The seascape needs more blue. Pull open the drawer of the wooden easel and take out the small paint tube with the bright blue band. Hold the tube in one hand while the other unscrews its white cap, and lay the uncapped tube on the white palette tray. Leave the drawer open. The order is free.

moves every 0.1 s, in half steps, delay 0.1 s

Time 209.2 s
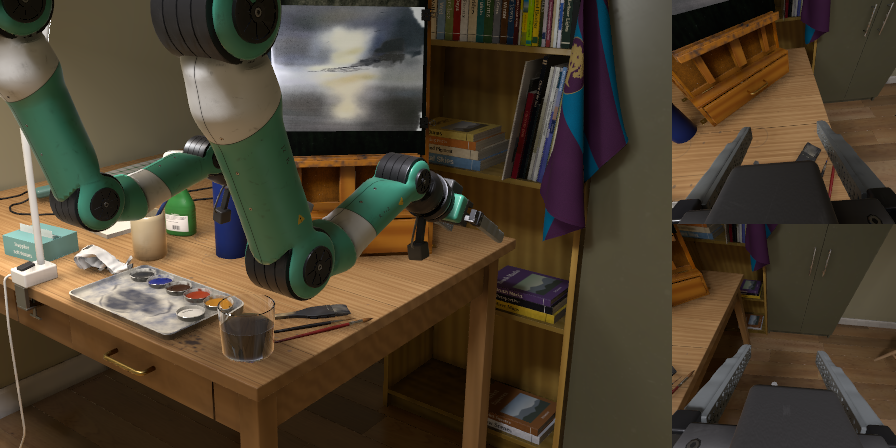C519 R559609559553554565578500437080e489587472 L481617622553554565578500437080e410587534

hold
R500494500 L500494500
R500480500e500482500 L500480500e500482500
R500462500e500464500 L500462500e500464500
R500444500e500448500 L500444500e500448500
R500436500e502442502 L500434500e500442500
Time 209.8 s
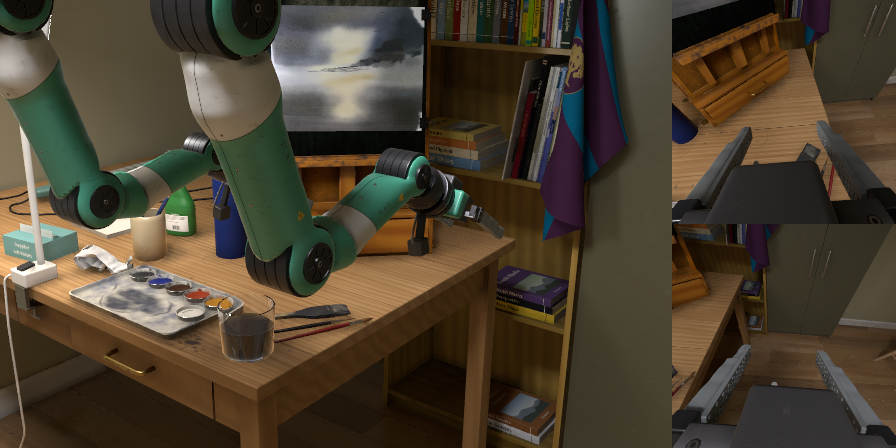C519 R559606559553554565578500437080e489585472 L481614621553554565578500437080e410585534

R500436500e500442502 L500436500e500442500
R500446500e500442500 L500446500e500442500
R500464500e498454498 L500464500e500452500
L500482500
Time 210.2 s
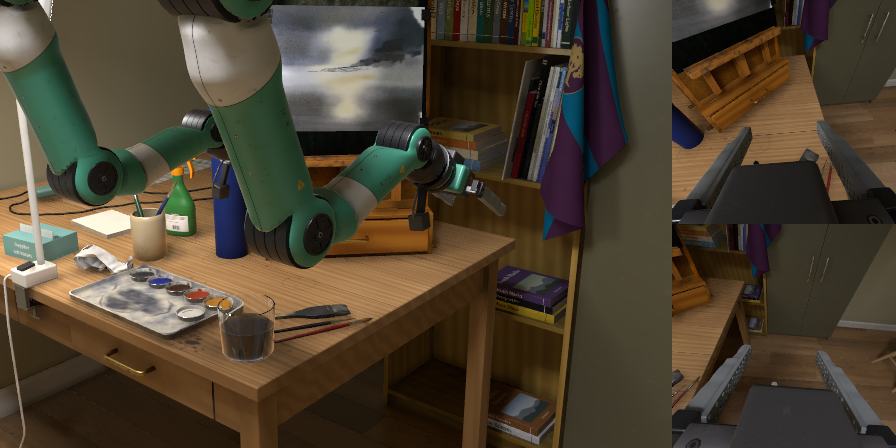C519 R559597559553554565578500437080e489576472 L481604622553554565578500437080e410577534

hold
hold
hold
R471520508492492496460 L497516478496500502460
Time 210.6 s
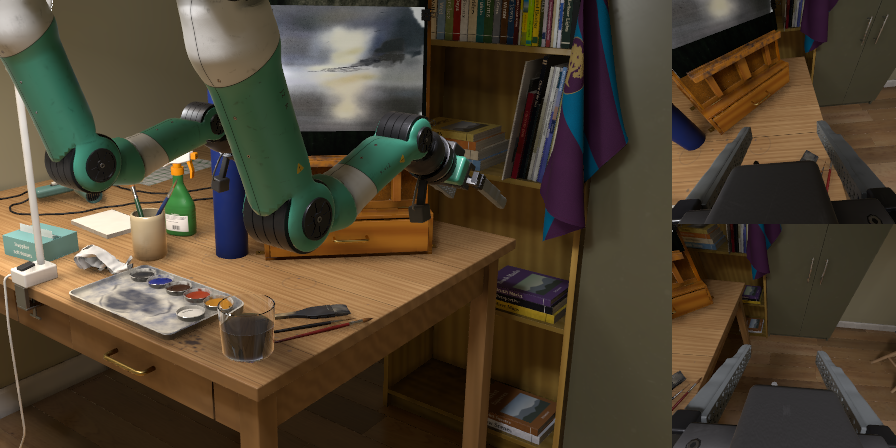C519 R559594559553554565578500437080e489572472 L481602622553554565578500437080e410573534

R441544517484484493460 L495536454492500504460
R405574521477472489460 L490556427488502505460
R381590521471464484500 L485568409486502505460
R363602516467458480460 L478576395484502507473
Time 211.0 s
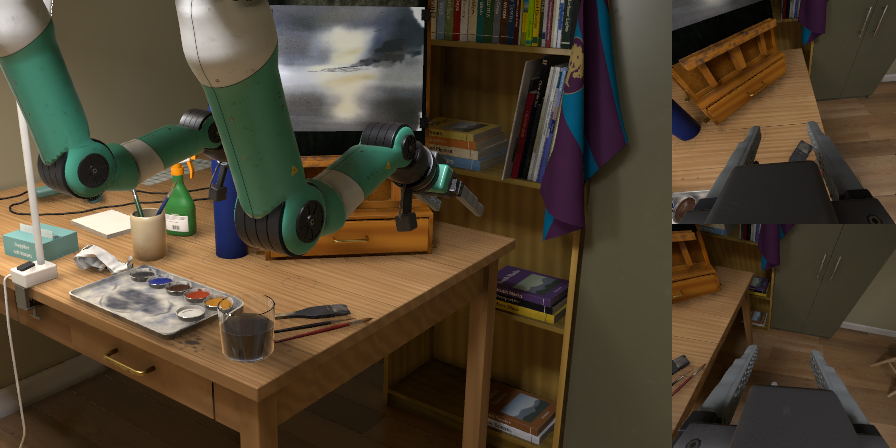C519 R550601561550557565583492445057e486573471 L480608614552558563578499437050e409574531

R351606510465454478500 L470582386483502509500
R348608497465450474500 L461580382481502509500
R346606487466446472500 L455578381483500511500
R347604473466442472500 L445574381483500511500
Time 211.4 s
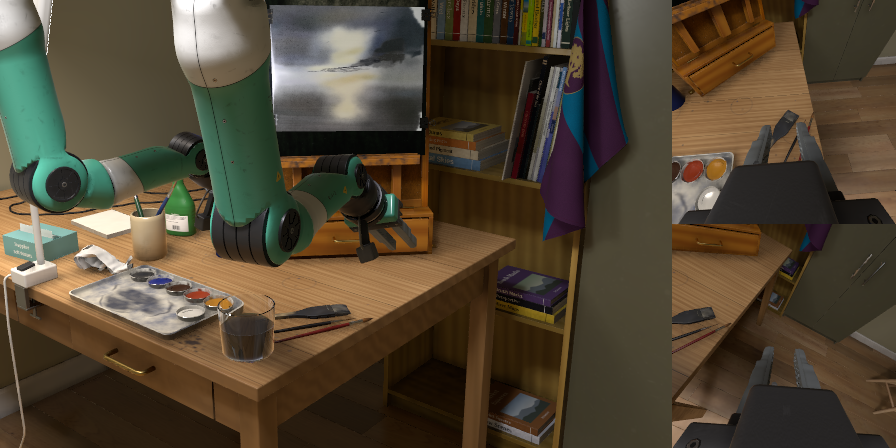C519 R527618562541564565591472469024e479575467 L476620597550565557577496436030e402576521

R348604463466440470500 L439572382483500513500
R351602449468438468500 L428566384483500513500
R353600440468434466500 L422562387485502513500
R358598426470430464500 L416554393487500513500
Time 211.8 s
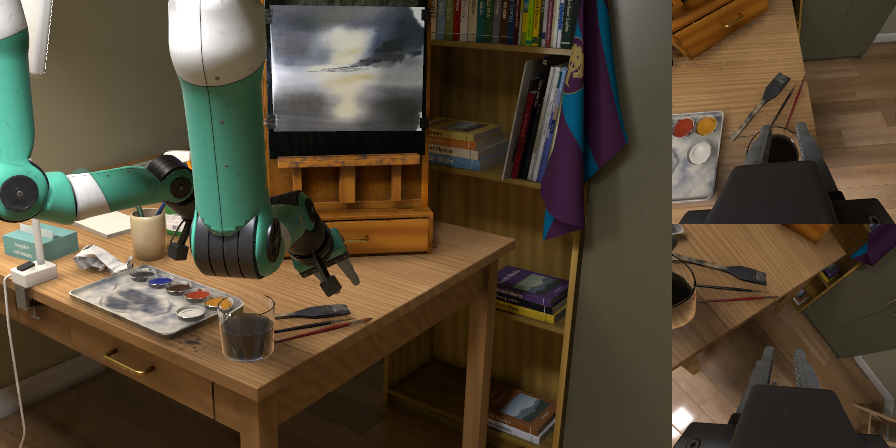C519 R504634557532569565589454505024e475576460 L466631579545573551578496437030e391576512

R367594416472428464500 L415546403489500513500
R385586413474432466500 L421536417491500514500
R403574416478438469500 L428528432491500512500
R426558428481448475500 L437522446493500510500
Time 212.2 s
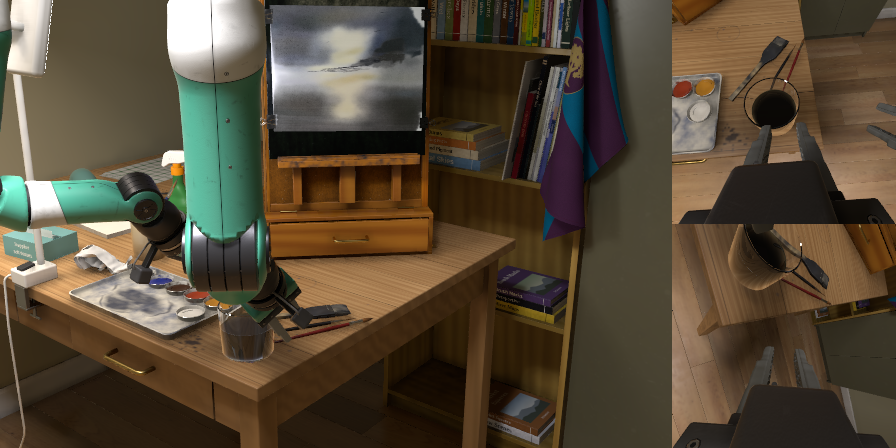C519 R483648544522574564569442543024e473576451 L453638564540579547578498437030e379574506

R443544439487456479500 L448516459496500508500
R464528458491472487500 L465510474
R481516477
L492502496
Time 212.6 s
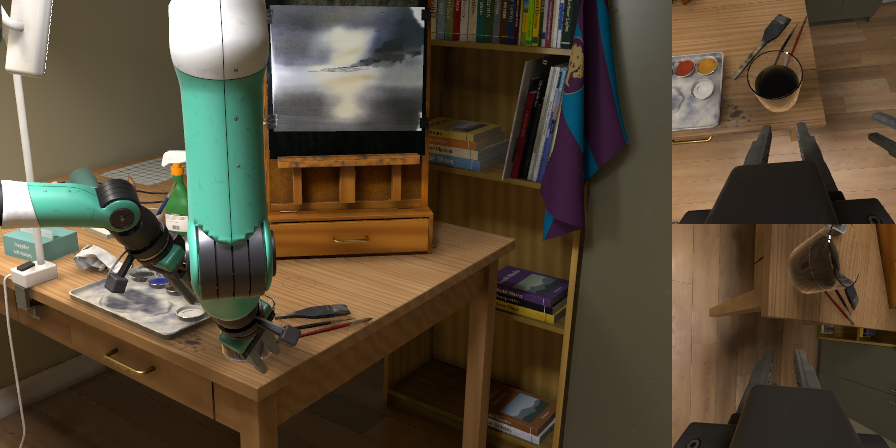C519 R475655535516576563551439561024e475576446 L446641557536582545578500437030e372572504

hold
hold
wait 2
B503499503
B509497507
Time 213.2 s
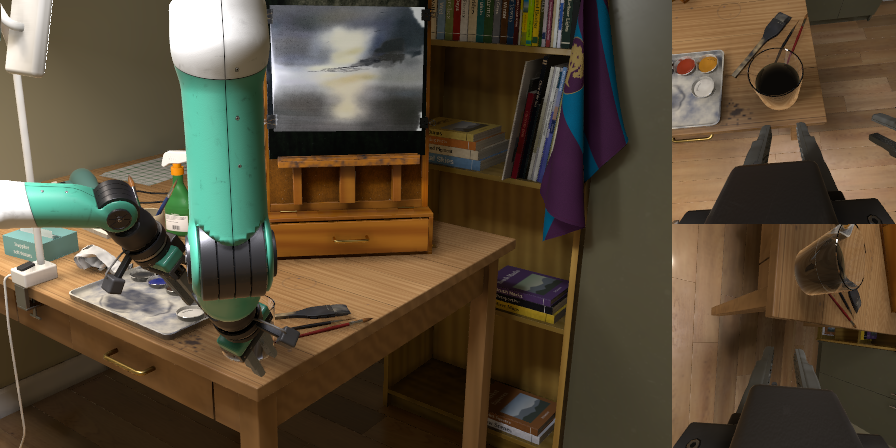C519 R474656535516577562550439562024e475576445 L445641557536582545578500437030e371571504

B517494513
B524492518
B531490523
B537489528
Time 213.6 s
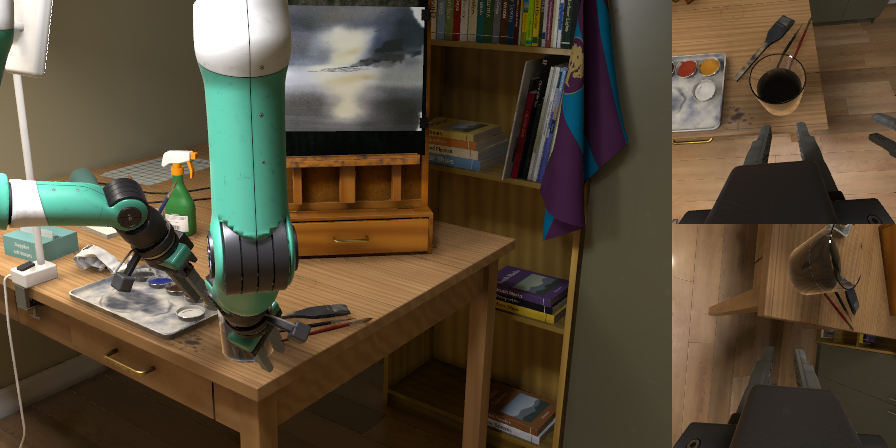C519 R478656539514577563548439563024e482576450 L448641561535582546580500440030e376571505

B543487533
B548486537
B553484541
B558483545
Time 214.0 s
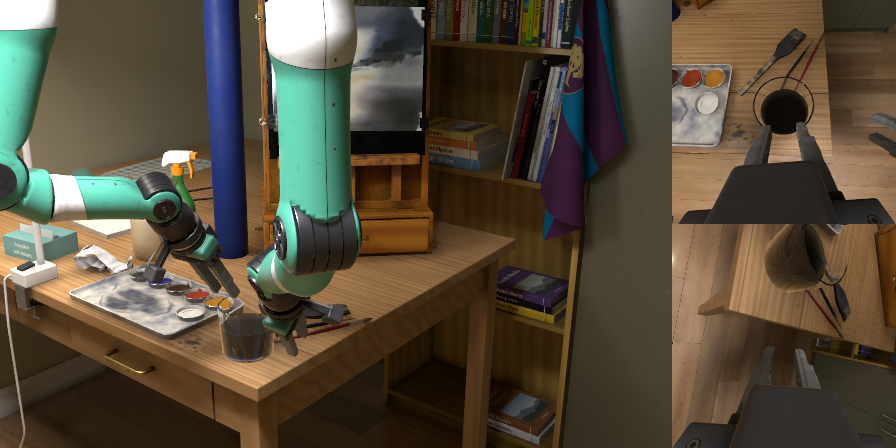C519 R488656554508577564542439568024e500576465 L456641572530582549585500448030e389571510

B562482548
B565481550
B568480552
B570480553
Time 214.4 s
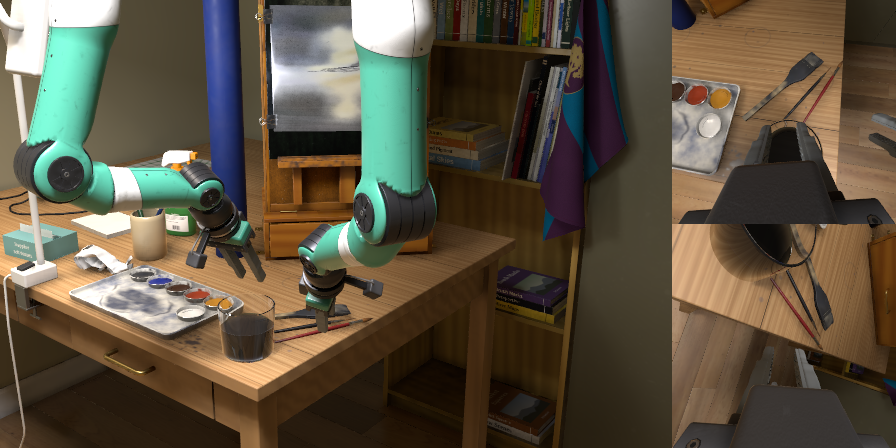C519 R499656576499577564532439573024e523576490 L465641590523582553592500460030e408571519

B571480554
B571480555
B571480555
B570480554
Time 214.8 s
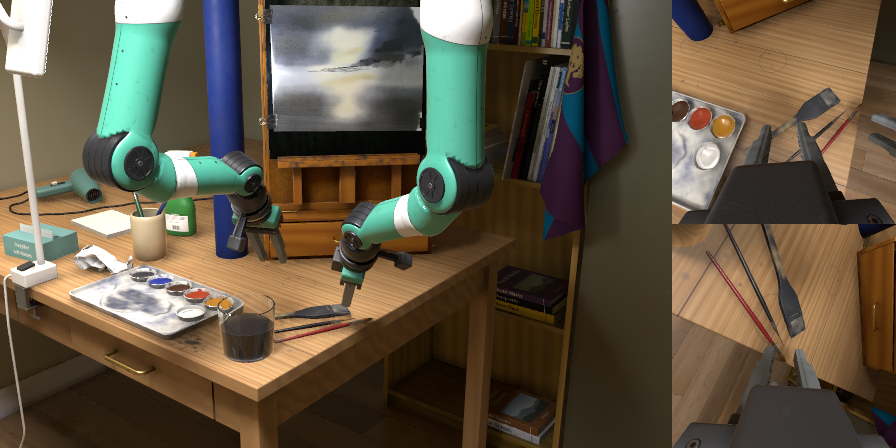C519 R509656604489577563520439577024e546576523 L473641612515582556597500475030e427571533

B569480552
B566481551
B563482549
B560482546
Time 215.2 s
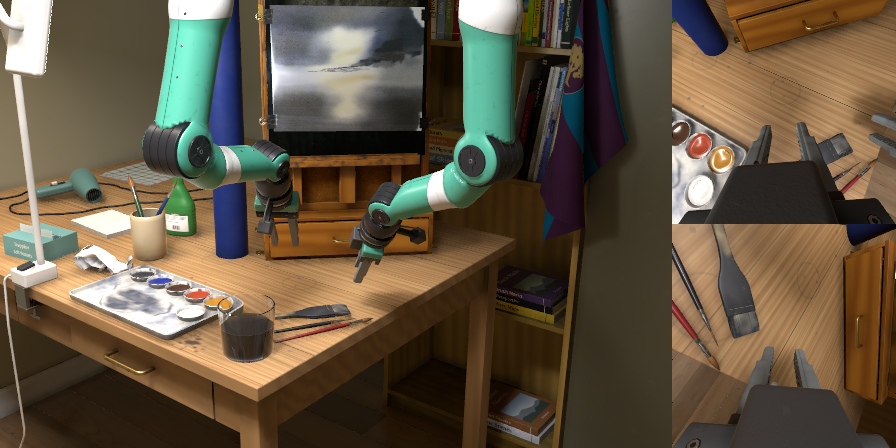C519 R514656633479577561508439579024e563576558 L477641635506582557600500490030e444571550

B556483542
B551485538
B545487535
B539488531
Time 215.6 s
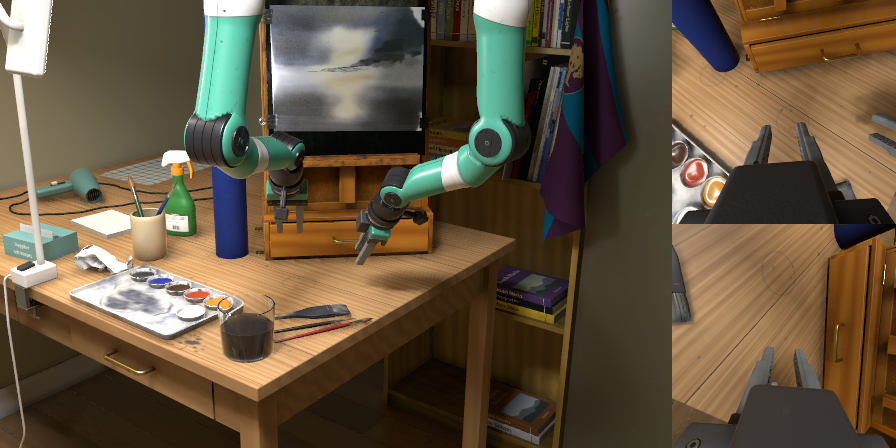C519 R514656656472577558498439580024e573576589 L477641654499582558600500503030e456571565

B533489526
B526491520
B520494515
L500500498 B513496510
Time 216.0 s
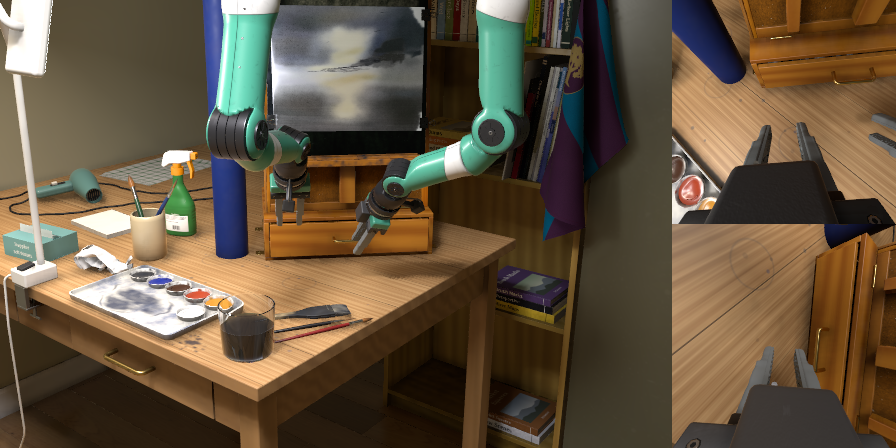C519 R513656671467577555492439579024e577576608 L477641665494582557599500511030e462571575

hold
hold
hold
hold
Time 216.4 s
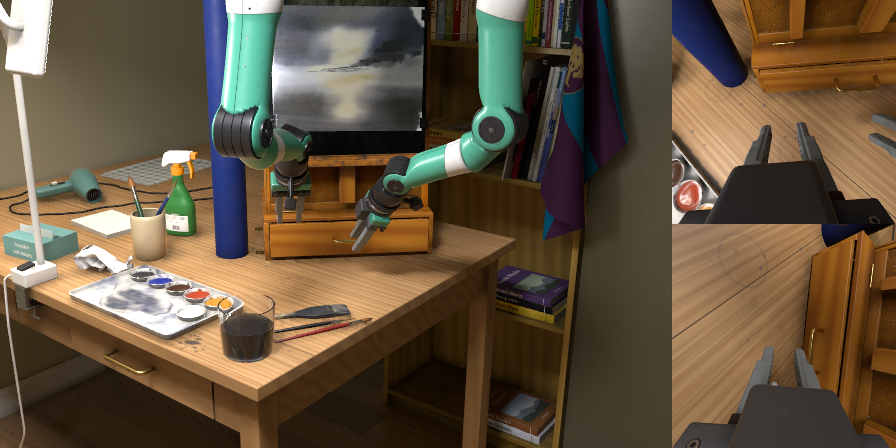C519 R513656673466577554490440579024e577576612 L476641668493582557599500513030e463571577

hold
R501502526498500502500
R501506554498500504500
R501510582496500506500
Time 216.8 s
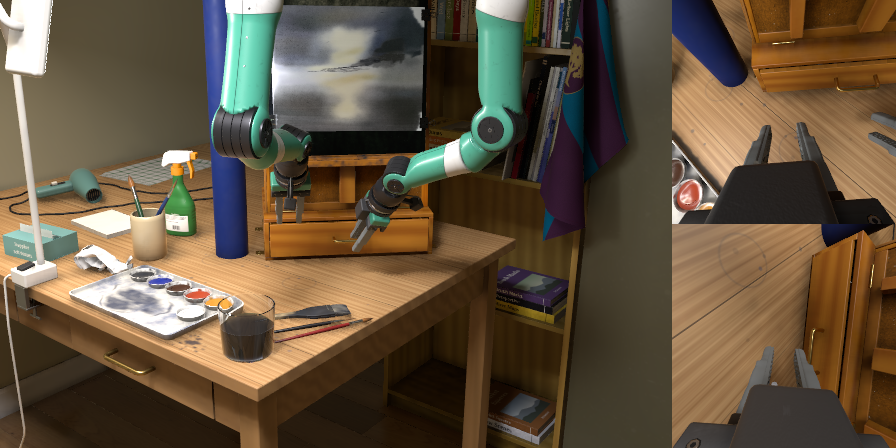C519 R513656675466577554490440579024e577576612 L476641668493582557599500513030e463571577

R501514594496500508500
R495522588
R490530574
R485534551
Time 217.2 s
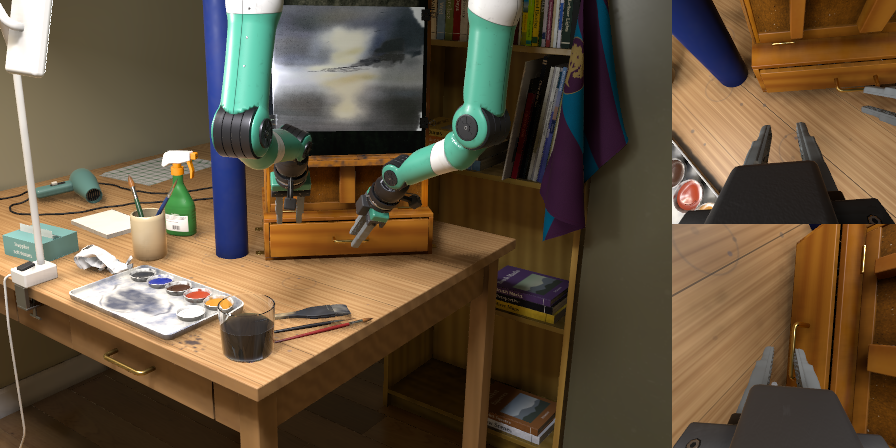C519 R512659688463577552492442581024e570576617 L476641668493582557599500513030e463571577

R486532533
R491522520
R495512510
hold
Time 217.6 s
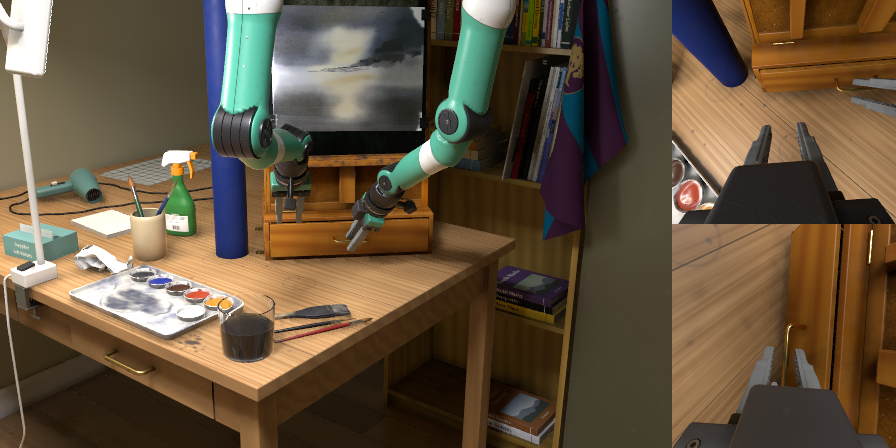C519 R510663694463577552493441581024e563575626 L476641668493582557599500513030e463571577

R500502500500500500476
hold
hold
hold
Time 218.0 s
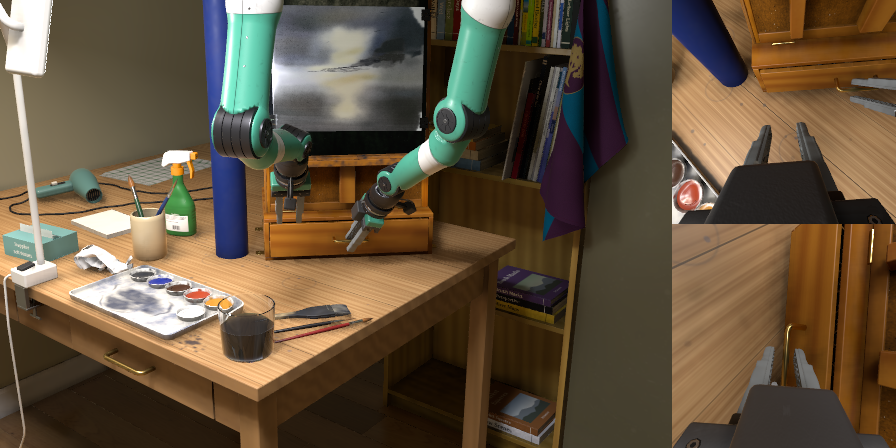C519 R510664694463577552493441581016e562575627 L476641668493582557599500513030e463571577

hold
hold
hold
hold
R501504482
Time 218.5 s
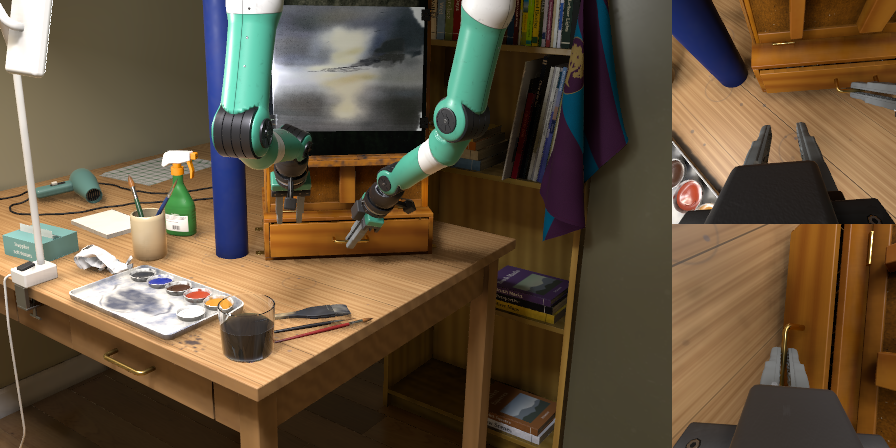C519 R510663695463577553491441580008e562575627 L476641668493582557599500513030e463571577

R504504466
R505504442
R506504422
R507504404
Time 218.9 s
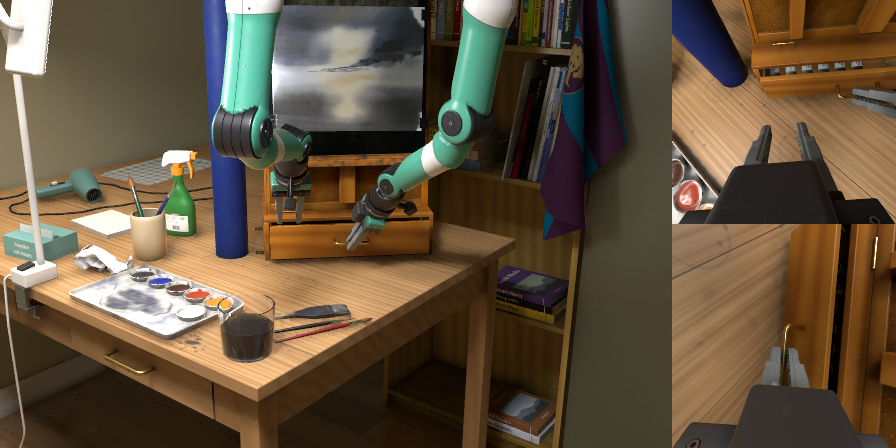C519 R510663690463576553491441580008e564576624 L476641668493582557599500513030e463571577

R508504390
R509504382
R509504380
R508504386
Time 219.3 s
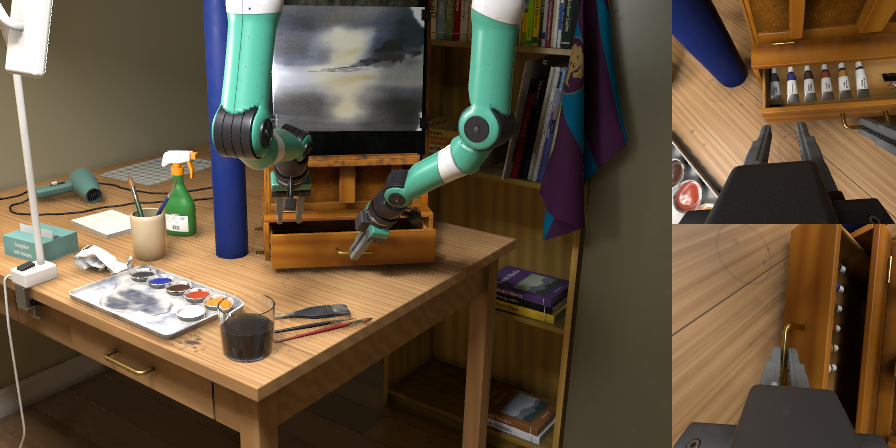C519 R512663674464577553491440580008e572576615 L476641668493582557599500513030e463571577

R506504392
R505504406
R505504418
R502504432
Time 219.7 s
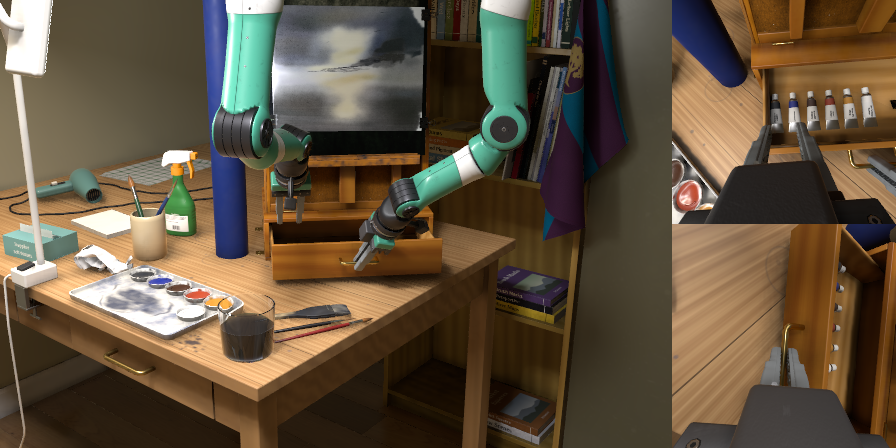C519 R514663658464576554492440580008e580576614 L476641668493582557599500513030e463571577

R501504444
R498504462
R497504478
hold
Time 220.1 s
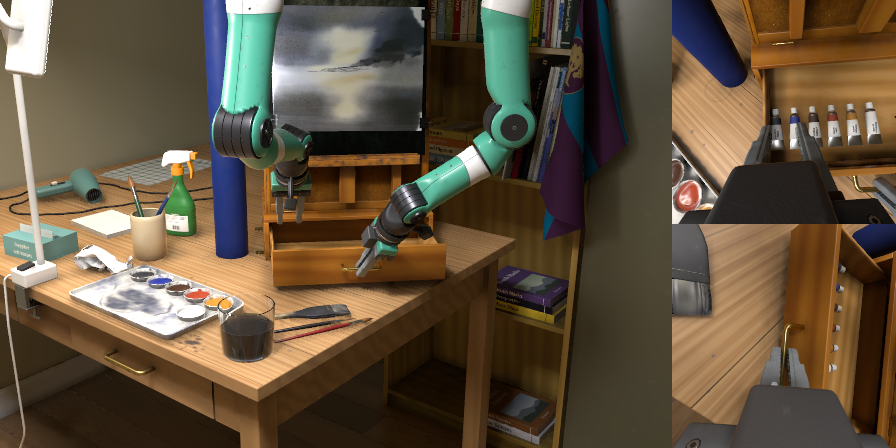C519 R515663650464576553492440580008e582576616 L476641668493582557599500513030e463571577

hold
hold
R498500498500500500500
hold
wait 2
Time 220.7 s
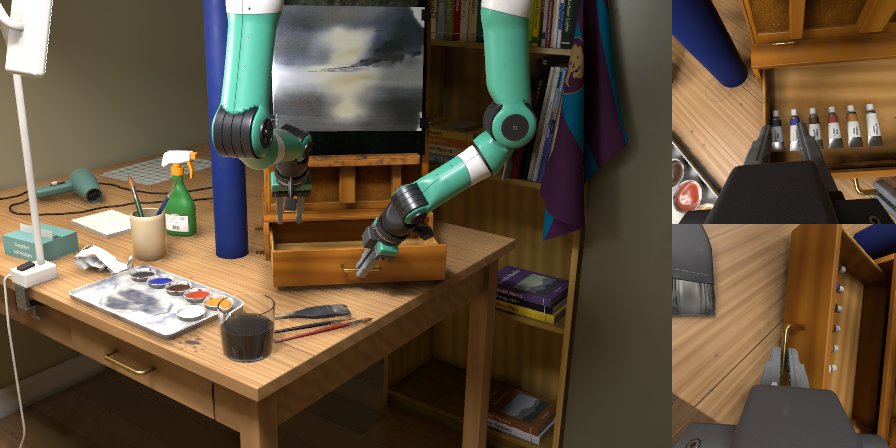C519 R515663650464576553491440580008e583576616 L476641668493582557599500513030e463571577

R500500498500500500500
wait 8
R500500500500500500516
hold
hold
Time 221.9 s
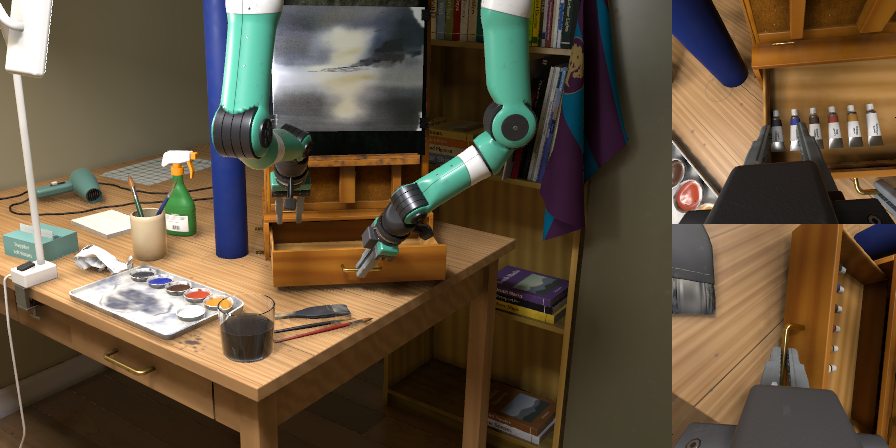C519 R515663650464576553491440580014e583576616 L476641668493582557599500513030e463571577

R500500500
R500496496498502502500 L504510502498500500500
R505488486496502504500 L514534509494502500500
R509474478496502506500 L521556515488502499500
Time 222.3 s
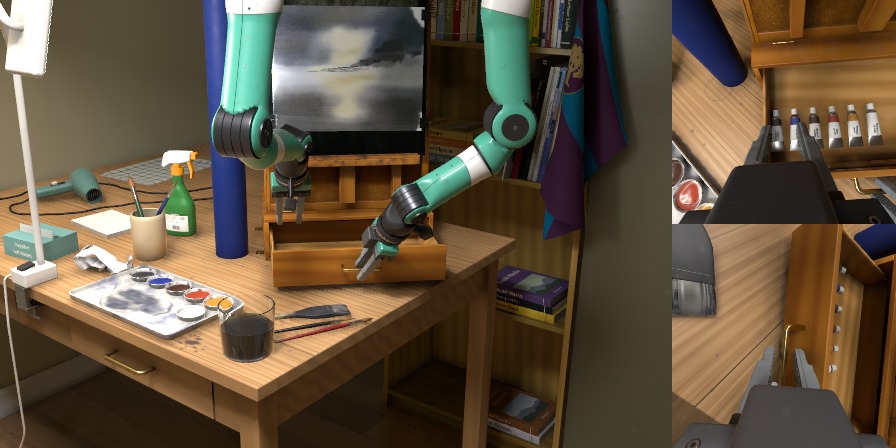C519 R515663649464577553491440580024e583576616 L476641668493582557599500513030e463571578

R513462477498502508500 L527574520484504499500
R515454481495502512500 L525580521482502497500
R513454489493504518500 L517578523480502497500
R510458497491506520500 L509570523480500497500
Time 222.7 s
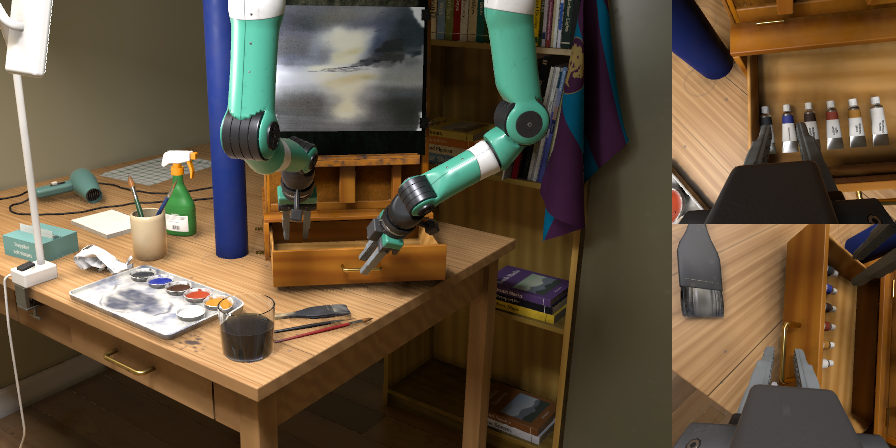C519 R517657646461576552495442581024e588574618 L480652671494586550599500511030e466574586

R506468500491506520500 L503560520480500499500
R502476502491506516500 L501546516484500499500
L499528510
hold
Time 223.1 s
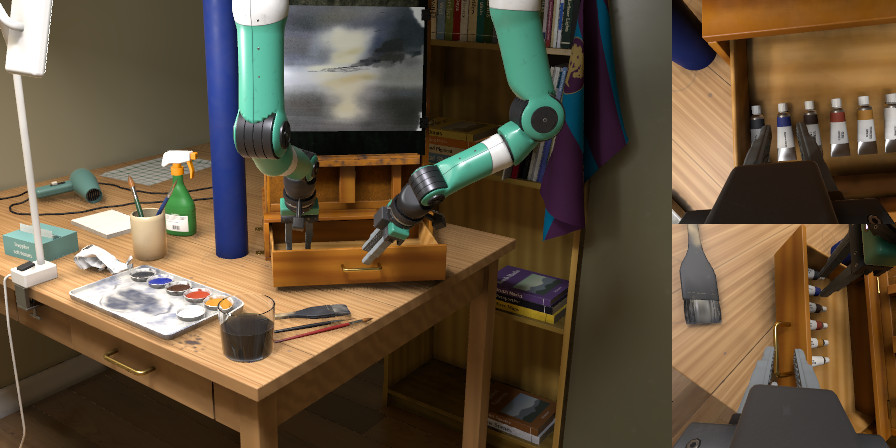C519 R518652646455574549503446584024e595572618 L481662674495591542599500511030e470576596

hold
R500500500500500502500
hold
hold
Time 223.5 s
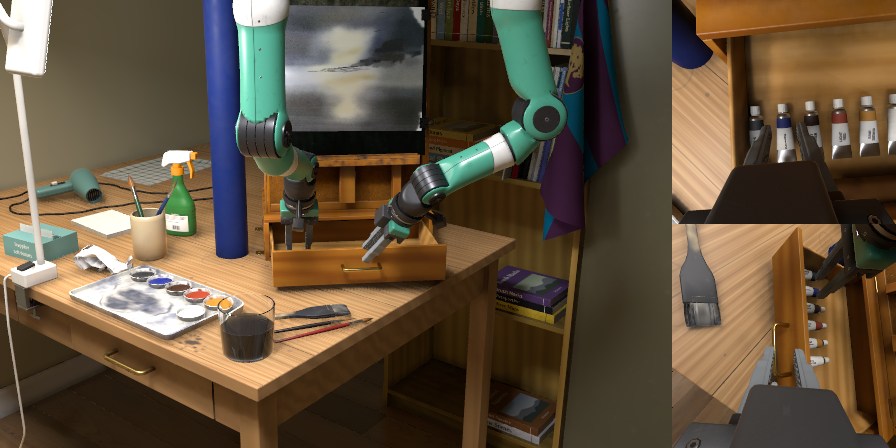C519 R518652646454574549504447584024e596572618 L481663675495591541599500511030e470576598

hold
L500512502498500500500
L500524506496500500500
L499532510494500500500
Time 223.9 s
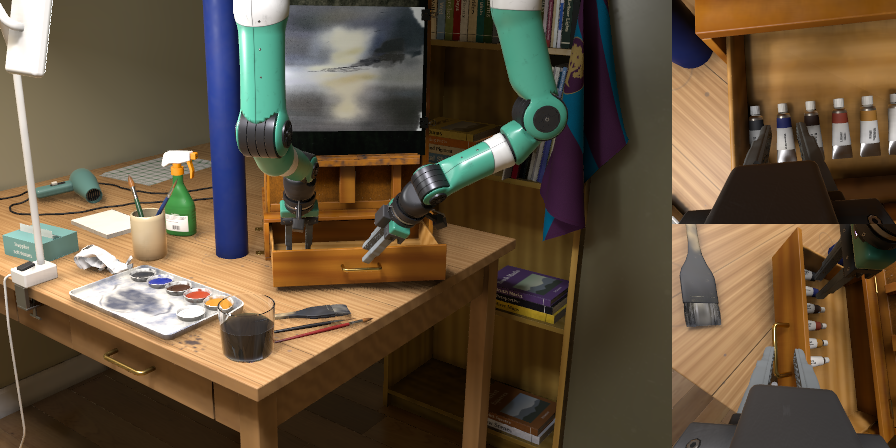C519 R518652646454574549504447584024e597572618 L481663674495592540599500511030e470576598

L499534512492500500500
L500530508
L500526508494500498500
R500500500 L500518504
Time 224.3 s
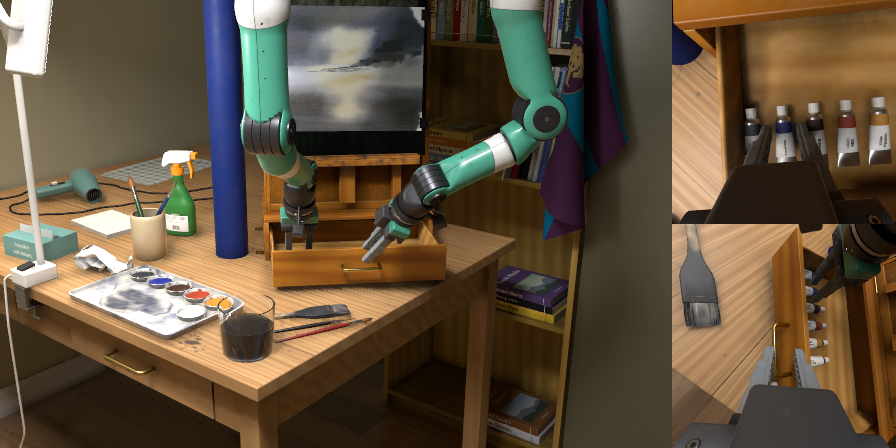C519 R518652646454574549504447584024e597572618 L481669676496593537599500511030e472576604

hold
hold
L500500502500500500470
hold
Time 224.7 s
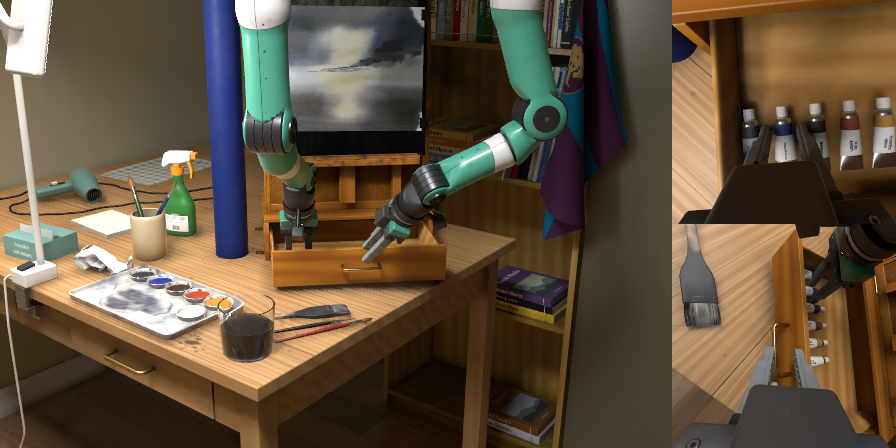C519 R518652646454574549504447584024e597572618 L481670676496593536599500511030e472576606

hold
L500500500
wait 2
R497486520499508516504 L500476500502500502500
R494468540496518534500 L500450502508502502500
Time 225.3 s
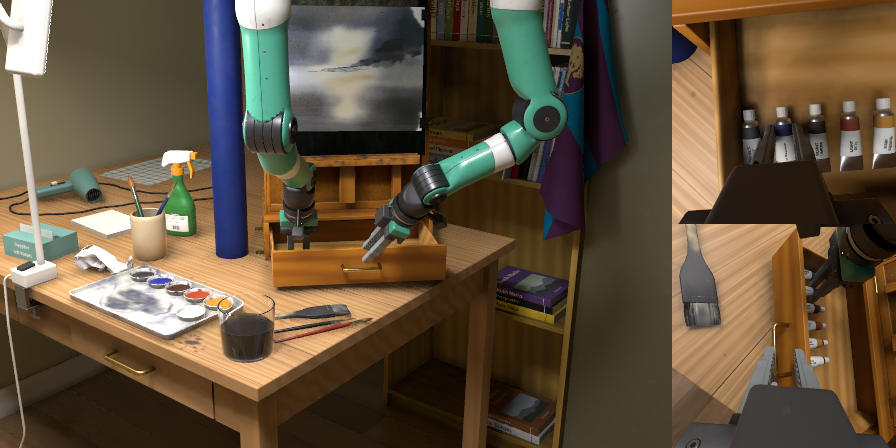C519 R518652646454574549504447584024e597572618 L481670677496593536599500511020e472576607

R493448556491528556500 L512422501518510503500
R494434562486534569500 L524406499530524504500
R497428558478536577500 L542396494538542508500
R499426554472538579500 L555394491541556512500
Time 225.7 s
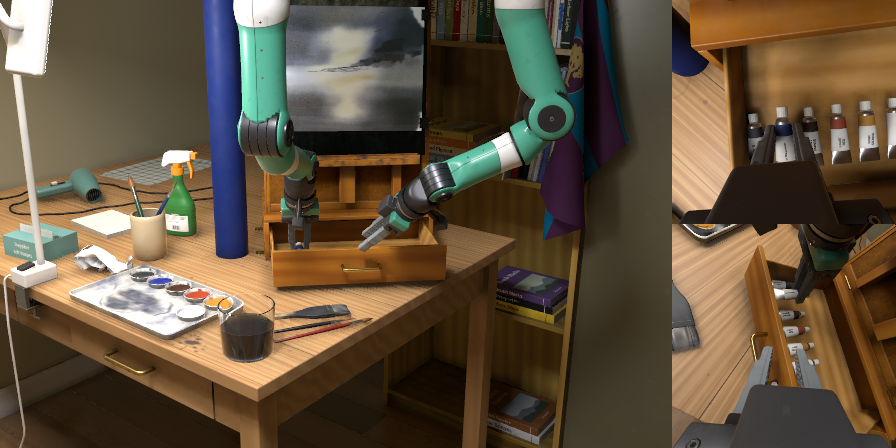C519 R516645653444564553526454585028e600571611 L482661677497590542600500507020e470576599

R503432556464540576500 L561408489537562510500
R511442561460542572500 L559428489528564504500
R522450575456544570500 L559448489520560497500
R533458582450544565500 L559462487514558493500
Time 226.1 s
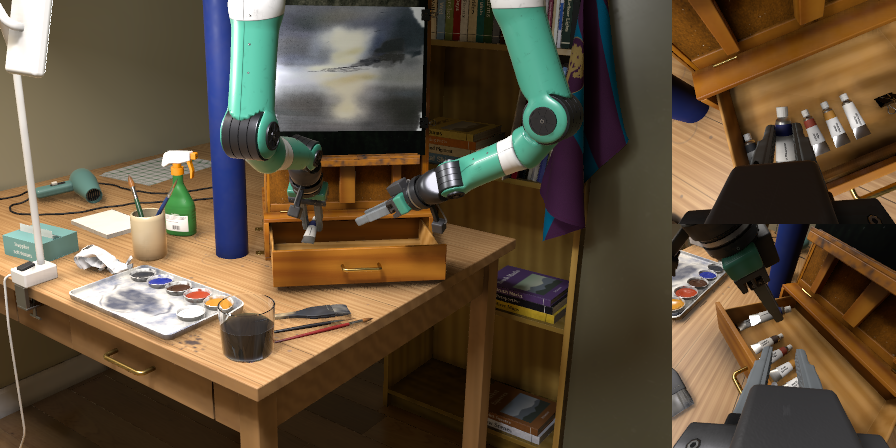C519 R517635662433548556557486581028e595569595 L490646675508581558597507477020e465574586

R528466570442534561500 L559468485514556493500
R518476543435518556500 L561472479516558495500
R498488508429494548500 L560476469518562499500
R487498477426474536500 L559480457518566503500
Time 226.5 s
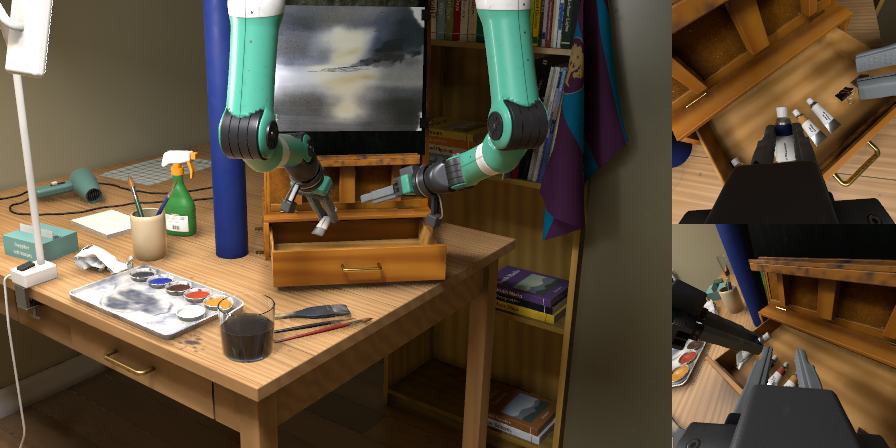C519 R520629672429540557569529566028e578571588 L499641673529576559586507449020e465573582

R491506453423458522500 L559484447520568507500
R504512438423450510500 L558486439522568507500
R518510433428450500500 L554488439522564507500
R528506435436454494500 L547490443520558505500
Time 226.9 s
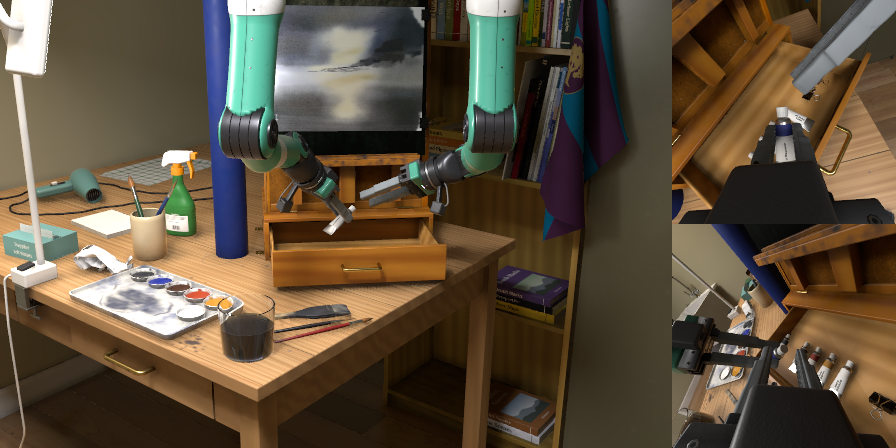C519 R519629668415545527552564557028e570574598 L508638666546571553563515424020e465572578

R531502444446460491500 L539492448518548503500
R531498454459468490500 L530492458516540503500
R522498469472478492500 L520496471512528501500
R511498481 L511498483506516500500
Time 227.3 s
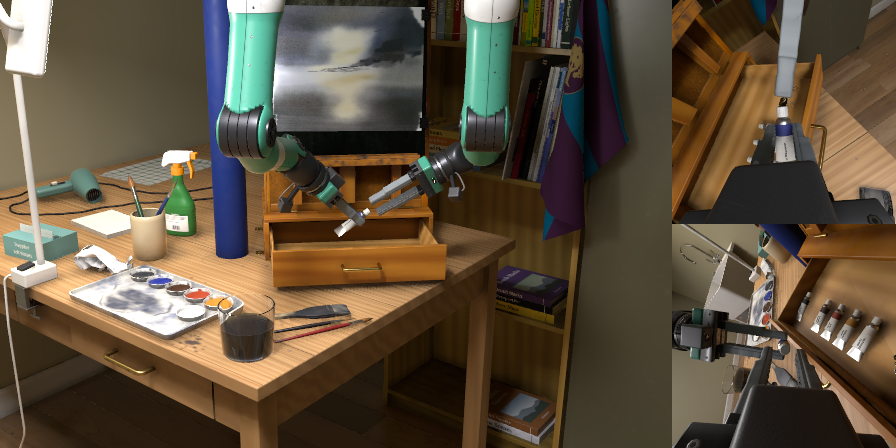C519 R523630659414551493543578545028e570576608 L515637658558567545539525412020e465571575

L504500492
hold
hold
hold
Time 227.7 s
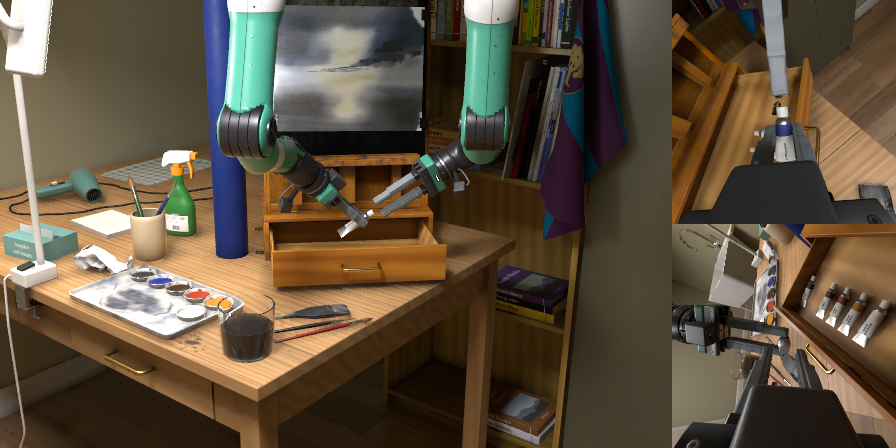C519 R525630656416552485542580542028e570576611 L516636655561566543533528410020e465571575

R492504500
R484510499
R480512497
R480514497
R480512497502500500500
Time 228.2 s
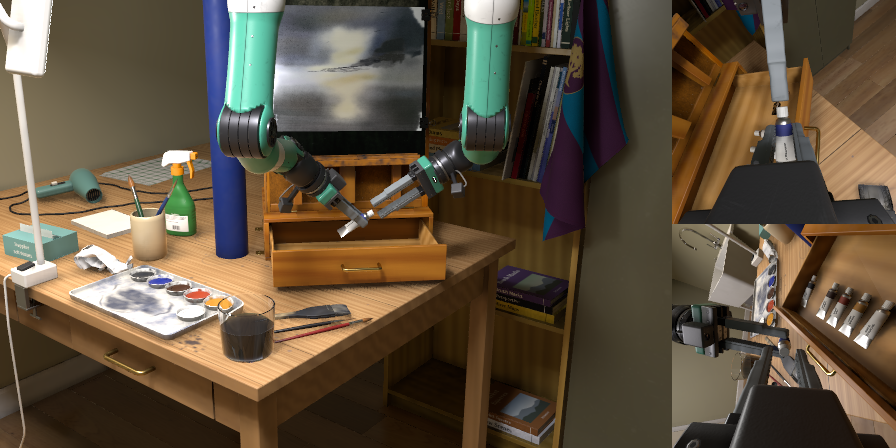C519 R523631656416552485542580542028e570576611 L516636655561566543533528410020e465571575

R482512497
hold
hold
hold
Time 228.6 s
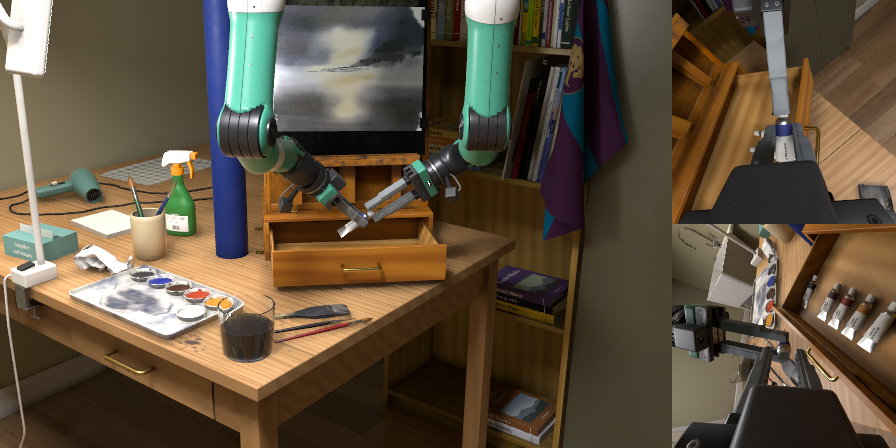C519 R520633656416552485542580543028e570576611 L516636655561566543533528410020e465571575

R498500500500500500472
hold
R500500500
hold
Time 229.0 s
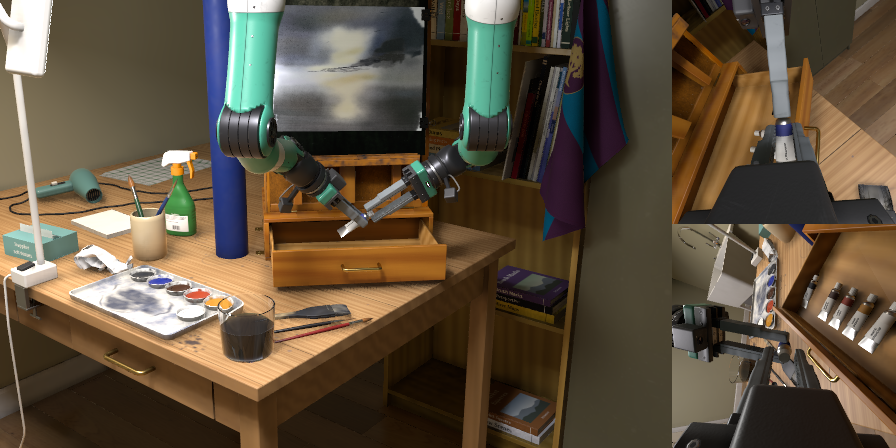C519 R520633656416552485542580543018e570576610 L516636655561566543533528410020e465571575

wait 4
L500500500500500500522
hold
hold
hold
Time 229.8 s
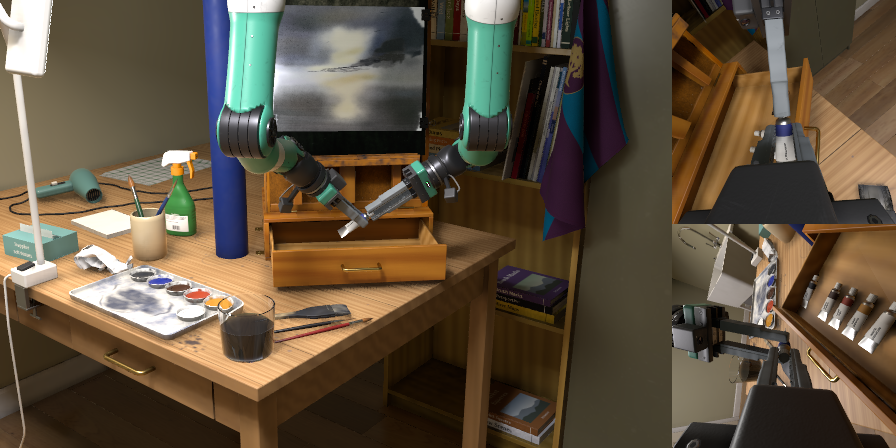C519 R520633656416552486542580543013e570576611 L516636655561566543533528410020e465571575

hold
hold
L488494493500498502500
L467484484502498508500
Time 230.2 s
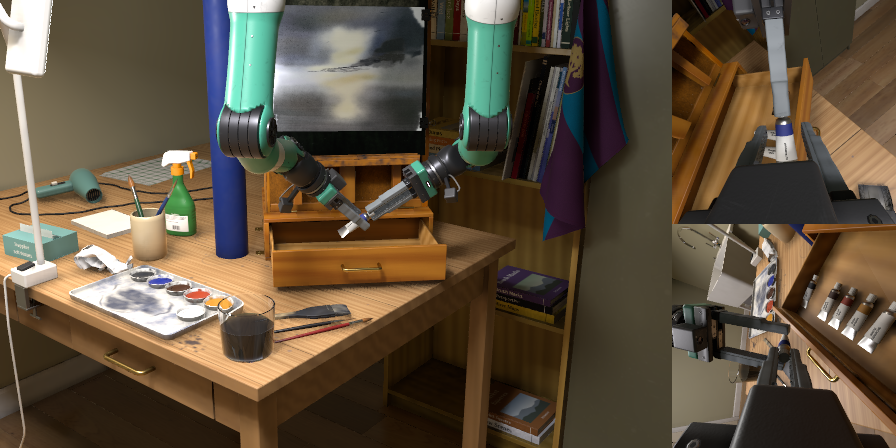C519 R520633656416552486542580543012e570576611 L516636655561566543533528410042e465571575

L431494488507496524500
L393520510517494549500
R498490498506494508500 L362534538532492574500
R494476494516486527500 L342526567547494591500
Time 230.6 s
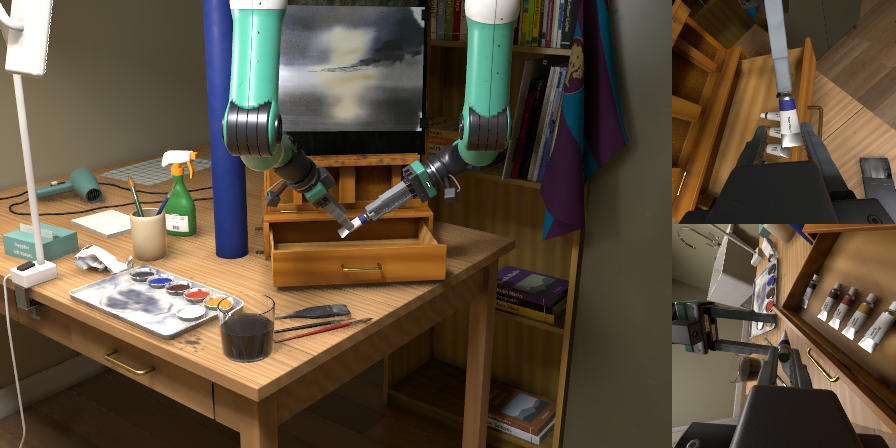C519 R520633656416552485542580543012e570576611 L506637655550573547530537412042e468569570

R494454492533478548500 L345492589565500598500
R496434494548476565500 L366446605580510601500
R502422500558480571500 L414402607593522589500
R510420507560488570500 L478364599600536570500
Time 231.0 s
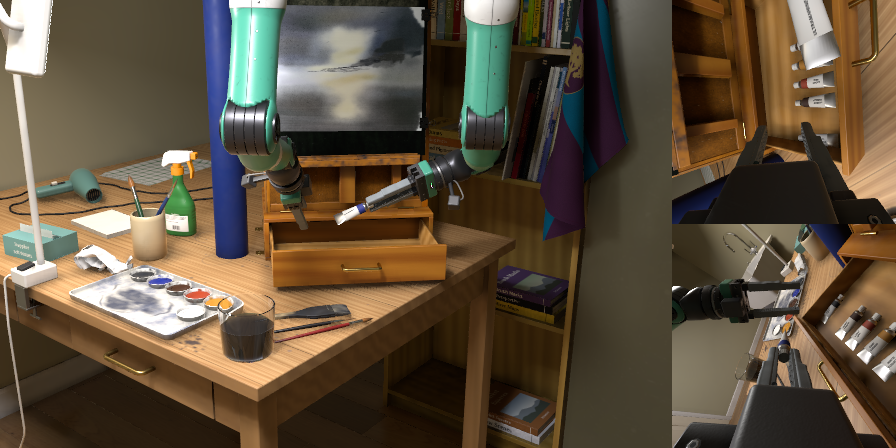C519 R519626654407533483517578560012e570576613 L482636668512569571502572430042e468568569

R513428511555496561500 L525342582606540542500
R517440511547502551500 L549328557609536512500
R514454509536504536500 L534322530611526488500
L502322502614516476500
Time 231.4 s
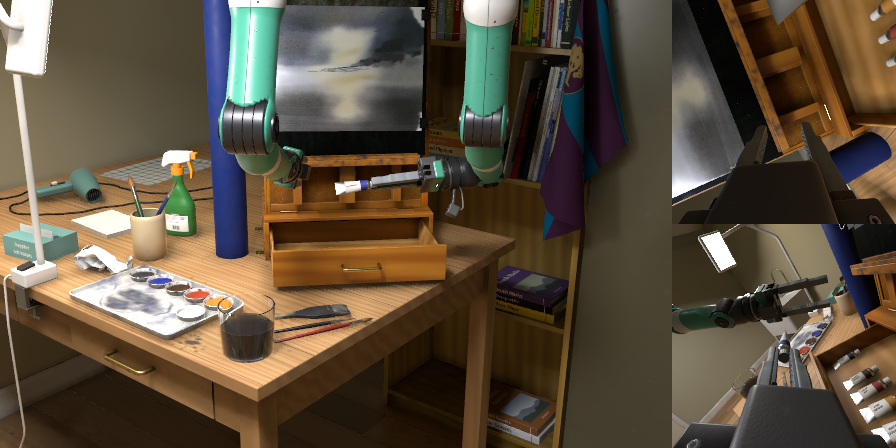C519 R521615656401506486492559580012e571576618 L484612681516524596475595480042e467568568

R504486504509502511500 L480332473613512482500
R502496502 L479346449612514502500
L514390435598528532500
L568456434578546565500
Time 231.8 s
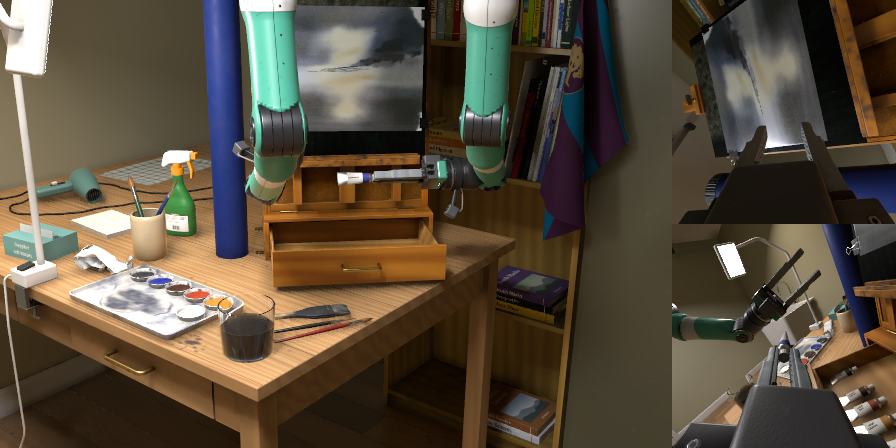C519 R522613657401500487489553584012e572576619 L482587678523466591481590538042e479570574

L604530434551562589500
L612596430526574600500
L585640423507580597500
L543664416489582590500
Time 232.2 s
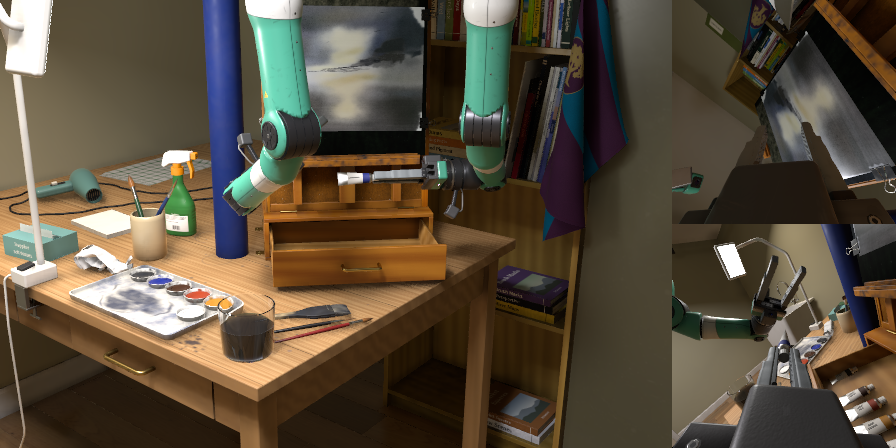C519 R522613657401500488489553584012e572576620 L496590668564463567463562569042e483574588

L516646423484578571500
L517602443485576549500
L534558462490568528500
L554526475495558514500
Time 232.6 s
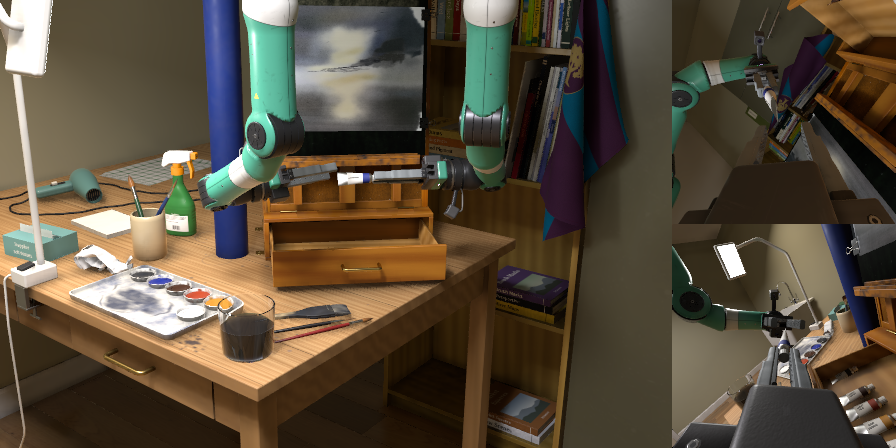C519 R522613656401500488490553584012e572576620 L501611657593495536473555579042e475576600

L551510483498542506500
L537502490500526504500
hold
L506500498
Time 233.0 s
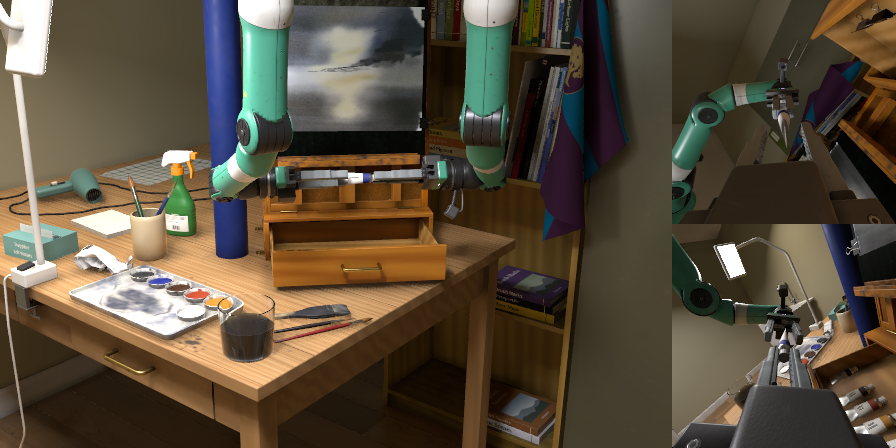C519 R522613657401500487489553584012e572576620 L508613655599500514489555583042e470576606

hold
hold
L506500500
L514500503
L520500503
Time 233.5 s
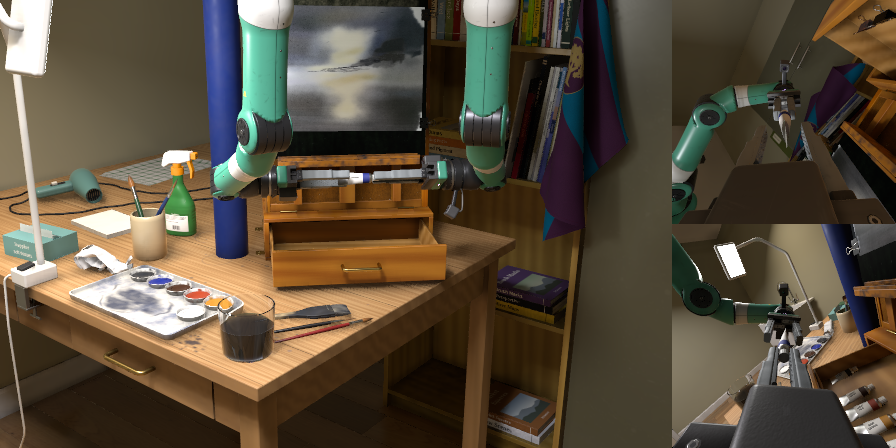C519 R522613657401500487489553584012e572576620 L509613655599500513489555583042e470576607

L520500503
L514500501
L508500500
hold
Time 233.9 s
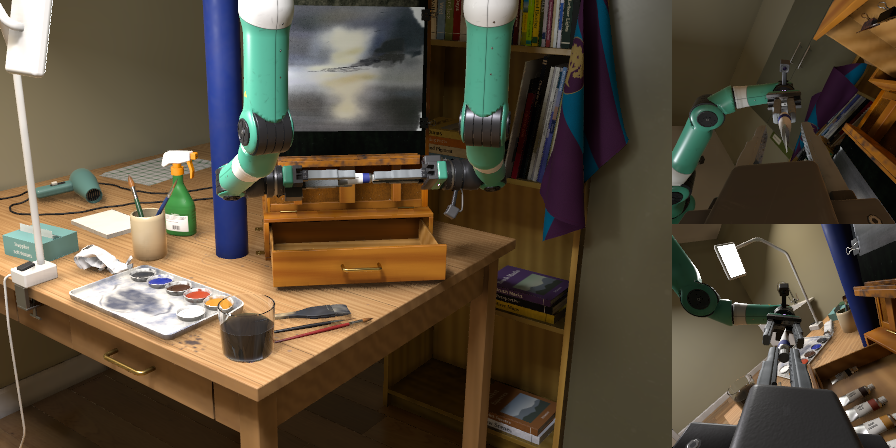C519 R522613657401500487489553584012e572576620 L512613655599500512489555583042e471576606

L502500500500500500460
L500500500500500500460
L500500500500500500460
L500500500500500500471
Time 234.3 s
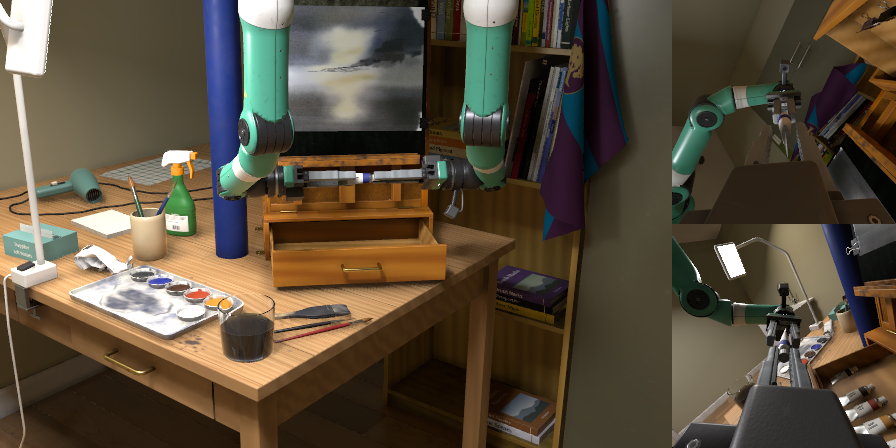C519 R522613657401500487489553584012e572576620 L512613655599500513489555583022e471576605

hold
hold
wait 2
R500500500550500505500 L500500500450500493500
R500500500599500512500 L500500500401500486500
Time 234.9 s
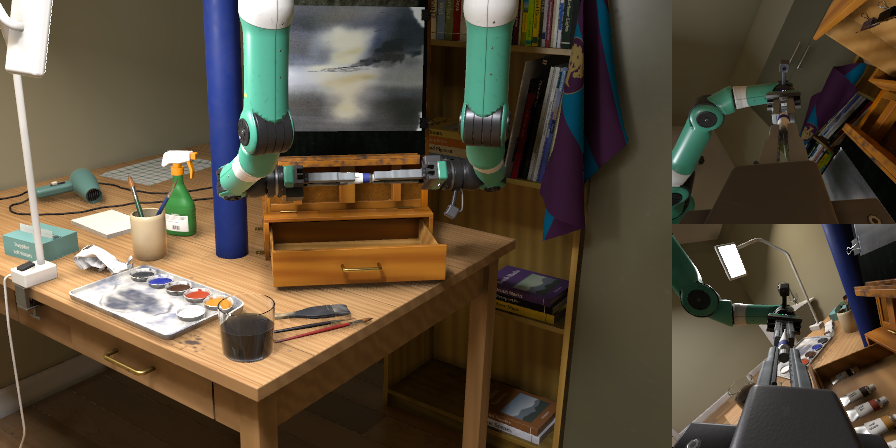C519 R522613656401500487489553584012e572576620 L512613655599500513489555583008e471576605

R500500500641500518500 L500500500359500482500
R500500500659500521500 L500500500341500479500
R500500500665500521500 L500500500335500479500
R500500500667500522500 L500498500333500478500
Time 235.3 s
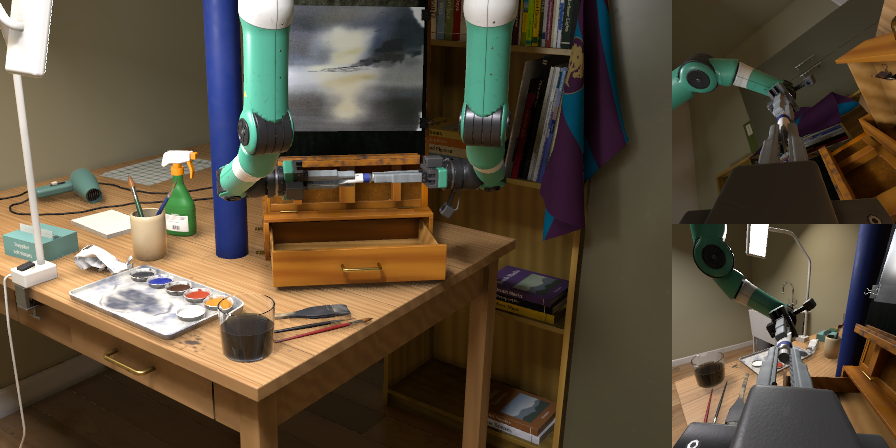C519 R522613656401500487487496599013e572576620 L512613655599500513495593537008e471576606

R500500500667502520500 L498498500333500478500
R500500500669502522500 L498500500333500480500
R500500500669502522500 L498500500333500480500
R500500500667500522500 L500500500333500480500
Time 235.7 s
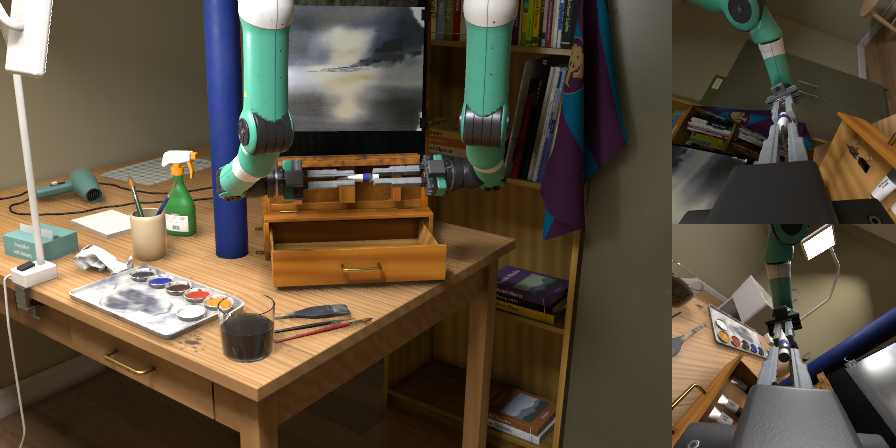C519 R522613656401500487492419559013e572576620 L512613655599500513506587452008e471576606

R500500500665500519500 L500500500333500478500
R500500500665500519500 L500500500333500478500
R500500500665500521500 L500500500333500478500
R500500500657500521500 L500500500341500481500
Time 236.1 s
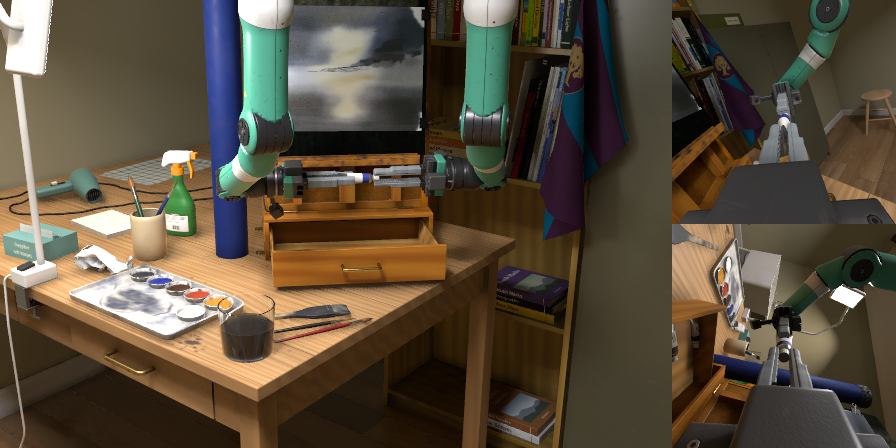C519 R522613656401501487503404474012e572576620 L512613655599500513513516402008e471576606

R502500500617500517500 L498500500383500485500
R504500500 L496500500430500492500
L496500500
hold
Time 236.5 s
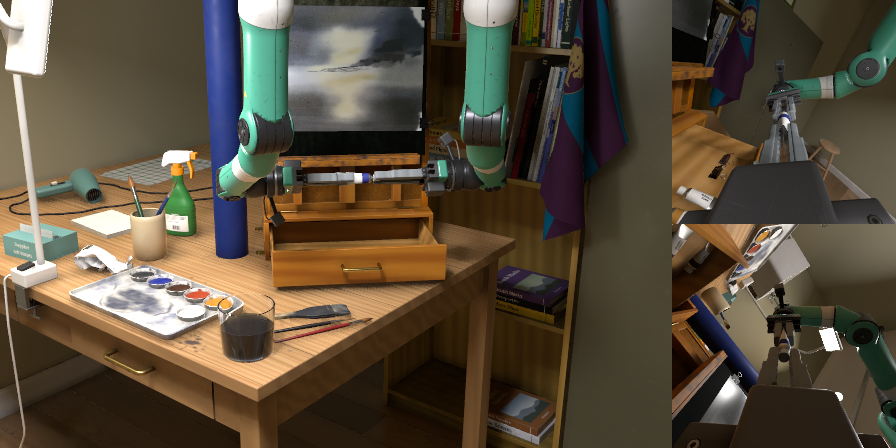C519 R522613656401500487511443419012e572576620 L512613655599500513511448415008e471576606

R504498502504500500500
hold
hold
hold
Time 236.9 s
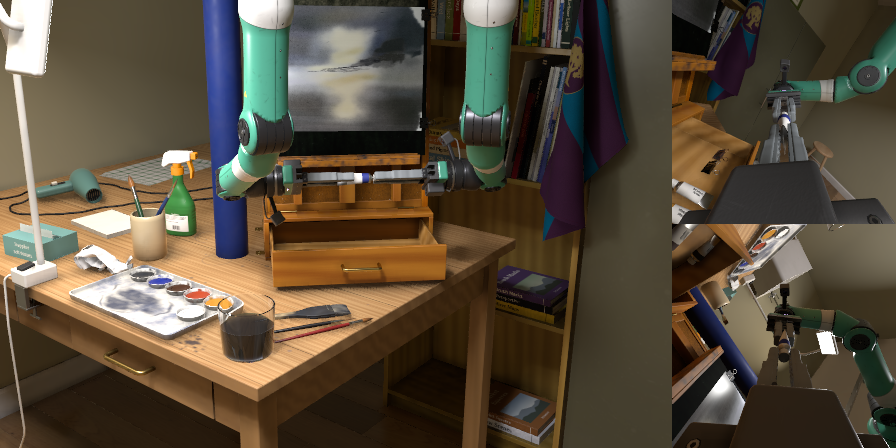C519 R522613656401500487511447416012e572576620 L512613655599500513511444418008e471576606

R502500500536502504500 L498500500466500496500
R500500500574502510500 L500500500428500492500
R500500500605502514500 L502500500399500486500
R500498500619500515500 L502500500387500486500
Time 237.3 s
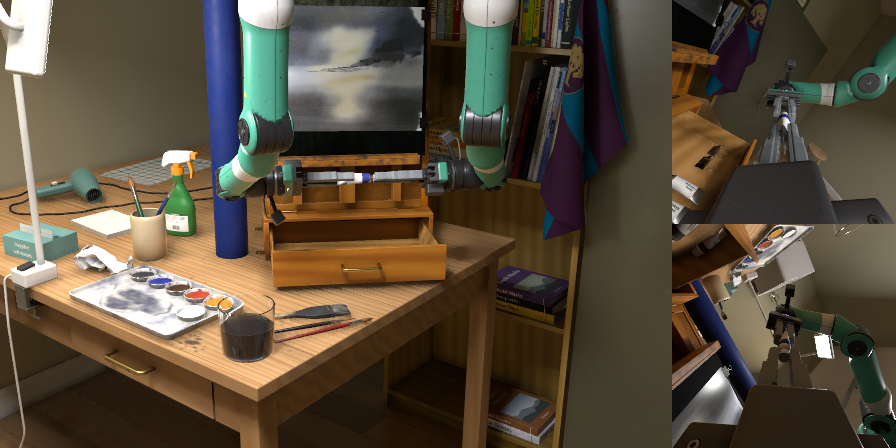C519 R522613656401500487512460409012e572576620 L511613655599500513509433426008e471576606

R500498502623500515500 L502500500381500485500
R500500500625500515500 L500500500379500485500
R498500500625500515500 L500500500379500485500
R500500500619500515500 L500500500385500485500
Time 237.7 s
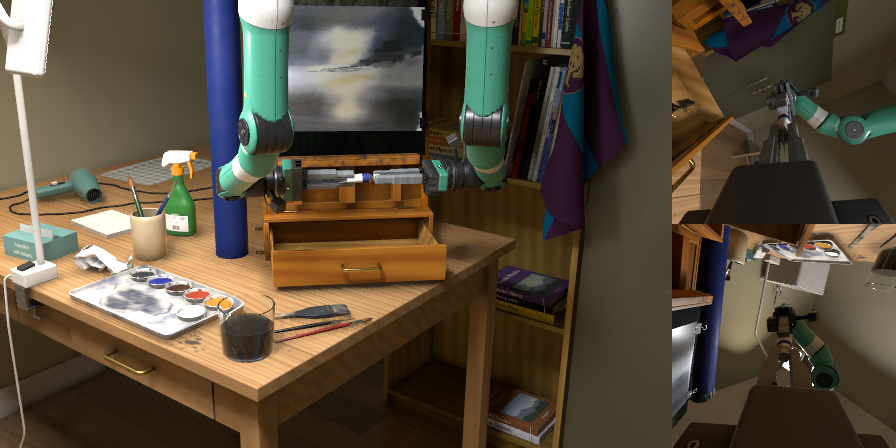C519 R522613656401500487512524404012e572576620 L512613655599500513503402479008e471576606

R502500500588500511500 L498500500414500489500
R504500500552500507500 L496500500
hold
hold
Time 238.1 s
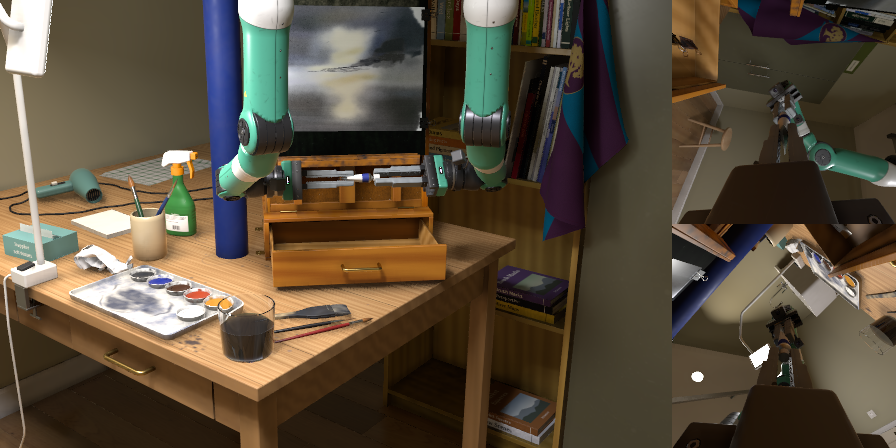C519 R522613656401500487509569428012e572576620 L511613655599500513496404529008e471576606

hold
hold
hold
R504500500 L490500497
R502502500500500498500 L478504497502498502500
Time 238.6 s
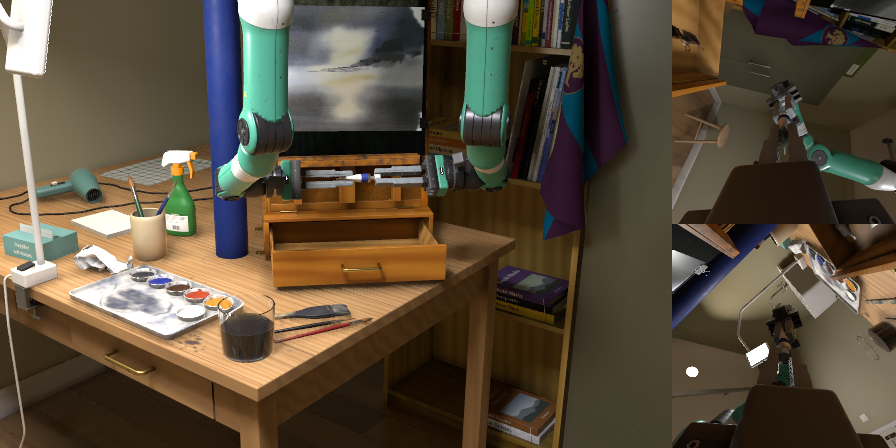C519 R523613656401500487509572431012e572576620 L511613655599500513496405532008e470576606

R484518491496506492500 L454524493507488518500
R461538480493514482500 L426550492516476539500
R436556462489526473500 L392572490525464561500
R423564452488536467500 L360584490532458576500
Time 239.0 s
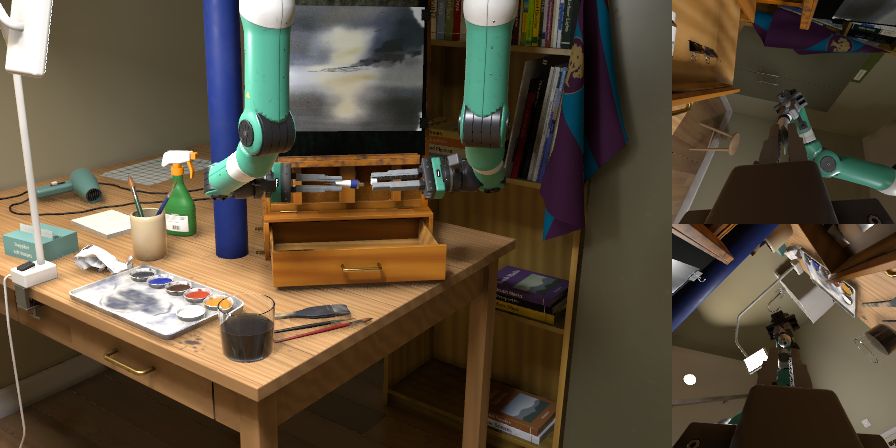C519 R520616655401505491510570429012e571576617 L503617654597510520504404527008e471576604

R427554448486544465500 L334582489531458586500
R441538451486548469500 L318578488529460590500
R462522468483548475500 L309572481521464591500
R473512482479546483500 L305570475517468591500
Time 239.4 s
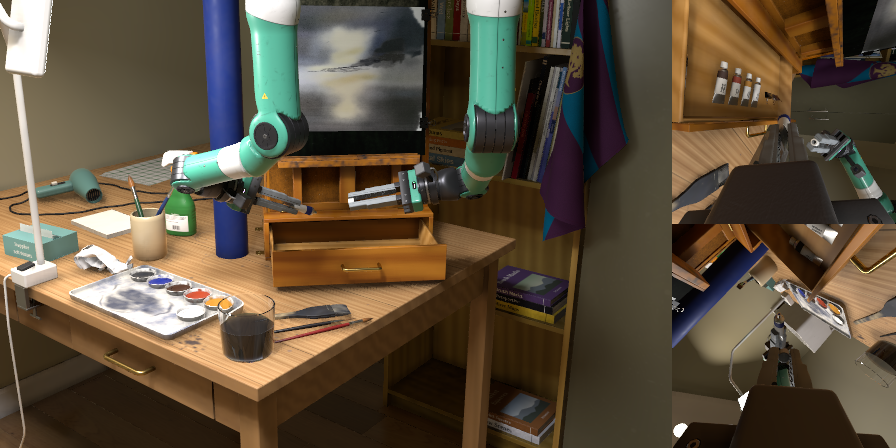C519 R508624647403522511506563423012e570574596 L479629653578544545541410516008e477576601

R469504484470534494500 L302564467511472593500
R454498471460524504500 L300558461509474595500
R443500451445514509500 L300550459509480597500
R436510436435510508500 L300544457508484599500
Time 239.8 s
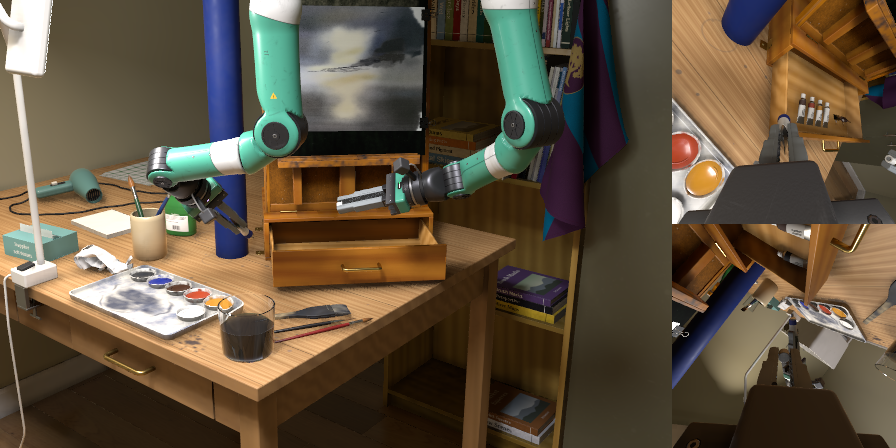C519 R502624644407528524493550414012e587570590 L448639648542569559576438520008e478576603

R447540449426520498500 L302546453502486598500
R462574472423534484500 L305552447497486594500
R474614495426546466500 L319560440489484586500
R479640509432552454500 L335566435486480575500
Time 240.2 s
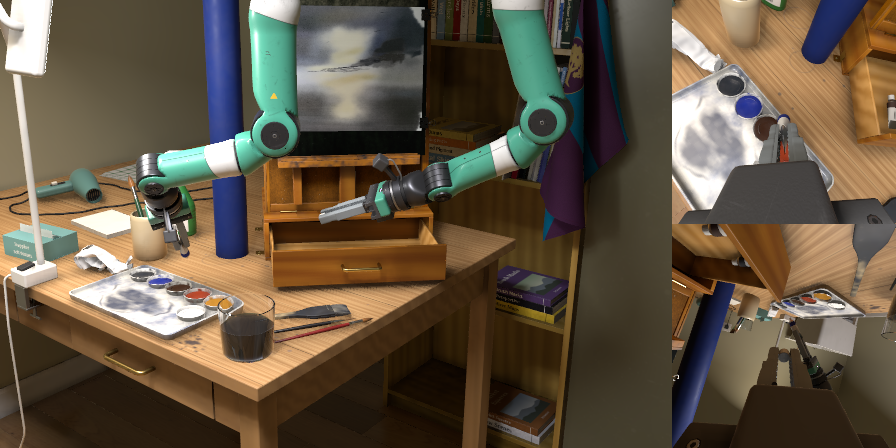C519 R494630638410538523482515403012e596571605 L418647641499578563595481525008e475576604

R479658509441554443500 L363570436482478563500
R480660503448552435500 L393568440481478549500
R480644495456548433500 L430562456484484533500
R482618493464546436500 L462554472
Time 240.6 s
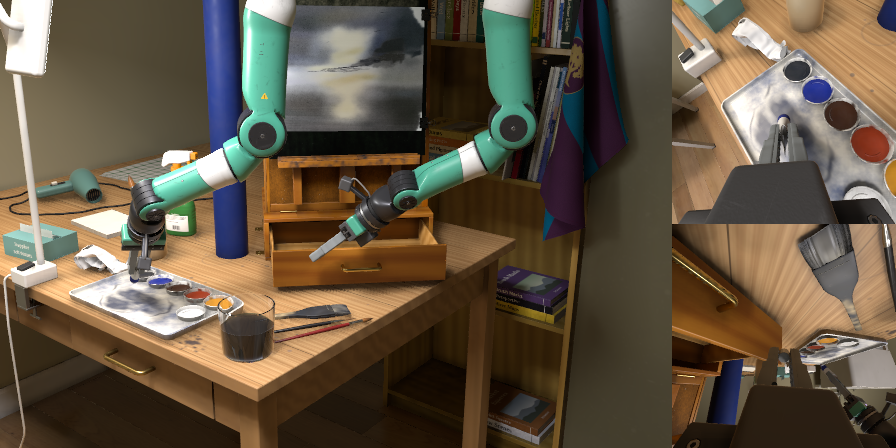C519 R490654640434569529455494411012e583575614 L398657632467577555593514535008e469576603

R486584493471540440500 L487546481494494508500
R492556496477536449500 L501536484
R496542498486524463500 L507530482
R500540498493514478500 L509526480
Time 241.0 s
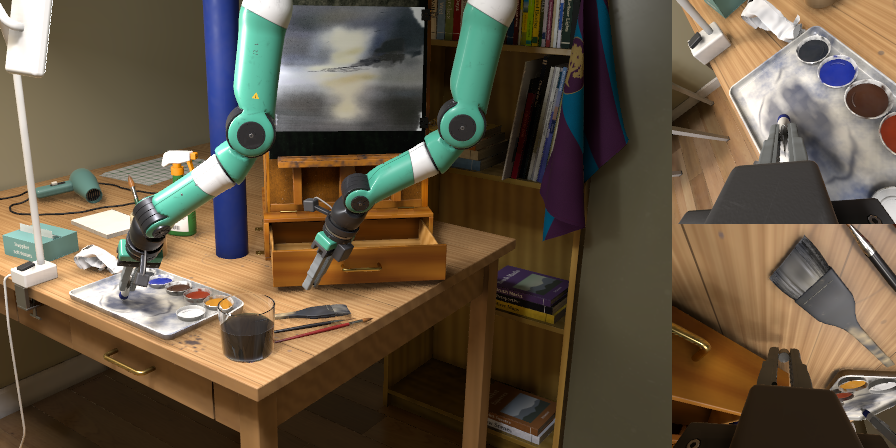C519 R488668639464589527435497424012e560576617 L395664629461577551590521538008e464576603

R500536500 L509524480
R502530500 L511526481
R500520502 L507526486
R500510500 L505524490
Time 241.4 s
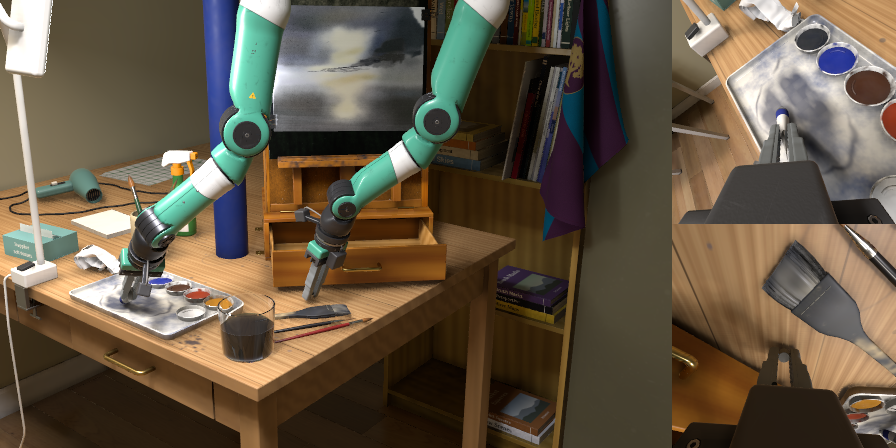C519 R488673639471592527432501426012e549573618 L396668626461576551590521538008e462576601

L504518494
hold
L502506498
hold
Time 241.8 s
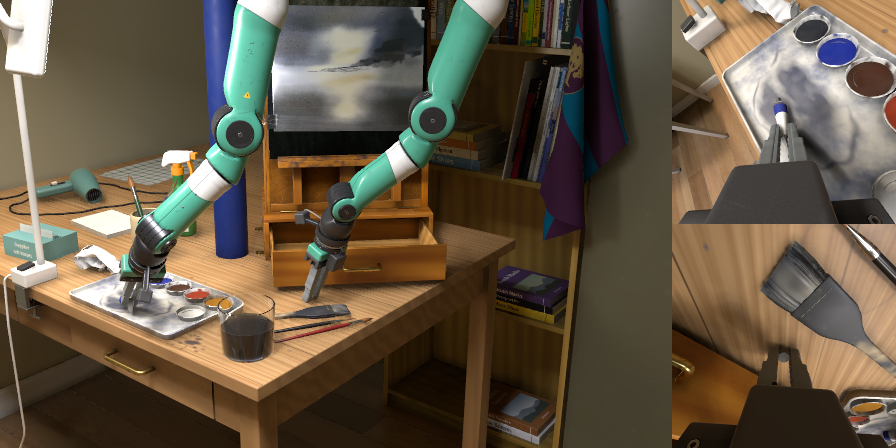C519 R488674639472592527432500426012e547573618 L396670624461577551590521538008e458575601

hold
hold
R500500502500500500517 L502502502498502498528
hold
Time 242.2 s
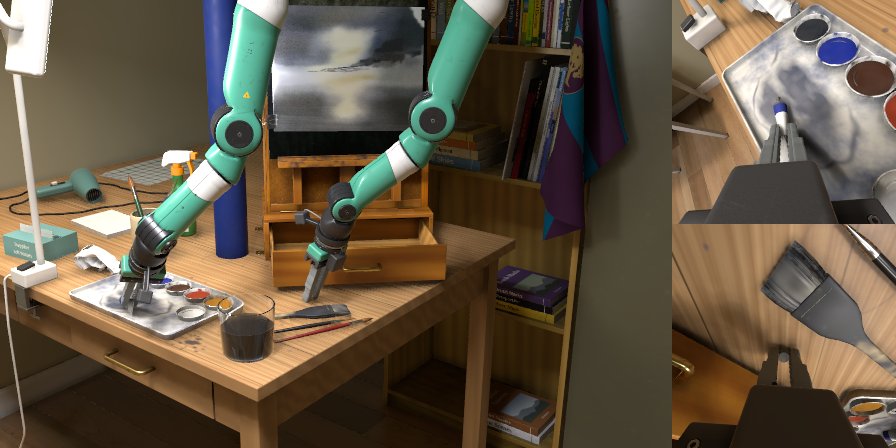C519 R488674639471592527432500426012e547573618 L396670624461577551590521538008e458575600

hold
R500500500 L500500500500500500500
hold
hold
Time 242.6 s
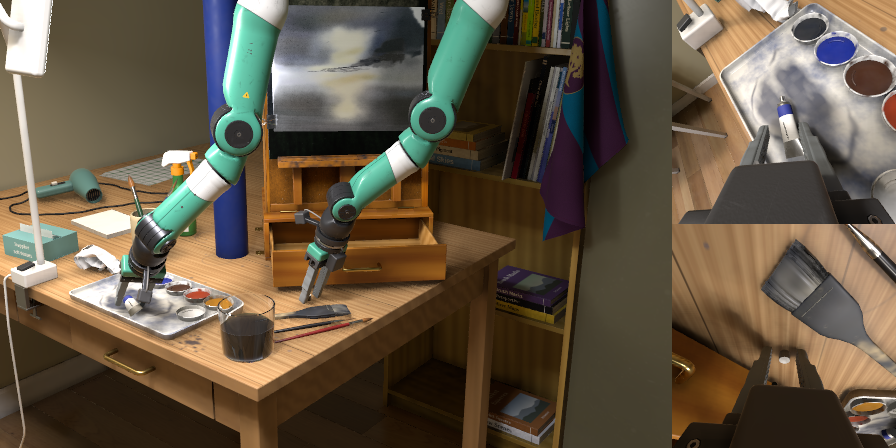C519 R488674639471592527432500426029e547573618 L397670625462577551591521537036e458575601

hold
R504488496 L504490494
R506474492 L509478486
R505452488500500506500 L513460481500502504500
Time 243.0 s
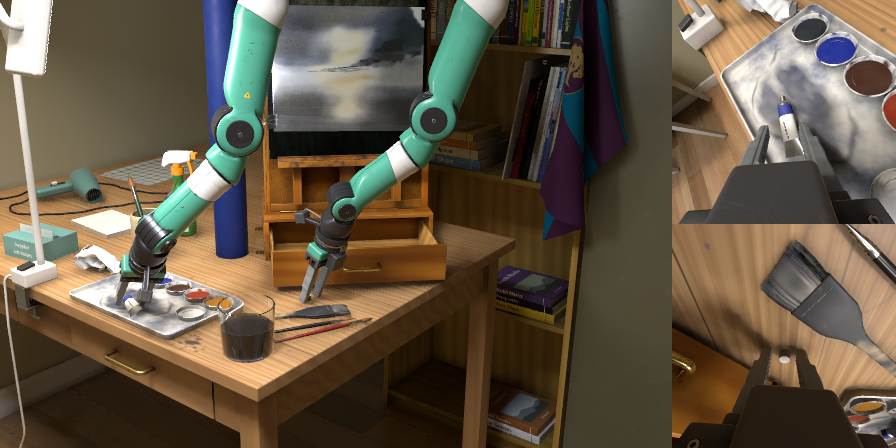C519 R488673639471592527432500426029e547573618 L397670624461577551590521537036e458575601

R497434488499500512500 L513446481500502508500
R480416491501500524500 L507432488499504514500
R466406496502498534500 L500424498497506520500
R460408498502498536500 L494424504497506522500
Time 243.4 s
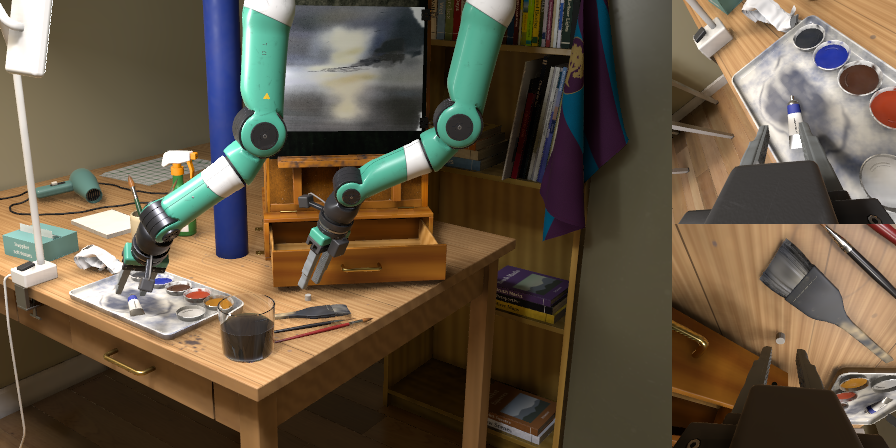C519 R487663637465590527432495426029e559576617 L399661621459576551590525536036e468576602

R460416498502496536500 L492432504497506522500
R464430498500498530500 L492442502497504520500
R472444498501498524500 L492452500497502518500
R482462499501498516500 L494468500
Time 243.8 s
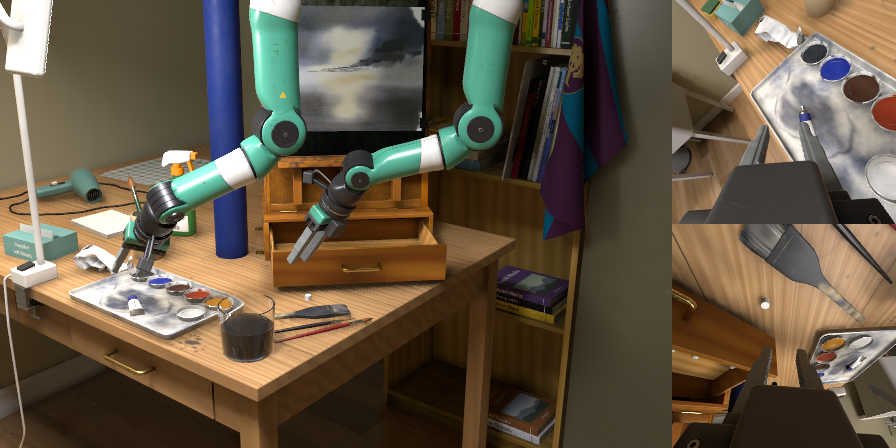C519 R481651637449582527435484425029e568576616 L397651622452572550588536533036e477576605

R490478499501498510500 L496482502
R496492500
R498498500
hold
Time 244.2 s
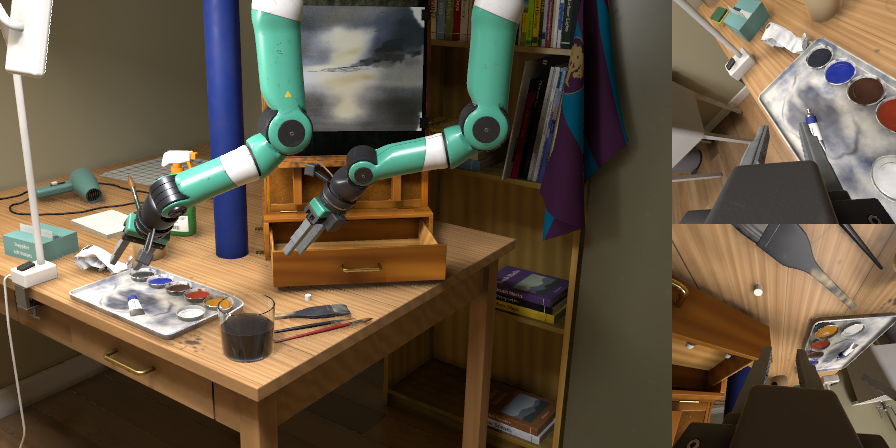C519 R480647637444579527437481425029e571576616 L397648622449570550586539532036e479576606

hold
hold
hold
hold
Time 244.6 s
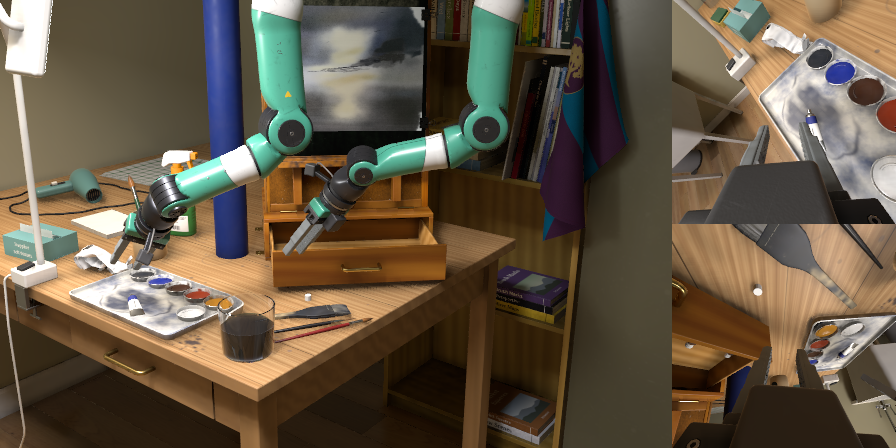C519 R479647637444579527437481425029e571576616 L397648622449570550586539532036e479576606

hold
hold
hold
hold
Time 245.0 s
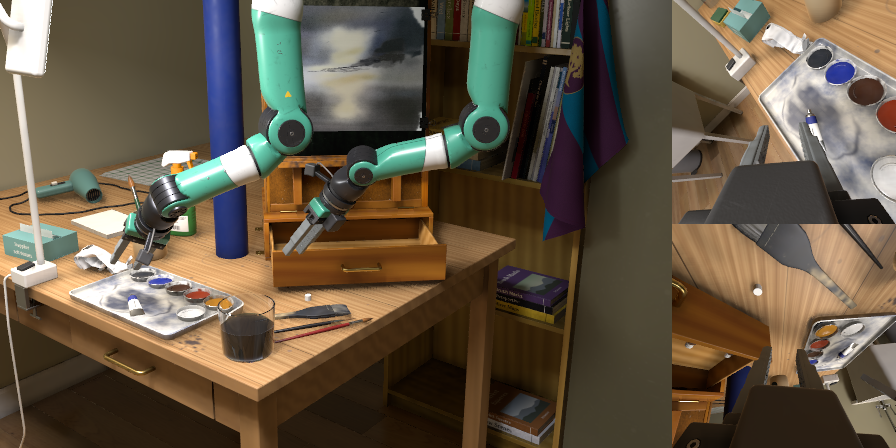C519 R479647637444579527437481425029e571576616 L397648622449570550586539532036e479576606

done
